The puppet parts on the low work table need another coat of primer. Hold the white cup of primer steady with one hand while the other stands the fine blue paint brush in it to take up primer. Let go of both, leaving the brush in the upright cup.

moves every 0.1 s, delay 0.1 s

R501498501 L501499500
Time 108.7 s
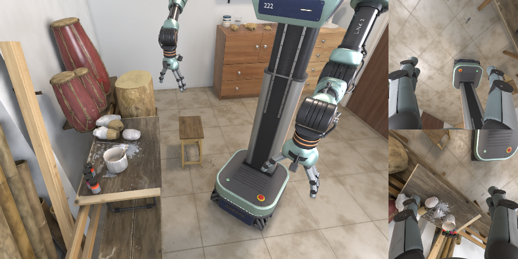C539 R474632509500600500581500441126t500425646i512574647m488574647e490532575 L575632357500600500419500559126t500575645i512426647m488426647e622581422

hold
hold
R502499500
hold
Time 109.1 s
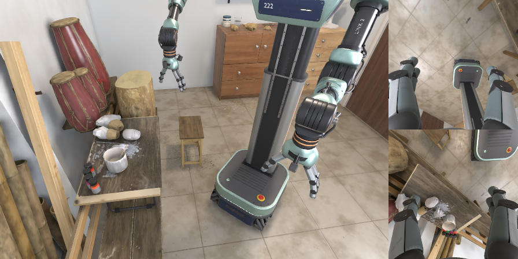C539 R474632509500600500581500441126t500425646i512574647m488574647e490531574 L575632357500600500419500559126t500575645i512426647m488426647e622581421

hold
hold
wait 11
R500498501t500501500i500499500m500499500
R494494498500502501500t500509500i500491500m500491500
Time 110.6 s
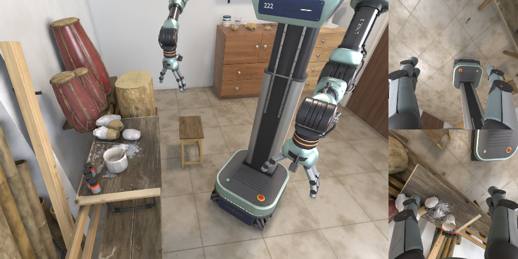C539 R474632509500600500581500441126t500425646i512573647m488573647e490532575 L575632357500600500419500559126t500575645i512426647m488426647e622581421

R486488495501505501500t500512500i500488500m500488500
R476480490502508501500t500511500i500489500m500489500
R467474487503511502500t500508499i500490499m500490499
R461470485502514502500t500506500i500489500m500489500
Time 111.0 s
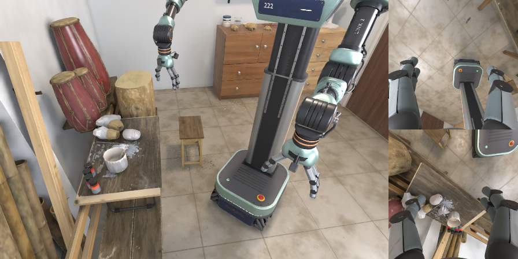C539 R466627506499600502576502435106t500438646i512561647m488561647e489532573 L575632357500600500419500559126t500575645i512426647m488426647e622581421

R459468484501515502500t500506500i500489500m500489500
R459467485501514503500t500506500i500488500m500488500
R458466484500514503500t500507500i500489496m500489496
R458466485500514503500t500508499i500489491m500489491
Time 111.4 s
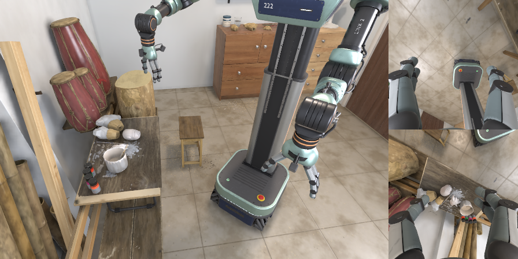C539 R448614499497600504561505421085t500445646i512547647m488547647e489542567 L575632357500600500419500559126t500575645i512426647m488426647e622581422

R459466485500514503500t500508500i500487485m500487485
R458465486499515504500t500509497i500488488m500488488
R459465486498515504500t500509493i500489492m500489492
R459464486498515504500t500509490i500490497m500490497
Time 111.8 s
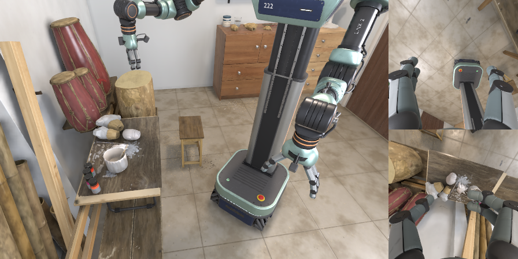C539 R430600492494600504543506410058t500455644i512531632m488531632e486551553 L575632357500600500419500559126t500575645i512426647m488426647e622581422

R459464486499514504500t500513487i500489499m500489499
R460464486499514504500t500511490i500488500m500488500
R460464486498514504500t500509494i500495500m500495500
R462465487497514505500t500506498i500495500m500495500
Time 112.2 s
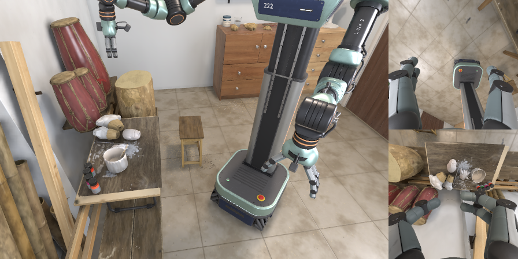C539 R413586486491600503523505403031t500470630i512518631m488518631e480551533 L575632357500600500419500559126t500575645i512426647m488426647e622581422

R466467489497513505500t500505500
R474473492498510504500t500508500 L502499501
R482480495499507504500
R492490498t500506500
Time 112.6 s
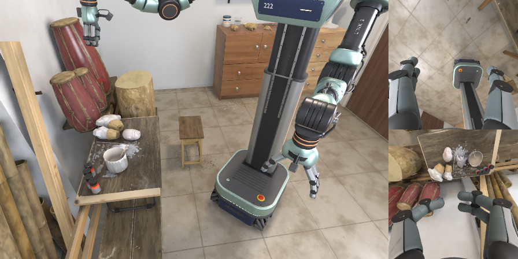C539 R399574481487599501506502400020t500478630i512515631m488515631e475542517 L575632357500600500419500559126t500575645i512426647m488426647e622581422

R498495500t500505500
Rt500500499i500499500m500499500
Rt500502499i500497499m500497499
Rt500502500i500501500m500501500
Ri500501500m500501500
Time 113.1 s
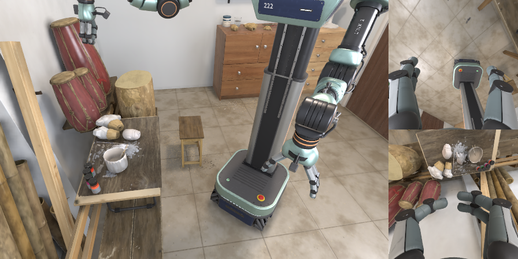C539 R398572481485599501504502400014t500482629i512514630m488514630e474540514 L575632357500600500419500559126t500575645i512426647m488426647e622581422

R503498500
hold
R503498501
hold
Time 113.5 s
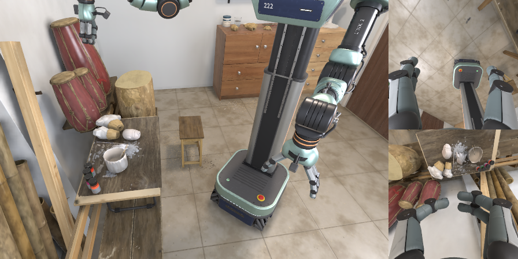C539 R398572481485599501504502400014t500484629i512515630m488515630e474540514 L575632357500600500419500559126t500575645i512426647m488426647e622581422

hold
hold
L501500500
R502501501 L501502500
R502504501e500505498 L501505501e499505499
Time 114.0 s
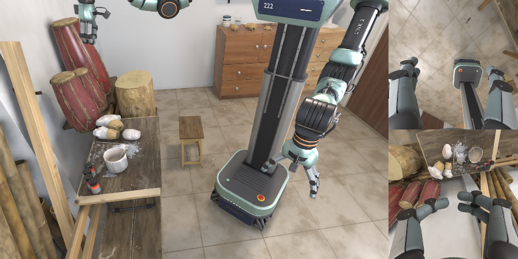C539 R398572481485599501504502400014t500484629i512515631m488515631e474540515 L575633357500600500419500559126t500575645i512426647m488426647e622581422

R502508500e500510497 L502509501e499511499
R502511500e500513497 L502513501e499515499
R502514500e500516497 L501515500e499516498
R502517500500501500500e500518498 L501518500e499518498
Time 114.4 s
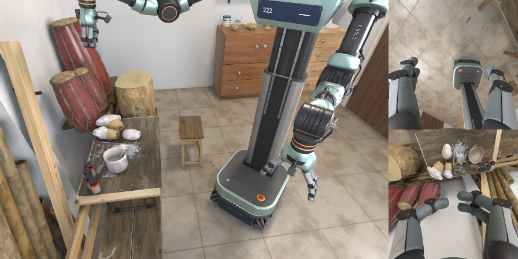C539 R398578481485599501504502400014t500484629i512515631m488515631e474546515 L575638357500600500419500559126t500575645i512426647m488426647e622586422

R502521500e500521498 L501521500e499520499
R502524501e500522498 L502524500e499521499
R502526501e501524499 L502526500e500522499
R502524500e501523499 L501525501e499521499
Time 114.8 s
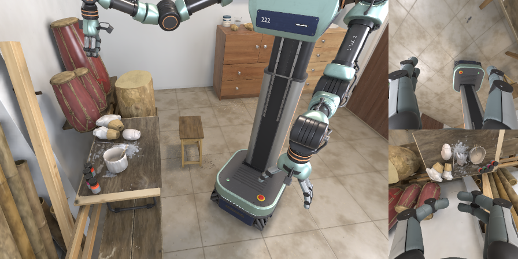C539 R398587481485599501504502400014t500484629i512515631m488515631e474553515 L575647357500600500419500559126t500575645i512426647m488426647e622593422

R502522500e500522498 L501523501e499521499
R502519500e500520498 L501520500e499521499
R502519500e500520498 L502519500e499521498
R502519500e500521498 L501520500e499521499
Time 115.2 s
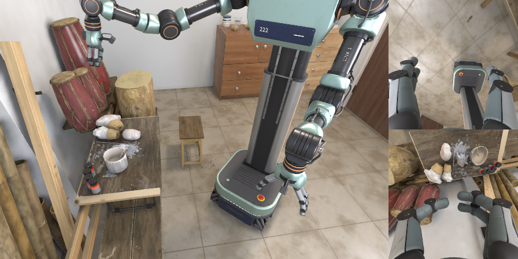C539 R398596481485599501504502400014t500484629i512515631m488515631e475562515 L575656357500600500419500559126t500575645i512426647m488426647e622602422

R502520500e500521498 L501521500e499521499
R502520501e500521498 L501521500e499521499
R502520501e500521498 L501521500e499521499
R502520501e500521498 L501520501e499522499
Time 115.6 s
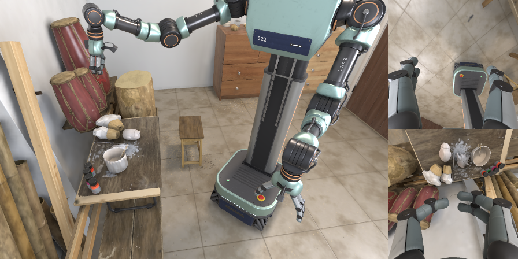C539 R398606481485599501504502400014t500484629i512515631m488515631e474573515 L575667357500600500419500559126t500575645i512426647m488426647e622613422

R502520500e500521498 L501521501e499521499
R501520500e500521498 L501521500e499521499
R501520500e500521498 L502521500e499521499
R502521500e500521498 L501521500e500521499
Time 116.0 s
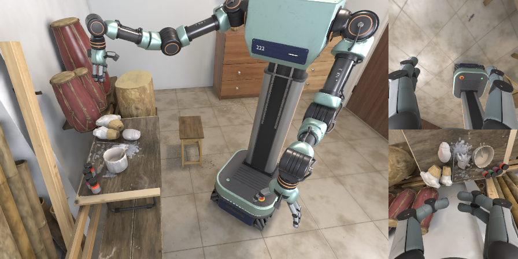C539 R398616481485599501504502400014t500484629i512515631m488515631e474582515 L575675357500600500419500559126t500575645i512426647m488426647e622623422

R502520500e500521499 L501522501e499521499
R502519501e500521498 L501520501e499521499
R502519501e500521498 L501520500e499521499
R502521501e500521498 L501521500e499521499
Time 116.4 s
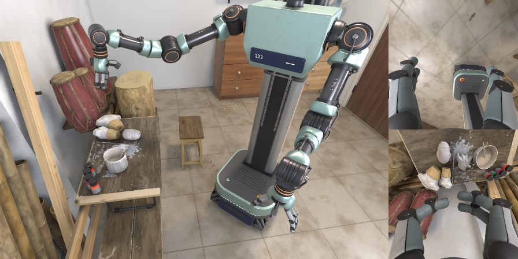C539 R398625481485599501504502400014t500484629i512515631m488515631e474592515 L575685357500600500419500559126t500575645i512426647m488426647e622632422

R501521500e500521498 L501521500e500521499
R501520500e500521498 L502520500e500521499
R502519500e500521498 L501521500e500521499
R502520500e500522499 L501521500e499521499
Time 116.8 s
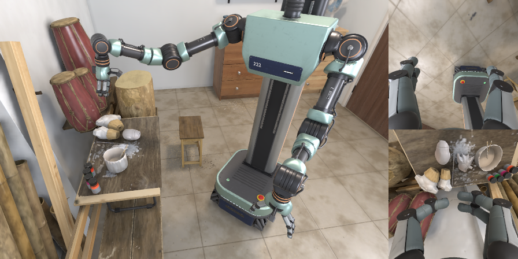C539 R398633481485599501504502400014t500484629i512515631m488515631e474598515 L575692357500600500419500559126t500575645i512426647m488426647e622638422

R502521501e500522499 L501522501e499521499
R501519500e500520498 L501520500e499520499
R502520500e500521498 L501521501e499521499
R502520500e500522498 L501521500e499521499
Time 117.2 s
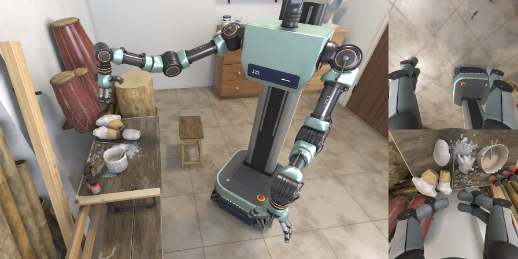C539 R398641481485599501504502400014t500484629i512515631m488515631e474607515 L575702357500600500419500559126t500575645i512426647m488426647e622647422

R502521501e500522499 L501521500e499522499
R501520501e500521498 L501521500e499522499
R501521500e500522498 L501521500e499522499
R501520500e500521498 L501521500e499521499
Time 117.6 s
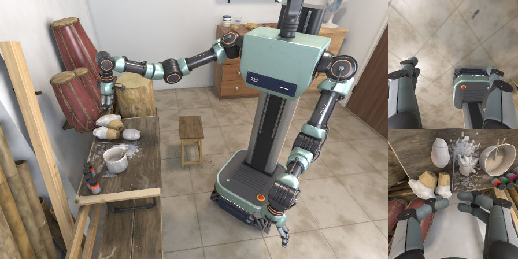C539 R398651481485599501504502400014t500484629i512515631m488515631e474617515 L575711357500600500419500559126t500575645i512426647m488426647e622657422

R502521500e500522499 L501522500e499522499
R502520500e500522499 L501521500e499521499
R502520500e500522499 L501521501e499521499
R501520500e500520499 L501520501e500520499
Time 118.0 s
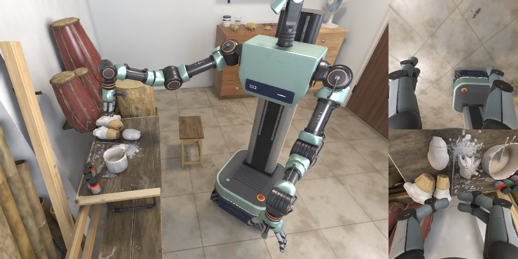C539 R398660481485599501504502400014t500484629i512515631m488515631e474626515 L575720357500600500419500559126t500575645i512426647m488426647e622666422

R501519501e500520498 L501520501e499520499
R501517501e500519498 L501518500e499520499
R501515501e499519498 L501516500e499521499
R502513500e499517498 L501513500e499519498
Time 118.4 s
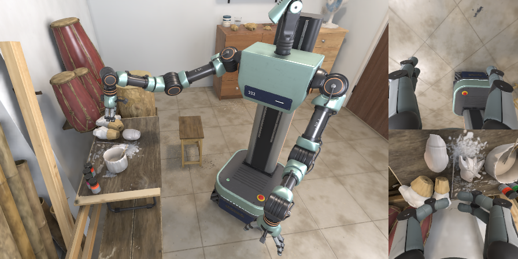C539 R398669481485599501504502400014t500484629i512515631m488515631e474636514 L575729357500600500419500559126t500575645i512426647m488426647e622677422

R502509500e500512498 L500510500e499513499
R501505500e500507498 L500506500e499507499
L501503500
hold
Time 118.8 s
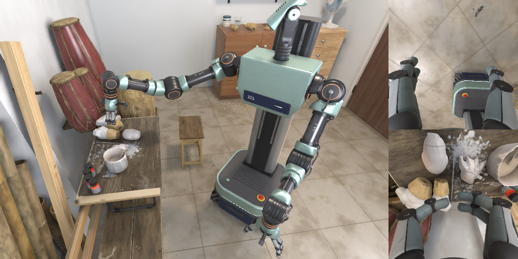C539 R398672481485599501504502400014t500484629i512515631m488515631e474640514 L575732357500600500419500559126t500575645i512426647m488426647e622681422

hold
hold
R502501500 L501501501
R502506500e500507500 L501507501e499506499
R502514501e500515499 L501515500e499515499
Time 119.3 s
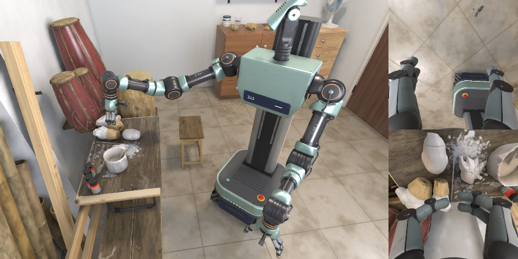C539 R398672481485599501504502400014t500484629i512515631m488515631e474640514 L575732357500600500419500559126t500575645i512426647m488426647e622681422

R501522501e500522499 L500523500e499521499
R501526500e501524499 L500526500e499522499
R501525500e501523499 L501525501e500522500
R501521500e500521499 L501522500e500521500
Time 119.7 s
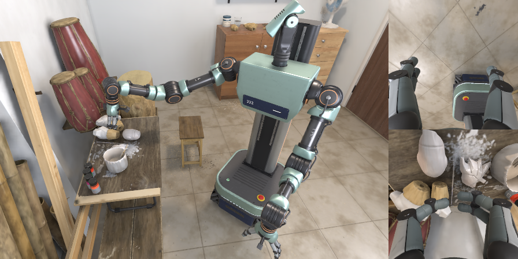C539 R398681481485599501504502400014t500484629i512515631m488515631e474648514 L575741357500600500419500559126t500575645i512426647m488426647e622688422

R501519500e500521499 L501521500e500521499
R501517500e500520499 L501518500e499521499
R501511500e499516498 L501511500e499519499
hold
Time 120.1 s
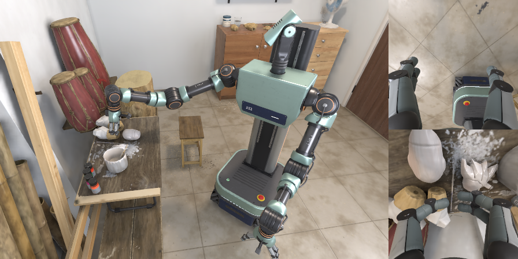C539 R398690481485599501504502400014t500484629i512515631m488515631e474657514 L575750357500600500419500559126t500575645i512426647m488426647e622697422

hold
hold
hold
hold
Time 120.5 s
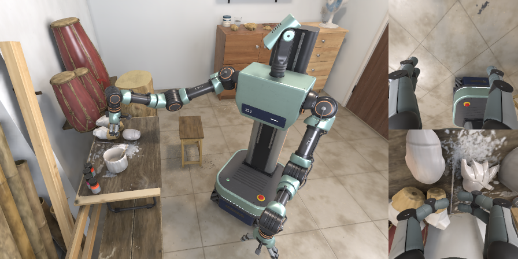C539 R398691481485599501504502400014t500484629i512515631m488515631e474659514 L575751357500600500419500559126t500575645i512426647m488426647e622700422

R499507501
R497515502
R496523502
R497526501 L500500500
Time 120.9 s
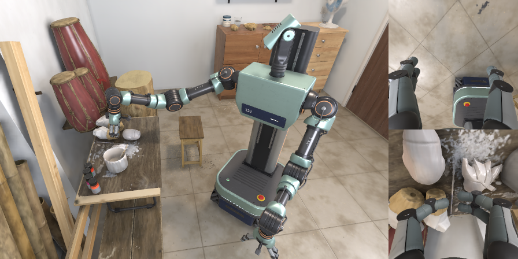C539 R397694481485599501504502400014t500484629i512515631m488515631e474659514 L575751357500600500419500559126t500575645i512426647m488426647e622700422

R499524501500501500500
R501521501
R501518501
R501515500
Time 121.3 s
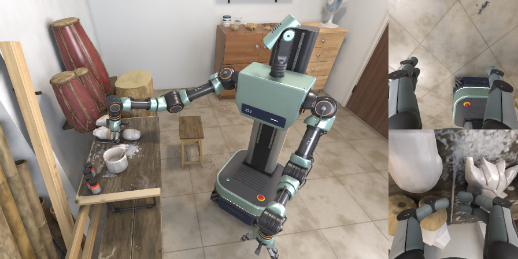C539 R396705482486599501503502400014t500484629i512515631m488515631e475662514 L575751357500600500419500559126t500575645i512426647m488426647e622700422

R501512500
R502510500
R502509500i500501501
R502507499
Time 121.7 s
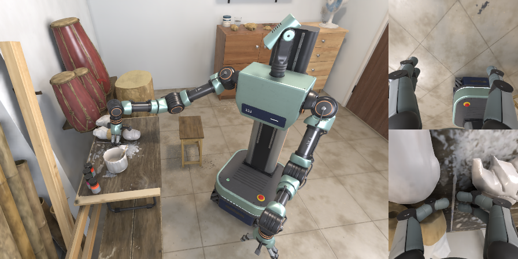C539 R396710482485599501503502400013t500484629i512514630m488515631e476663514 L575751357500600500419500559126t500575645i512426647m488426647e622700422

R501505499i500502501
R501504500
R501504501500500500500
hold
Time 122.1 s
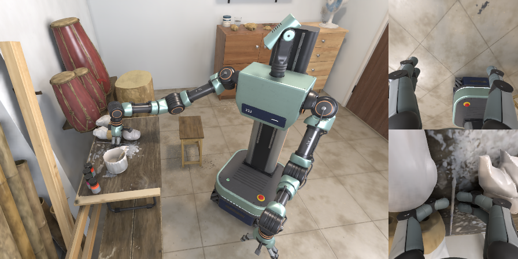C539 R396712482485599501503501400013t500484629i512514629m488515631e476664514 L575751357500600500419500559126t500575645i512426647m488426647e622700422

Ri500503503
hold
Rt500504500i500499503m500496500
Ri500497502m500495500
Rt500504500m500495500
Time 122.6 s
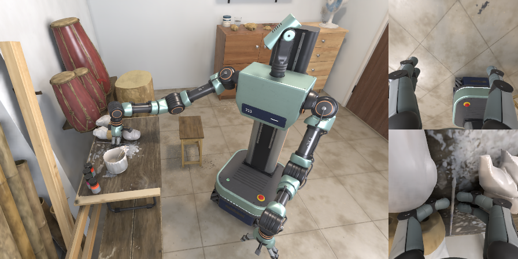C539 R396712481485599500503501400010t500486629i512513629m488513631e476664514 L575751357500600500419500559126t500575645i512426647m488426647e622700421

Rt500504500i500497502m500495500
Ri500497502m500495500
R501504502t500503501i500497502m500495500
Rt500503500i500497501m500496500
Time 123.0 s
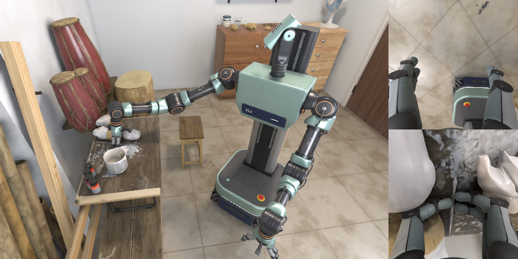C539 R396712481485599500503501400001t500490629i512511629m488507631e476664514 L575751357500600500419500559126t500575645i512426647m488426647e622700421

Rt500499500i500497502m500499500
Ri500501501
Rt500502499i500500501m500497498
R501503503t500503499m500497498
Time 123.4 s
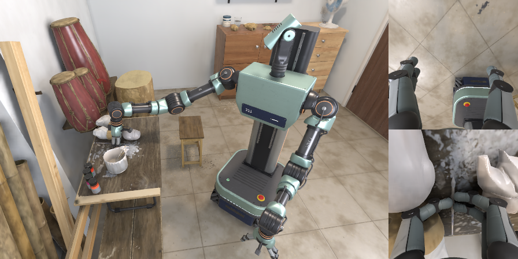C539 R396712481485599500503501400000t500490629i512509629m488507631e476664514 L575751357500600500419500559126t500575645i512426647m488426647e622700421

R501503503t500503499i500499501
Rt500503498m500496497
Rt500504498i500498500m500495497
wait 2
R501496501501499500500 Lt500492500i500509500m500509500
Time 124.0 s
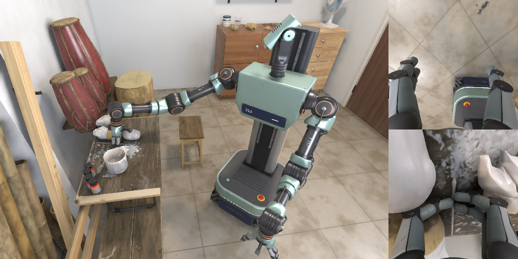C539 R396713481485599501503501400000t500491629i512510628m488507631e476664514 L575751357500600500419500559126t500575645i512426647m488426647e622700421

R501489500501498500500 Lt500488500i500512500m500512500
R501483499 Lt500489500i500511500m500511500
R501480499500498501500 L500498501500500501500t500491500i500511500m500511500
R502477499500497500500 L495493502500501503500t500493500i500511500m500511500
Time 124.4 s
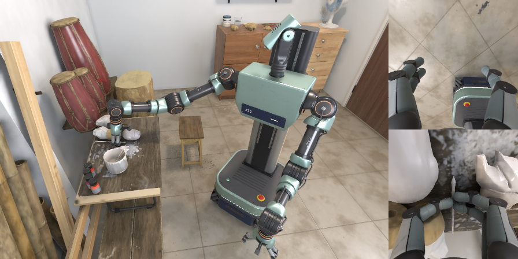C539 R396709481486599501505502400000t500491629i512509629m488507631e476663514 L575751357500600500419500559108t500563646i512438647m488438647e622700421

R502474497500496500500t500505497i500498499m500494496 L489487504501502507500t500494500i500511500m500511500
R505469489499495500500 L479477506502503511500t500494500i500511500m500511500
R510465479498492500500 L472470507503505515500t500494500i500511497m500511497
R517462471496489502500 L465464508503506518500t500493500i500511493m500511493
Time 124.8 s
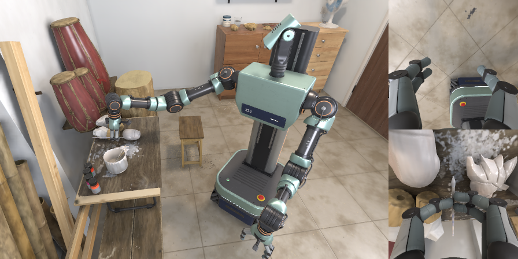C539 R397698478485599499511501401000t500491629i512509629m488507631e475660513 L568744359489599502421490561086t500555646i512452647m488452647e622700422

R523461466495487504500 L463462508504507519500t500492500i500512487m500512487
R527465466495486506500 L463461509504506519500t500491497i500512486m500512486
R531469465495485508500 L463461508504506519500t500491494i500511491m500511491
R535475464495484510500 L463462508504506519500t500491491i500510496m500510496
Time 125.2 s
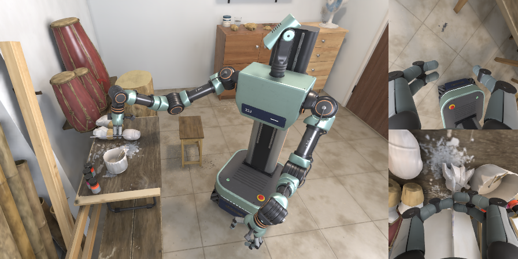C539 R407683464480597489530496405000t500491629i512509629m488507631e476662510 L552729363463593509433467567060t500545645i512468633m488468633e619698419

R538480464494484511500 L463462508504505519500t500490488i500504499m500504499
R540485463493484511500 L463462509504504519500t500489489i500505499m500505499
R542489463493485511500 L463461510504504520500t500491493
R543493463493486510500 L463461510503505520500t500493497
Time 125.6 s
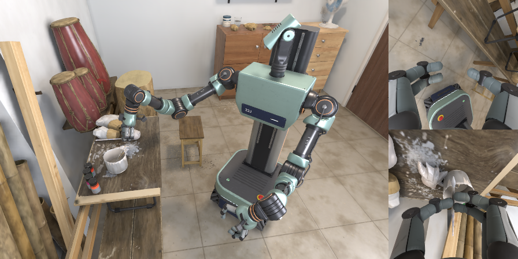C539 R422675448469592475552495415000t500491629i512509629m488507631e480670510 L536713366441579516449448569039t500532631i512475631m488475631e615695417

R544496464493486508500 L463462510503505520500t500494499i500501500m500501500
R545498465493486507500 L462461510503505521500t500505503i500501500m500501500
R546500466493486507500 L462462510503505521500t500497500
R545501467493486507500 L463462510503505520500
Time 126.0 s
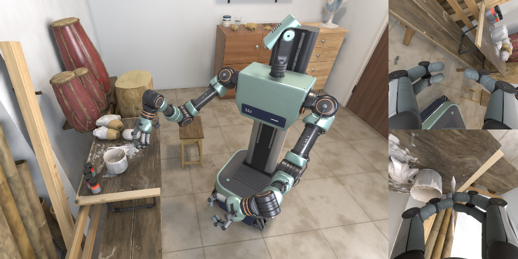C539 R440674433464584460568494427000t500491629i512509629m488507631e488679506 L519697370423559524472434569035t500529631i512477630m488477630e610691415

R545502467494486506500 L463463510503506520500
R545503467496486506500 L462462510503506520500
R545503467497486506500 L463463510503506520500
R545504466498485506500 L462462511503506520500
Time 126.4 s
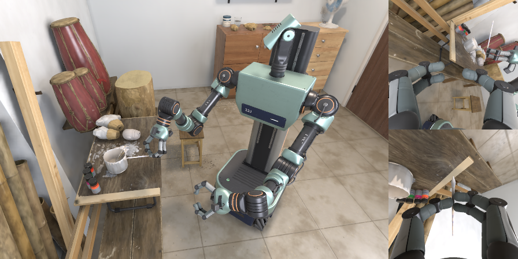C539 R461675418467577446583497445000t500491629i512509629m488507631e506691493 L501679375411530535501426568030t500524630i512477630m488477630e601684413

R542503466499485506500 L463462510503505519500
R537503468500487506500 L464462510503503518500
R530501472500489506500 L468466510503502516500
R522500479500492505500 L475473509502501512500
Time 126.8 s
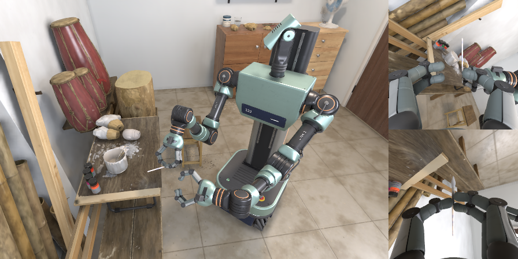C539 R477677404471574439592504461000t500491629i512509629m488507631e526694480 L486663379409506541524427564030t500524630i512477630m488477630e593675412

R515499486500494503500 L483481506502500507500
R508499493 L492489503
hold
hold
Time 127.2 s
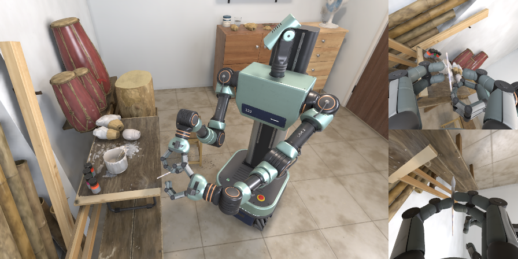C539 R481677400472573438594507466000t500491629i512509629m488507631e531693477 L481658380409500541528427563030t500524630i512477630m488477630e590671411

L501500501500500501500
hold
hold
L502499501
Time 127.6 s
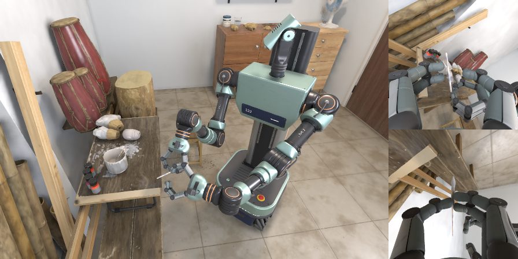C539 R481677400472573438594507466000t500491629i512509629m488507631e531693477 L481658380409499541529427563030t500524630i512477630m488477630e590671411

R501499501500500501500
L498501501502499499500t500496500i500505500m500505500
L493504501505499499500
L488506503507499498500t500496500i500505500m500505500
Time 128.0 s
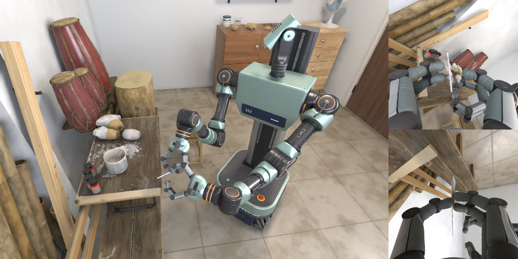C539 R481677400472573438594507466000t500491629i512509629m488507631e531693477 L479659380408498540528425560024t500522630i512481630m488481630e590671412

L484506504507499498500t500497500i500505500m500505500
L484503506506499499500t500497500i500505500m500505500
L487500505t500497499i500505500m500505500
L492499505t500496499i500505500m500505500
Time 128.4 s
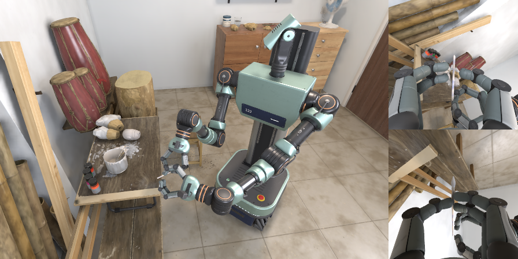C539 R481677400472573438594507466000t500491629i512509629m488507631e531693477 L473661381408497539526420554016t500519630i512485630m488485630e588667411

Lt500496500i500505500m500505500
Lt500496500i500505500m500505500
Lt500496500i500505500m500505500
Lt500496500i500505500m500505500
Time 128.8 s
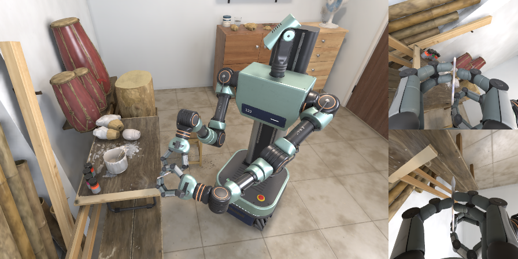C539 R481677400472573438594507466000t500491629i512509629m488507631e531693477 L472661382408497539526420554005t500514629i512492630m488492630e586666412

Lt500496500i500504500m500504500
Lt500500499i500500499m500500499
Lt500498498i500501498m500501498
Lt500497497i500502498m500502498
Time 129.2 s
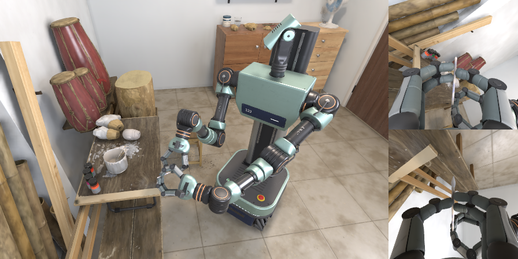C539 R481677400472573438594507466000t500491629i512509629m488507631e531693477 L472661382408497539526420554002t500512629i512493630m488493630e586666412

Lt500497498
Lt500497499i500503499m500503499
L501497501
hold
Li500503499m500503499
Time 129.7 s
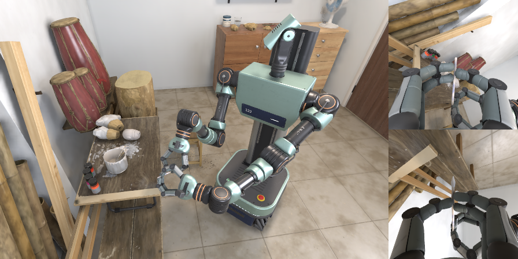C539 R481677400472573438594507466000t500491629i512509629m488507631e531693477 L472661382408497539526420554001t500511629i512494630m488494630e586666412

L502498501
hold
Rt500503498m500495498
Rt500501499i500499499m500498499
R501498502t500499500i500501500m500501500
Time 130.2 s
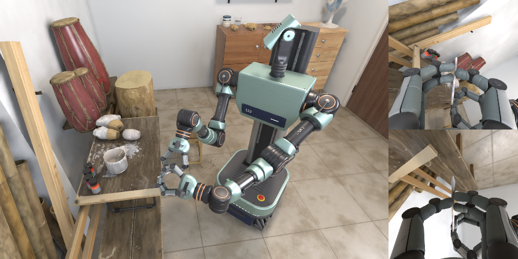C539 R481677400472573438594507466000t500491629i512509629m488507631e531693477 L472661382408497539526420554000t500512629i512494630m488494630e586666412

R503494505t500498500i500503500m500503500
R503489510t500496500i500504500m500504500
R500485519499502501500t500492500i500508501m500509500
R493484528497505502500t500485500i500516501m500516500
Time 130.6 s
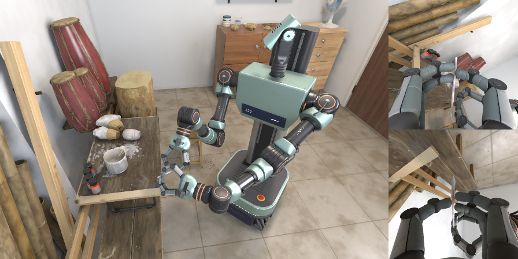C539 R481673405471573438593507465008t500487629i512513629m488511631e530693478 L472661382408497539526420554000t500512629i512494630m488494630e586666412

R480488537494509504500t500479502i500523507m500521502
R469494542491513506500t500480508i500527517m500526513
R461503543490515508500t500473515i500528515m500528515
R460509540491516508500t500475513i500526509m500527511 L502498501499500500500
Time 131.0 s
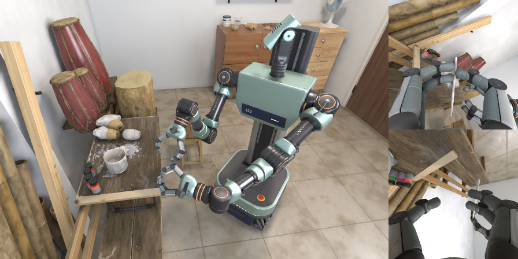C539 R469671420455563436586510449063t500462638i512543644m488540642e518699497 L472661382408497539526420554000t500512629i512494630m488494630e586666412

R459516537491516507500t500473507i500526502m500527504 L506493502496501501500
R458520533491515505500t500475503i500519501m500525501 L512485503492502503500
R457523531492514505500t500481500i500512500 L520475504485503505500
R456524531492514505500i500508499 L528466506480505506500
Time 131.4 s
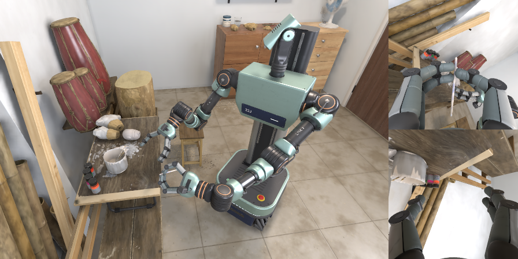C539 R451679434437551441572508431125t500429646i512570647m488572647e506698528 L476656383409498541530428563000t500512629i512494630m488494630e588669412

R455523530491514506500 L532462507478505507500
R455521528490512506500i500503500 L533461508477505508500
R458517524490510505500i500501500 L533462509477504507500
R463512519491507504500 L533461509477504507500
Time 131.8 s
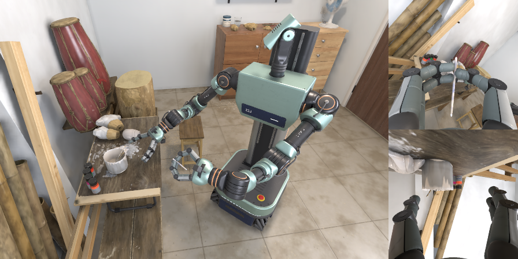C539 R433687445426540446560504420126t500425646i512575646m488574647e502691545 L487642386411503546539451578000t500512629i512494630m488494630e590671412

R472508510494504503500 L533462509478504507500
R479507504497503502500 L531464508478504507500
R490503501 L525472507483503505500
L518480505488502504500
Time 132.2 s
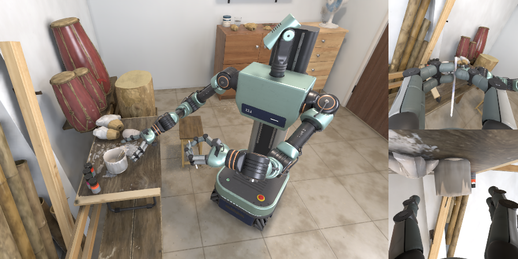C539 R422691448421534448555500416126t500425646i512574647m488574647e500687550 L500628390413511548545482587000t500512629i512494630m488494630e591671410

R501498500500500501500 L510489503494502502500
L504495501
R501499500
hold
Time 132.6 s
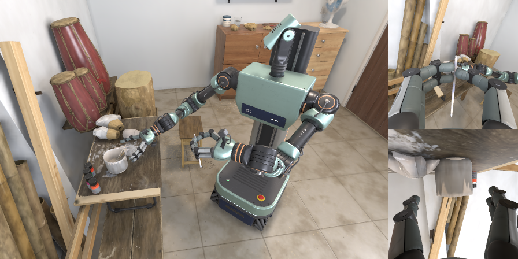C539 R422691448421533448555500416126t500425646i512574647m488574647e500688549 L503624391413513549547489587000t500512629i512494630m488494630e592670408

R500499500t500504500i500496500m500496500
R496502496t500512500i500488500m500488500
R490505491t500503501i500498501m500498501
R484508487t500500499i500499499m500499499
R481509486t500501499i500497499m500497499
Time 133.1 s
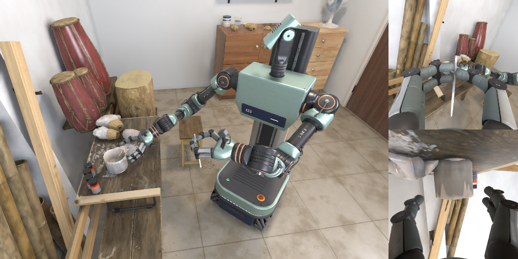C539 R419693446421533448555500416119t500432646i512568647m488568647e501691543 L503624391414513549547489587000t500512629i512494630m488494630e592670408

R482509486t500503499i500497499m500497499
R483507488t500504500i500496500m500496500
R487505491t500501500i500499500m500499500
R491503494t500503501i500496501m500496501
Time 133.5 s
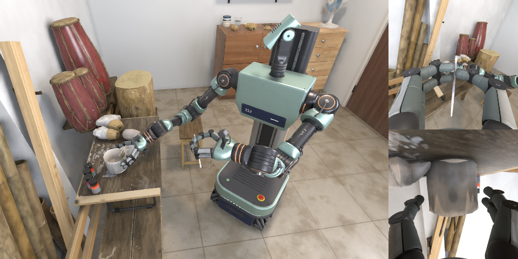C539 R412696440421533448555500416113t500434645i512565646m488564647e501693536 L503624391414513549547489587000t500512629i512494630m488494630e592670408

Rt500502500i500498500m500498500
R499499499t500502500i500498500m500498500
Rt500505501i500495501m500496501
Rt500501500i500499500m500499500
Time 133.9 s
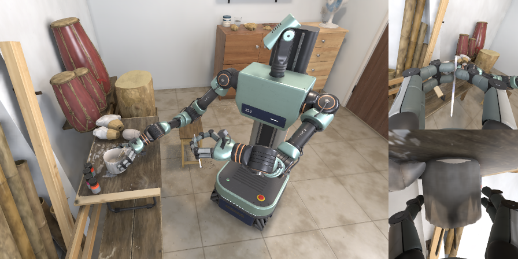C539 R409698439421533448555500416108t500437646i512562647m488561647e501694532 L503624391414513549548489587000t500512629i512494630m488494630e592670408

Ri500501500m500501500
Rt500498499m500502499
R501498501
R500498501
hold
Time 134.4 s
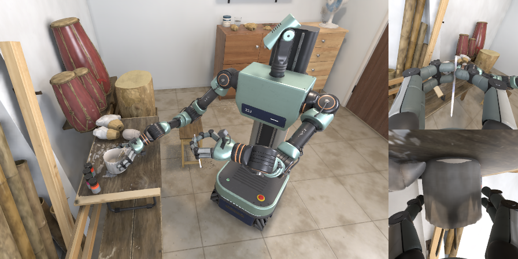C539 R409698439421533448555500416107t500437646i512561647m488561647e501694532 L503624391414513549548489587000t500512629i512494630m488494630e592670408

hold
Lt500496499m500504498
hold
Rt500507500i500496500m500495500
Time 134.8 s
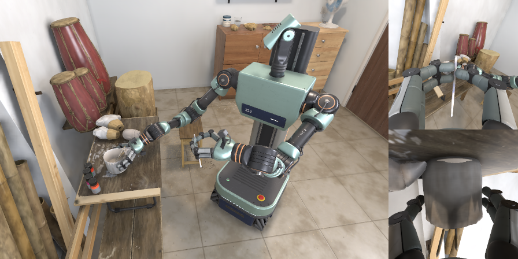C539 R409698439421533448555500416107t500437645i512561647m488562647e501694532 L503624391414513549548489587000t500511630i512494630m488494630e592670408

hold
Rm500495500
Rt500501500i500496500m500495500
Rt500496500i500496500m500494500
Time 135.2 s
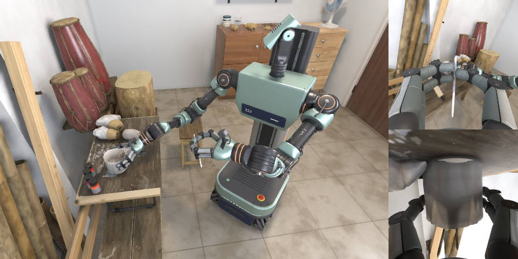C539 R409698439421533448555500416098t500443645i512558647m488557646e501694532 L503624391414513549548489587000t500511630i512494631m488495630e592670408

Ri500496500m500499500
Ri500496500m500501500
Ri500496500
Rt500504500i500499500m500497500
Rt500509501i500496501m500493501
Rt500514501i500493501m500490501
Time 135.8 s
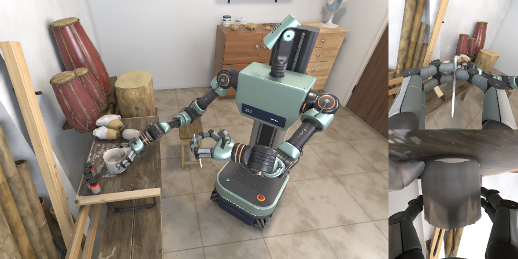C539 R409698439421533448555500416097t500440645i512554647m488555646e501694532 L503624391414513549548489587000t500511630i512494631m488495630e592670408

Rt500513501i500490501m500490501
Ri500489500m500490500
Rt500512501
hold
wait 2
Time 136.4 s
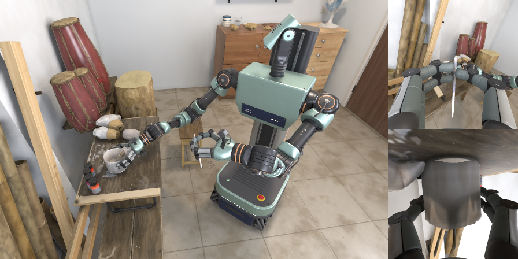C539 R409698439421533448555500416093t500442646i512552647m488552646e501694532 L503624391414513549548489587000t500511630i512494631m488495630e592670408

R501493500
R502487500
R504478499499498500500
R509475497499496500500
R516474494500492501500
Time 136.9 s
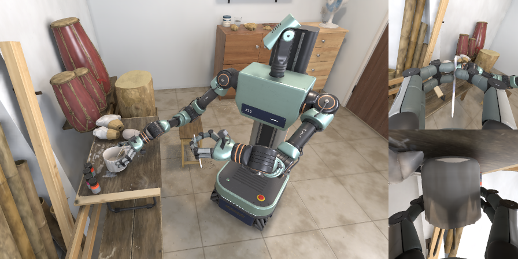C539 R410692438422533447556499417093t500442646i512552647m488552646e498692534 L503624391414513549548489587000t500511630i512494631m488495630e592670408

R524477490500488501500
R534480486500485500500
R542483482500484500500
R546487479500483500500
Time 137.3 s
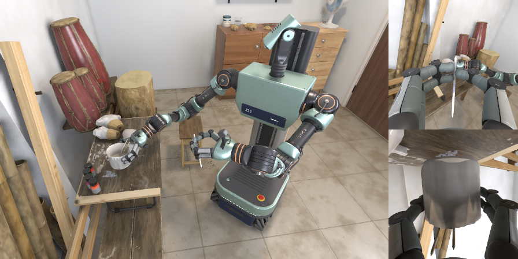C539 R421684434432533434569500428093t500442646i512552647m488552646e497689539 L503624391414513549548489587000t500511630i512494631m488495630e592670408

R549490477500483500500
R550492476500484500500 Lt500496497m500503499
R549493476500485500500
R549494476500485500500
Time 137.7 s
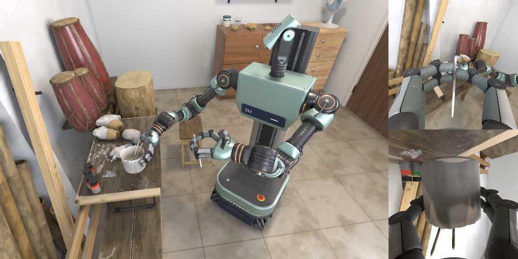C539 R439681425447533422583500444093t500442646i512552647m488552646e500692538 L503624391414513549548489587000t500511630i512494631m488494630e592670408

R550494476500485500500
R549495476500486500500
R549496475500486500500
R549496474500486500500
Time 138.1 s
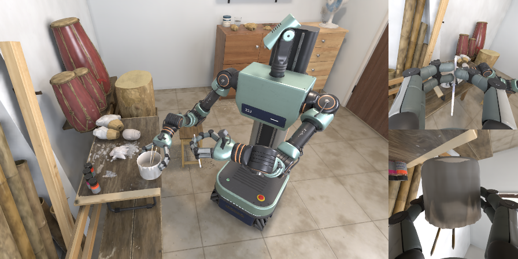C539 R459679415464533413592500462093t500442646i512552647m488552646e509699529 L503624391414513549548489587000t500511629i512494630m488494631e592670408

R549497474500486500500
R548497474500486500500
R548496474499485500500
R545496475500486500500
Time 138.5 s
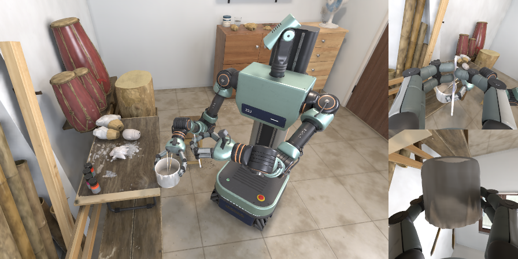C539 R482678403484533407599500483093t500442646i512552647m488552646e527706511 L503624391414513549548489587000t500511629i512494630m488494631e592670408

R540498478500487500500
R533498482500489500500
R526498485500490500500
R519497489500493500500
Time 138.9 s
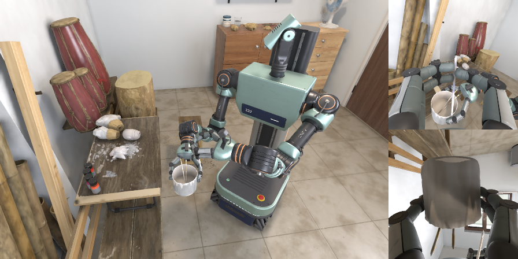C539 R497678395499533405600500499093t500442646i512552647m488552646e536706501 L503624391414513549548489587000t500511629i512494630m488494631e592670408

R513498493500495500500
R507499497
hold
hold
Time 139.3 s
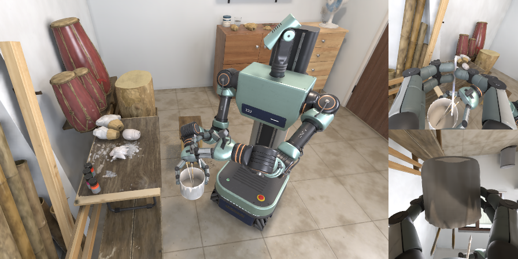C539 R503678391506533406600500506093t500442646i512552647m488552646e540705497 L503624391414513549548489587000t500511629i512494630m488494631e592670408

hold
hold
hold
R500499501
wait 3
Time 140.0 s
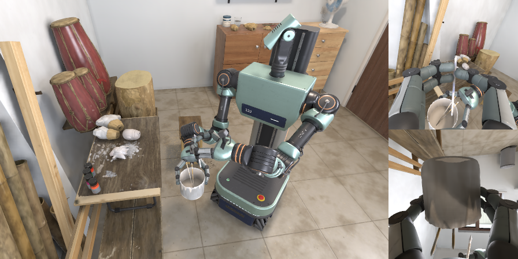C539 R503678391506533406600500506093t500442646i512552647m488552646e540705497 L503624391414513549548489587000t500511629i512494630m488494631e592670408

L501505501499500500500
L501512501
L500521501500500499500
L500527500
L499532500500500499500
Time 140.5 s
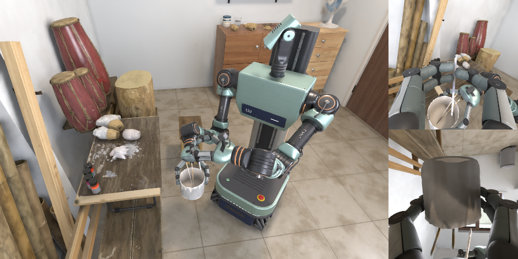C539 R503678391506533406600500506093t500442646i512552647m488552646e540705497 L503631391414514549547489587000t500511629i512494630m488494631e593674411

L500533500499500499500
L500533501499500498500
L500531501
L500528501500500499500
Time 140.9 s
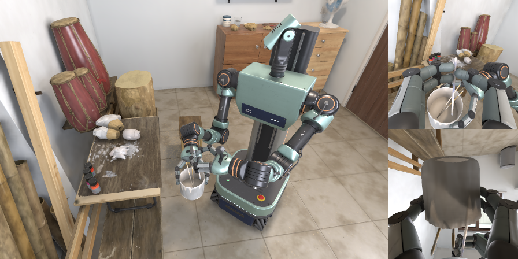C539 R503678391506533406600500506093t500442646i512552647m488552646e540705497 L503643390414515548547489588000t500511629i512494630m488494631e595678414

L500523500500500499500
L500517500
L499512500500500498500
L494507500500500494500
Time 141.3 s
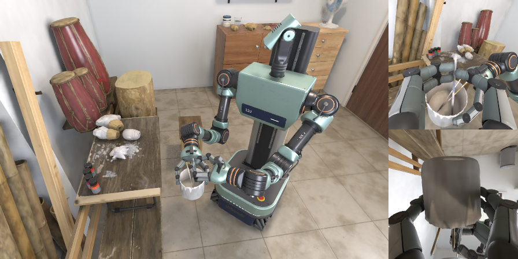C539 R503678391506533406600500506093t500442646i512552647m488552646e540705497 L502654390414516548547488587000t500511629i512494630m488494631e597682416

L488504500500499489500
L481505500500499483500
L478508500500499479500m500504497
L476510500501499477500
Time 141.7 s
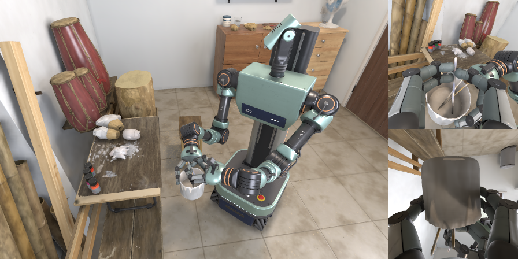C539 R503678391506533406600500506093t500442646i512552647m488552646e540705497 L498657390417528548544481588000t500511629i512494630m488494631e593677415

L477512499501499477500
L481512499501499480500
L485511499500499483500
L490509500500499488500
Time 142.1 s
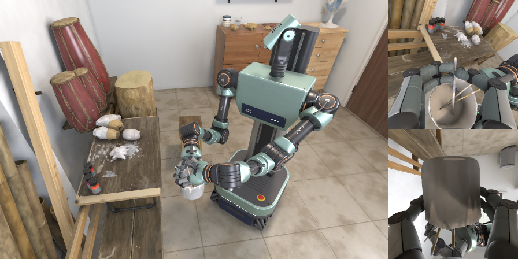C539 R503678391506533406600500506093t500442646i512552647m488552646e540705497 L488664389431554548534465587000t500511629i512494630m488495630e583658410

L494506500500499491500
L498503500
hold
hold
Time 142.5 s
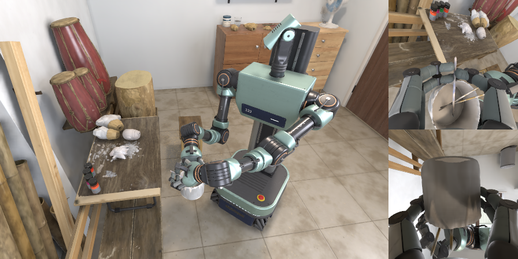C539 R503678391506533406600500506093t500442646i512552647m488552646e540705497 L485666389437561548530461587000t500511629i512494631m488495630e582653409

hold
Lt500498499i500502499m500502499
L502498500t500500499i500501500m500501500
Lt500502500i500498500m500498500
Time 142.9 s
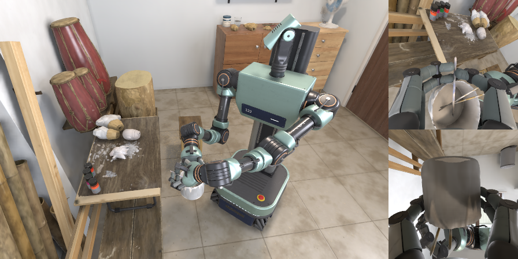C539 R503678391506533406600500506093t500442646i512552647m488552646e540705497 L485666389436561548529462588000t500511629i512494631m488495630e582653410

L503497499t500503500i500497500m500497500
L506493497t500504500i500495500m500496500
L510487494t500507500i500490500m500490500
L516479490t500514501i500483500m500483500
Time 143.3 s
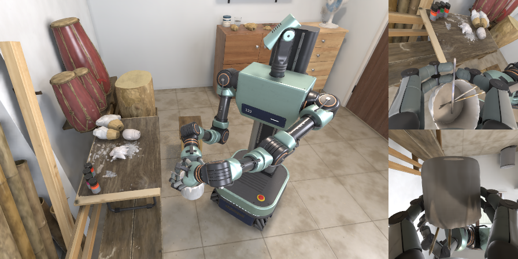C539 R503678391506533406600500506093t500442646i512552647m488552646e540705497 L487665388436561548529462588007t500515630i512490631m488491630e582653408

R500498501 L521474486t500519503i500480502m500480502
R496498503500501500500 L526474480t500514501i500483501m500483501
R491499506500503501500 L530477478m500489501
R484499511500506501500 L532482475
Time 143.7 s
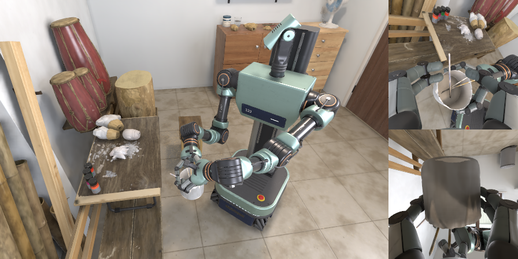C539 R502678392505533406600500506093t500442646i512552647m488552646e539705497 L494656382436561548529462588043t500532632i512472632m488473632e585652405

R477500515500509500500 L534485474
R469500519500511500500 L533487474
R462500523500513500500 L532487475
R456500526500514500500 L527488478
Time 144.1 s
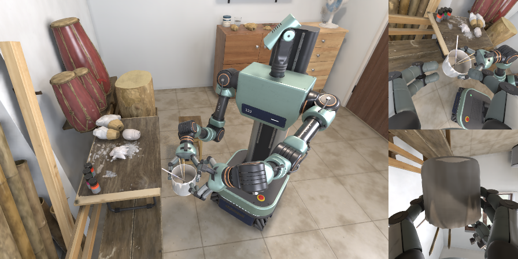C539 R492678397495533406600500494093t500442646i512552647m488552646e532706505 L507650372436561548529462588050t500534631i512467632m488467632e591651397

R453500527500515500500 L523490483
R451500528500515500500 L517493487
R450501528500515501500 L513495491
R449501527499515501500 L508497495
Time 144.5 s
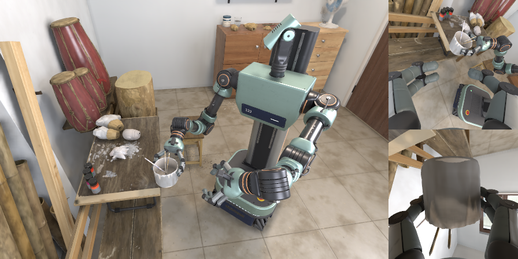C539 R472679407476533409597500474093t500442646i512552647m488552646e517703520 L517646364436560548529462588050t500534631i512467632m488467632e597648392

R450501526499515500500
R451501526500515500500
R450502526500515500500
R450503525500515500500
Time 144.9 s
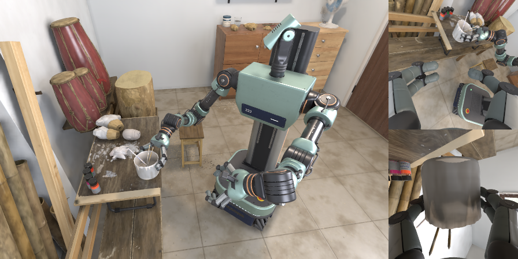C539 R451680418457533416589500455093t500442646i512552647m488552646e505696533 L519646362436561548529462588050t500534631i512467632m488467632e598648391

R451504524500516501500
R452506523500517501500
R452508523500518500500
R456510521500517500500
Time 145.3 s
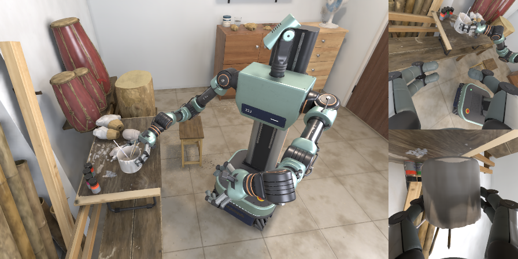C539 R426683429438533429575500434093t500442646i512552647m488552646e498690537 L518646362436561548529462588050t500534631i512467632m488467632e598648391

R462512518500516500500
R472517513500515500500
R480520509500512501500
R489521505500507501500
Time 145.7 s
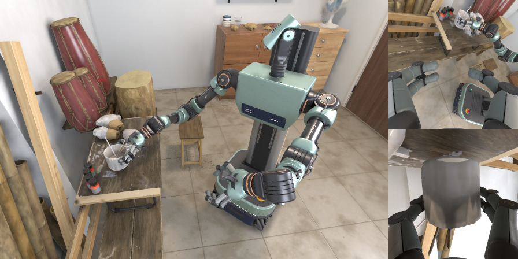C539 R412688436425533443561500420093t500442646i512552647m488552646e498691533 L518646362436561548529462588050t500534631i512467632m488467632e598648391

R496518503500503500500
R500514501
R501508501500501500500
R501503500
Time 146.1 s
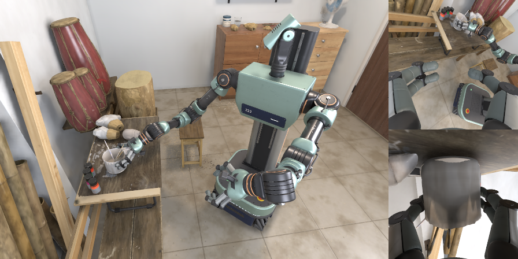C539 R408697437421533448555500417093t500442646i512552647m488552646e501694531 L518646362436561548529462588050t500534631i512467632m488467632e598648391

hold
hold
hold
hold
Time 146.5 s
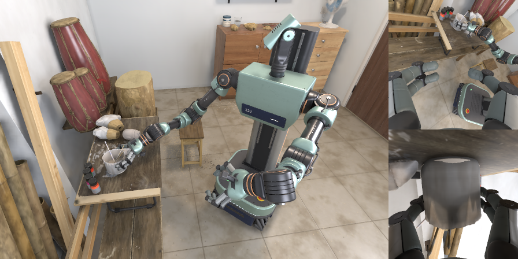C539 R408698437421533448555500416093t500442646i512552647m488552646e501694530 L519646362436561548529462588050t500534631i512467632m488467632e598648391

Rt500510501i500494501m500494501
R502500501t500503500i500498500m500498500
Rt500499500i500501500m500501500
R502499502t500498500i500502500m500502500
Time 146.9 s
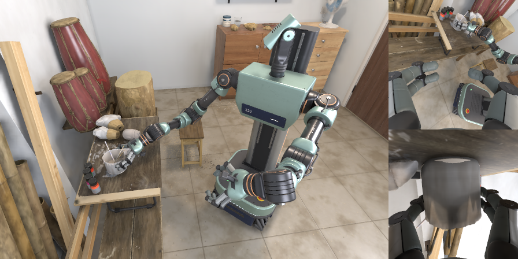C539 R409698437421533448555500416094t500442646i512553647m488553647e501694530 L519646362436561548529462588050t500534631i512467632m488467632e598648391

R502499502t500497500i500503500m500503500
R503498502t500496500i500504500m500504500
R507496504t500493500i500509500m500510500
R511492507t500496500m500508500
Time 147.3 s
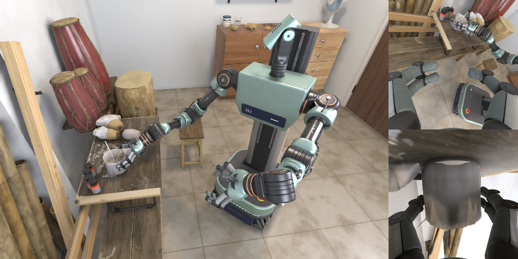C539 R409698438421533448555500416101t500438645i512556647m488556647e501694531 L518646362436561548529462588050t500534631i512467632m488467632e598648391

R518488511
R523485514t500501500
R525486516
R522487514
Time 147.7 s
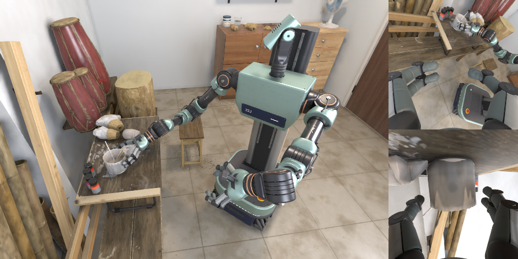C539 R416694442421533448555500416112t500434645i512564647m488564647e502693539 L518646362436561548529462588050t500534631i512467632m488467632e598648391

R513491508
hold
hold
hold
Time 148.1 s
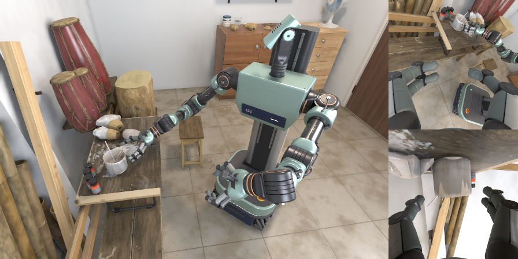C539 R421691446421533448555500416112t500435645i512564647m488564647e501690546 L519646362436561548529462588050t500534631i512467632m488467632e598648391

R500495500499503499500t500505500i500497500m500496500
R498492499497508497500t500513500i500489500m500488500
R496489497494514494500m500488500
R494488497492518492500t500509500i500489500m500488500
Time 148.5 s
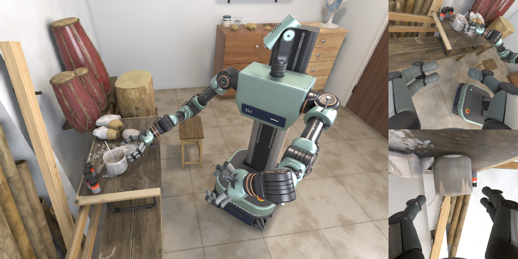C539 R421690446419533451551497414103t500440645i512560647m488559647e501692543 L518646362436561548529462588050t500534631i512467632m488467632e598648391

R492487498492520491500i500489500m500488498
R490488499492520491500t500504500i500489497m500488494
R487489499491521491500t500505500i500489493m500487489
R485492500492521491500t500508498i500488486m500487486
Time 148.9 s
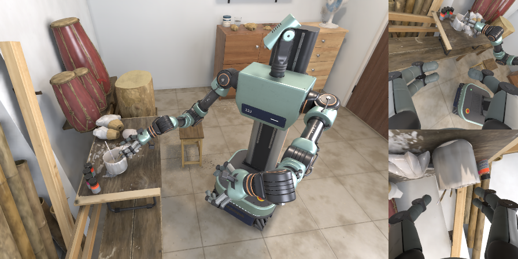C539 R417685445413540470524482405079t500449645i512546646m488543644e503696525 L518646362436561548529462588050t500534631i512467632m488467632e598648391

R484493501493522491500t500509495i500488487m500489490
R484493502493522491500t500509492i500489491m500490495
R485493503493522491500t500510488i500490496m500492498
R487494503493522491500t500511488
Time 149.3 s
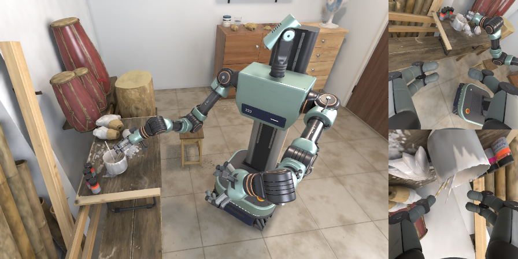C539 R409683446414551495487469406050t500461639i512529632m488527631e500690503 L519646362436561548529462588050t500534631i512467632m488467632e598648391

R489494503494521491500t500509492
R492494503494519491500t500507497m500499500
R492494502495516493500t500505500
R492496501496511496500t500495504
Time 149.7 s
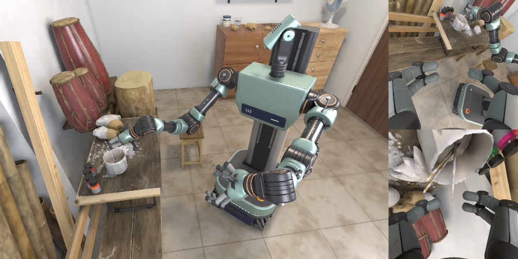C539 R405681447423562514457465417034t500472629i512524631m488523631e495681491 L519646362436561548529462588050t500534631i512467632m488467632e598648391

R495498501498505498500t500503500
hold
hold
hold
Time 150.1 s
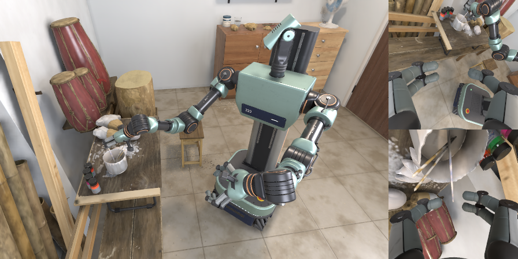C539 R403681447426565518450465421032t500474630i512524631m488523631e494678490 L519646362436561548529462588050t500534631i512467632m488467632e598648391

R496502501t500505500i500495500m500495500
R491507502
R488510503500499499500t500504500i500495500m500495500
R487511504t500503500i500495500m500495500
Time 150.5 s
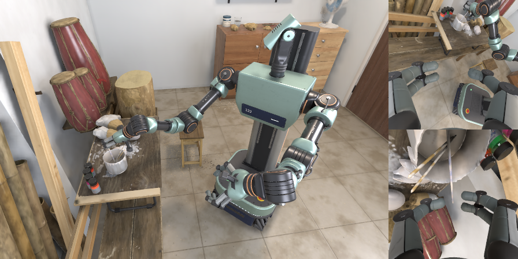C539 R401682448426565518450465421025t500478630i512520631m488520631e494678490 L519646362436561548529462588050t500534631i512467632m488467632e598648391

R488509504t500503500i500495500m500495500
R492507503t500503500i500495500m500495500
R496503501t500504500i500495500m500495500
Rt500504500i500495500m500495500
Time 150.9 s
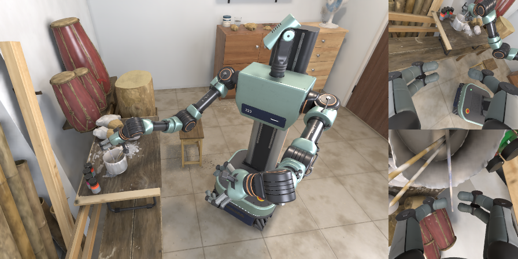C539 R396687449426565517450465421016t500482630i512515631m488514631e492677491 L518646362436561548529462588050t500534631i512467632m488467632e598648391

Rt500504500i500495500m500495500
Rt500504500i500495500m500495500
Rt500504499i500495500m500495500
Rt500505499i500495500m500495500
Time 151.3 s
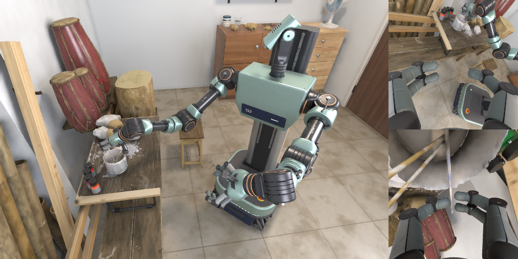C539 R396687449426565517450465421005t500486630i512509631m488509631e492677491 L519646362436561548529462588050t500534631i512467632m488467632e598648391

Rt500505500
Rt500500499i500499499m500499499
Rt500502498i500498498m500498498
R503496499502500502500t500503497i500497497m500497497
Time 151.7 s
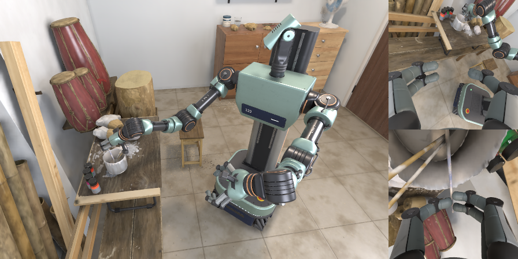C539 R396687449426565517450465421000t500489630i512506631m488506631e492677491 L519646362436561548529462588050t500534631i512467632m488467632e598648391

R506491497505500505500
R510486494509500509500t500504498i500497499m500497499
R513483492512500511500
R515483490514499513500
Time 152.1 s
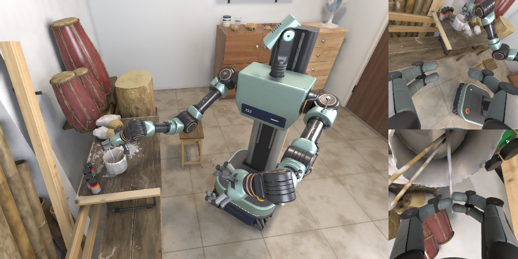C539 R398683447421557523453468417000t500490629i512506630m488505630e496679487 L519646362436561548529462588050t500534631i512467632m488467632e598648391

R517484489515499514500t500503499
R519486487516500515500
R519487486516500515500
R520490485516500515500t500504498i500496498m500496498
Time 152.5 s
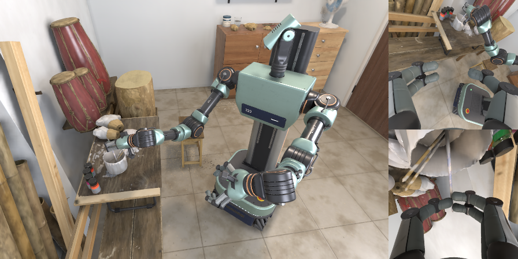C539 R404678443413538531459476412000t500490629i512505631m488505631e503682483 L519646362436561548529462588050t500534631i512467632m488467632e598648391

R520492486516500515500
R520495486516499515500
R519496486515499515500
R517498488514500514500
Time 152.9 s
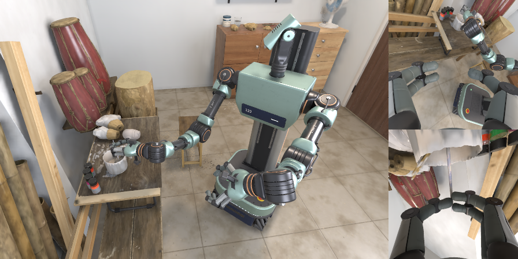C539 R413674436407507535464490407000t500490630i512505631m488505631e514687478 L519646362436561548529462588050t500534631i512467632m488467632e598648391

R515499490512500511500
R512500493509500508500
R509500495506500506500
R505502497503500504500
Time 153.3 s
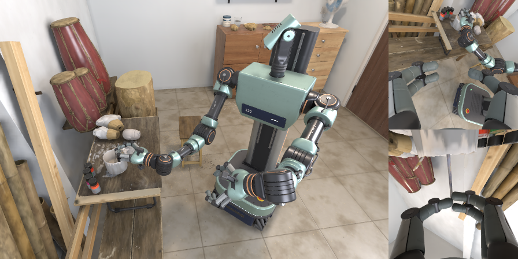C539 R418673432407490535465499406000t500490630i512505631m488505631e518688477 L519646362436561548529462588050t500534631i512467632m488467632e598648391

R502503499502500502500
R501501501501500501500
hold
hold
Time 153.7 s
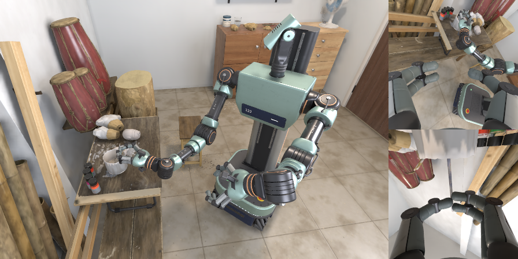C539 R419674432407485535465501406000t500490630i512505631m488505631e519688477 L519646362436561548529462588050t500534631i512467632m488467632e598648391

R500499501
Rt500503498i500498499m500497498
Rt500501499i500499499m500499499
Rt500499500i500501500m500501500
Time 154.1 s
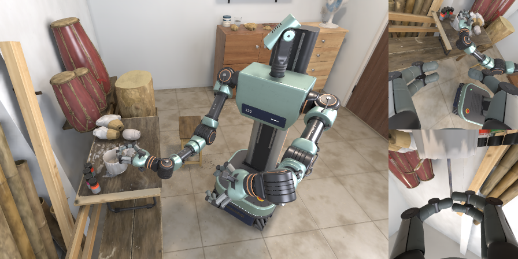C539 R419675432407485535465501406000t500490630i512505631m488505631e518688477 L519646362436561548529462588050t500534631i512467632m488467632e598648391

Rt500498500i500502500m500502500
Rt500496500i500504500m500504500
Rt500490500i500512500m500512500
Rt500493500
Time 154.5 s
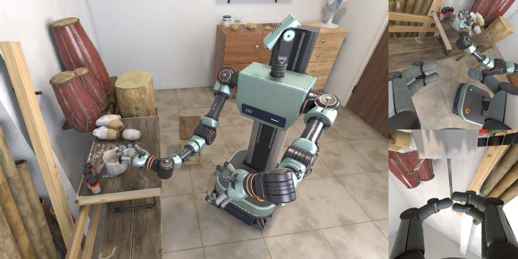C539 R419675432407485535465501406002t500488630i512507631m488507631e518688477 L519646362436560548529462588050t500534631i512467632m488467632e598648391

Rm500509500
Ri500504500m500504500
hold
hold
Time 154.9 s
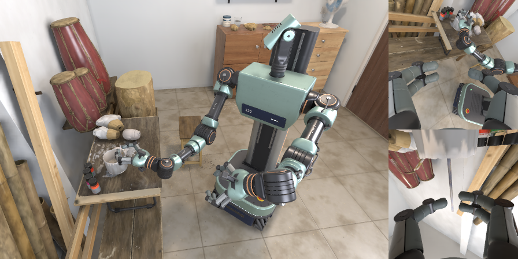C539 R419674432407485535465501406019t500481629i512517631m488517631e518688477 L519646362436560548529462588050t500534631i512467632m488467632e598648391

hold
R502499500
R507500498
R513501495
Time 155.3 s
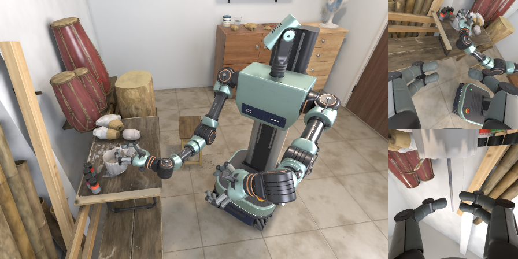C539 R419675432407485535465501406020t500481630i512518631m488518631e519688477 L519646362436561548529462588050t500534631i512467632m488467632e598648391

R521502490
R527501485
R530500476
R530499470
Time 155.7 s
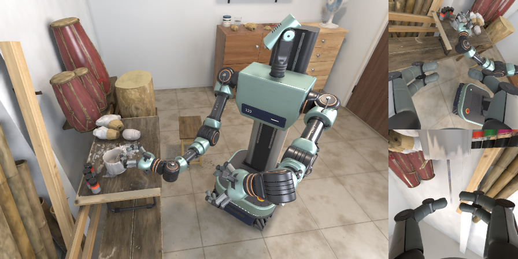C539 R428676426407485535465501406020t500481630i512518631m488518631e526688473 L519646362436561548529462588050t500534631i512467632m488467632e598648391

R527499469
R523499473
R518499479
R513498486
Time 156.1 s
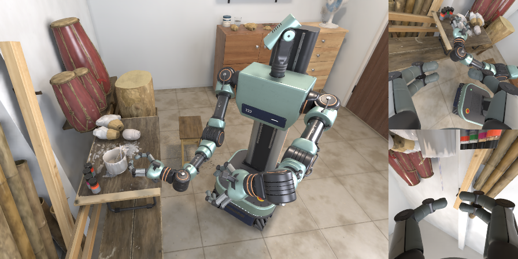C539 R438676415407485535465501406020t500481630i512518631m488518631e529682466 L519646362436560548529462588050t500534631i512467632m488467632e598648391

R507499494
R502499499
hold
hold
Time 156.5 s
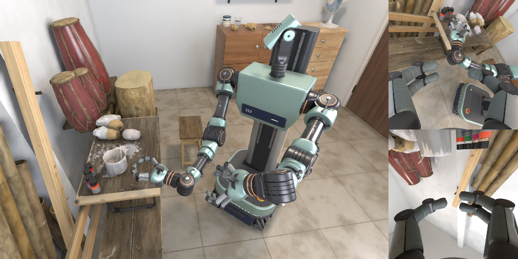C539 R441676411407485535465501406020t500481630i512518631m488518631e529679463 L519646362436560548529462588050t500534631i512467632m488467632e598648391

hold
hold
hold
hold
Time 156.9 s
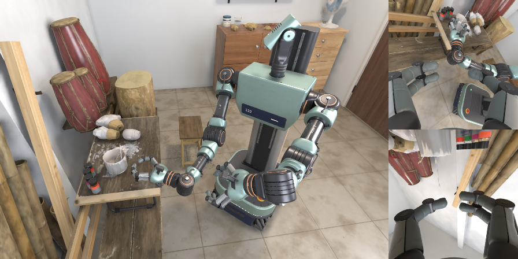C539 R441676411407485535465501406020t500481630i512518631m488518631e529680463 L519646362436560548529462588050t500534631i512467632m488467632e598648391

hold
hold
hold
hold
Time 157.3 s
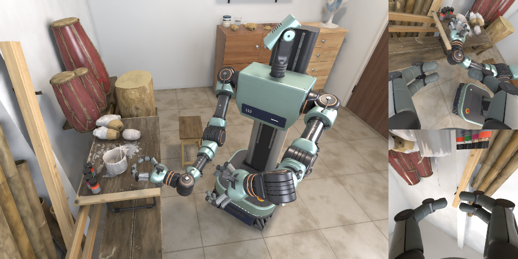C539 R441676411407485535465501406020t500481630i512518631m488518631e529680463 L519646362436560548529462588050t500534631i512467632m488467632e598648391

hold
hold
hold
hold
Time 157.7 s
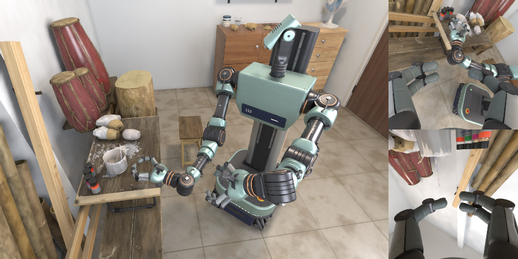C539 R441676411407485535465501406020t500481630i512518631m488518631e529680463 L519646362436560548529462588050t500534631i512467632m488467632e598648391

hold
hold
hold
hold
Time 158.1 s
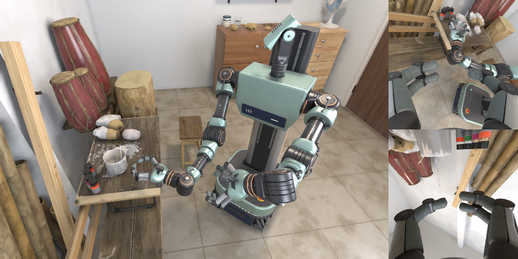C539 R441676411407485535465501406020t500481630i512518631m488518631e529680463 L519646362436560548529462588050t500534631i512467632m488467632e598648391

done
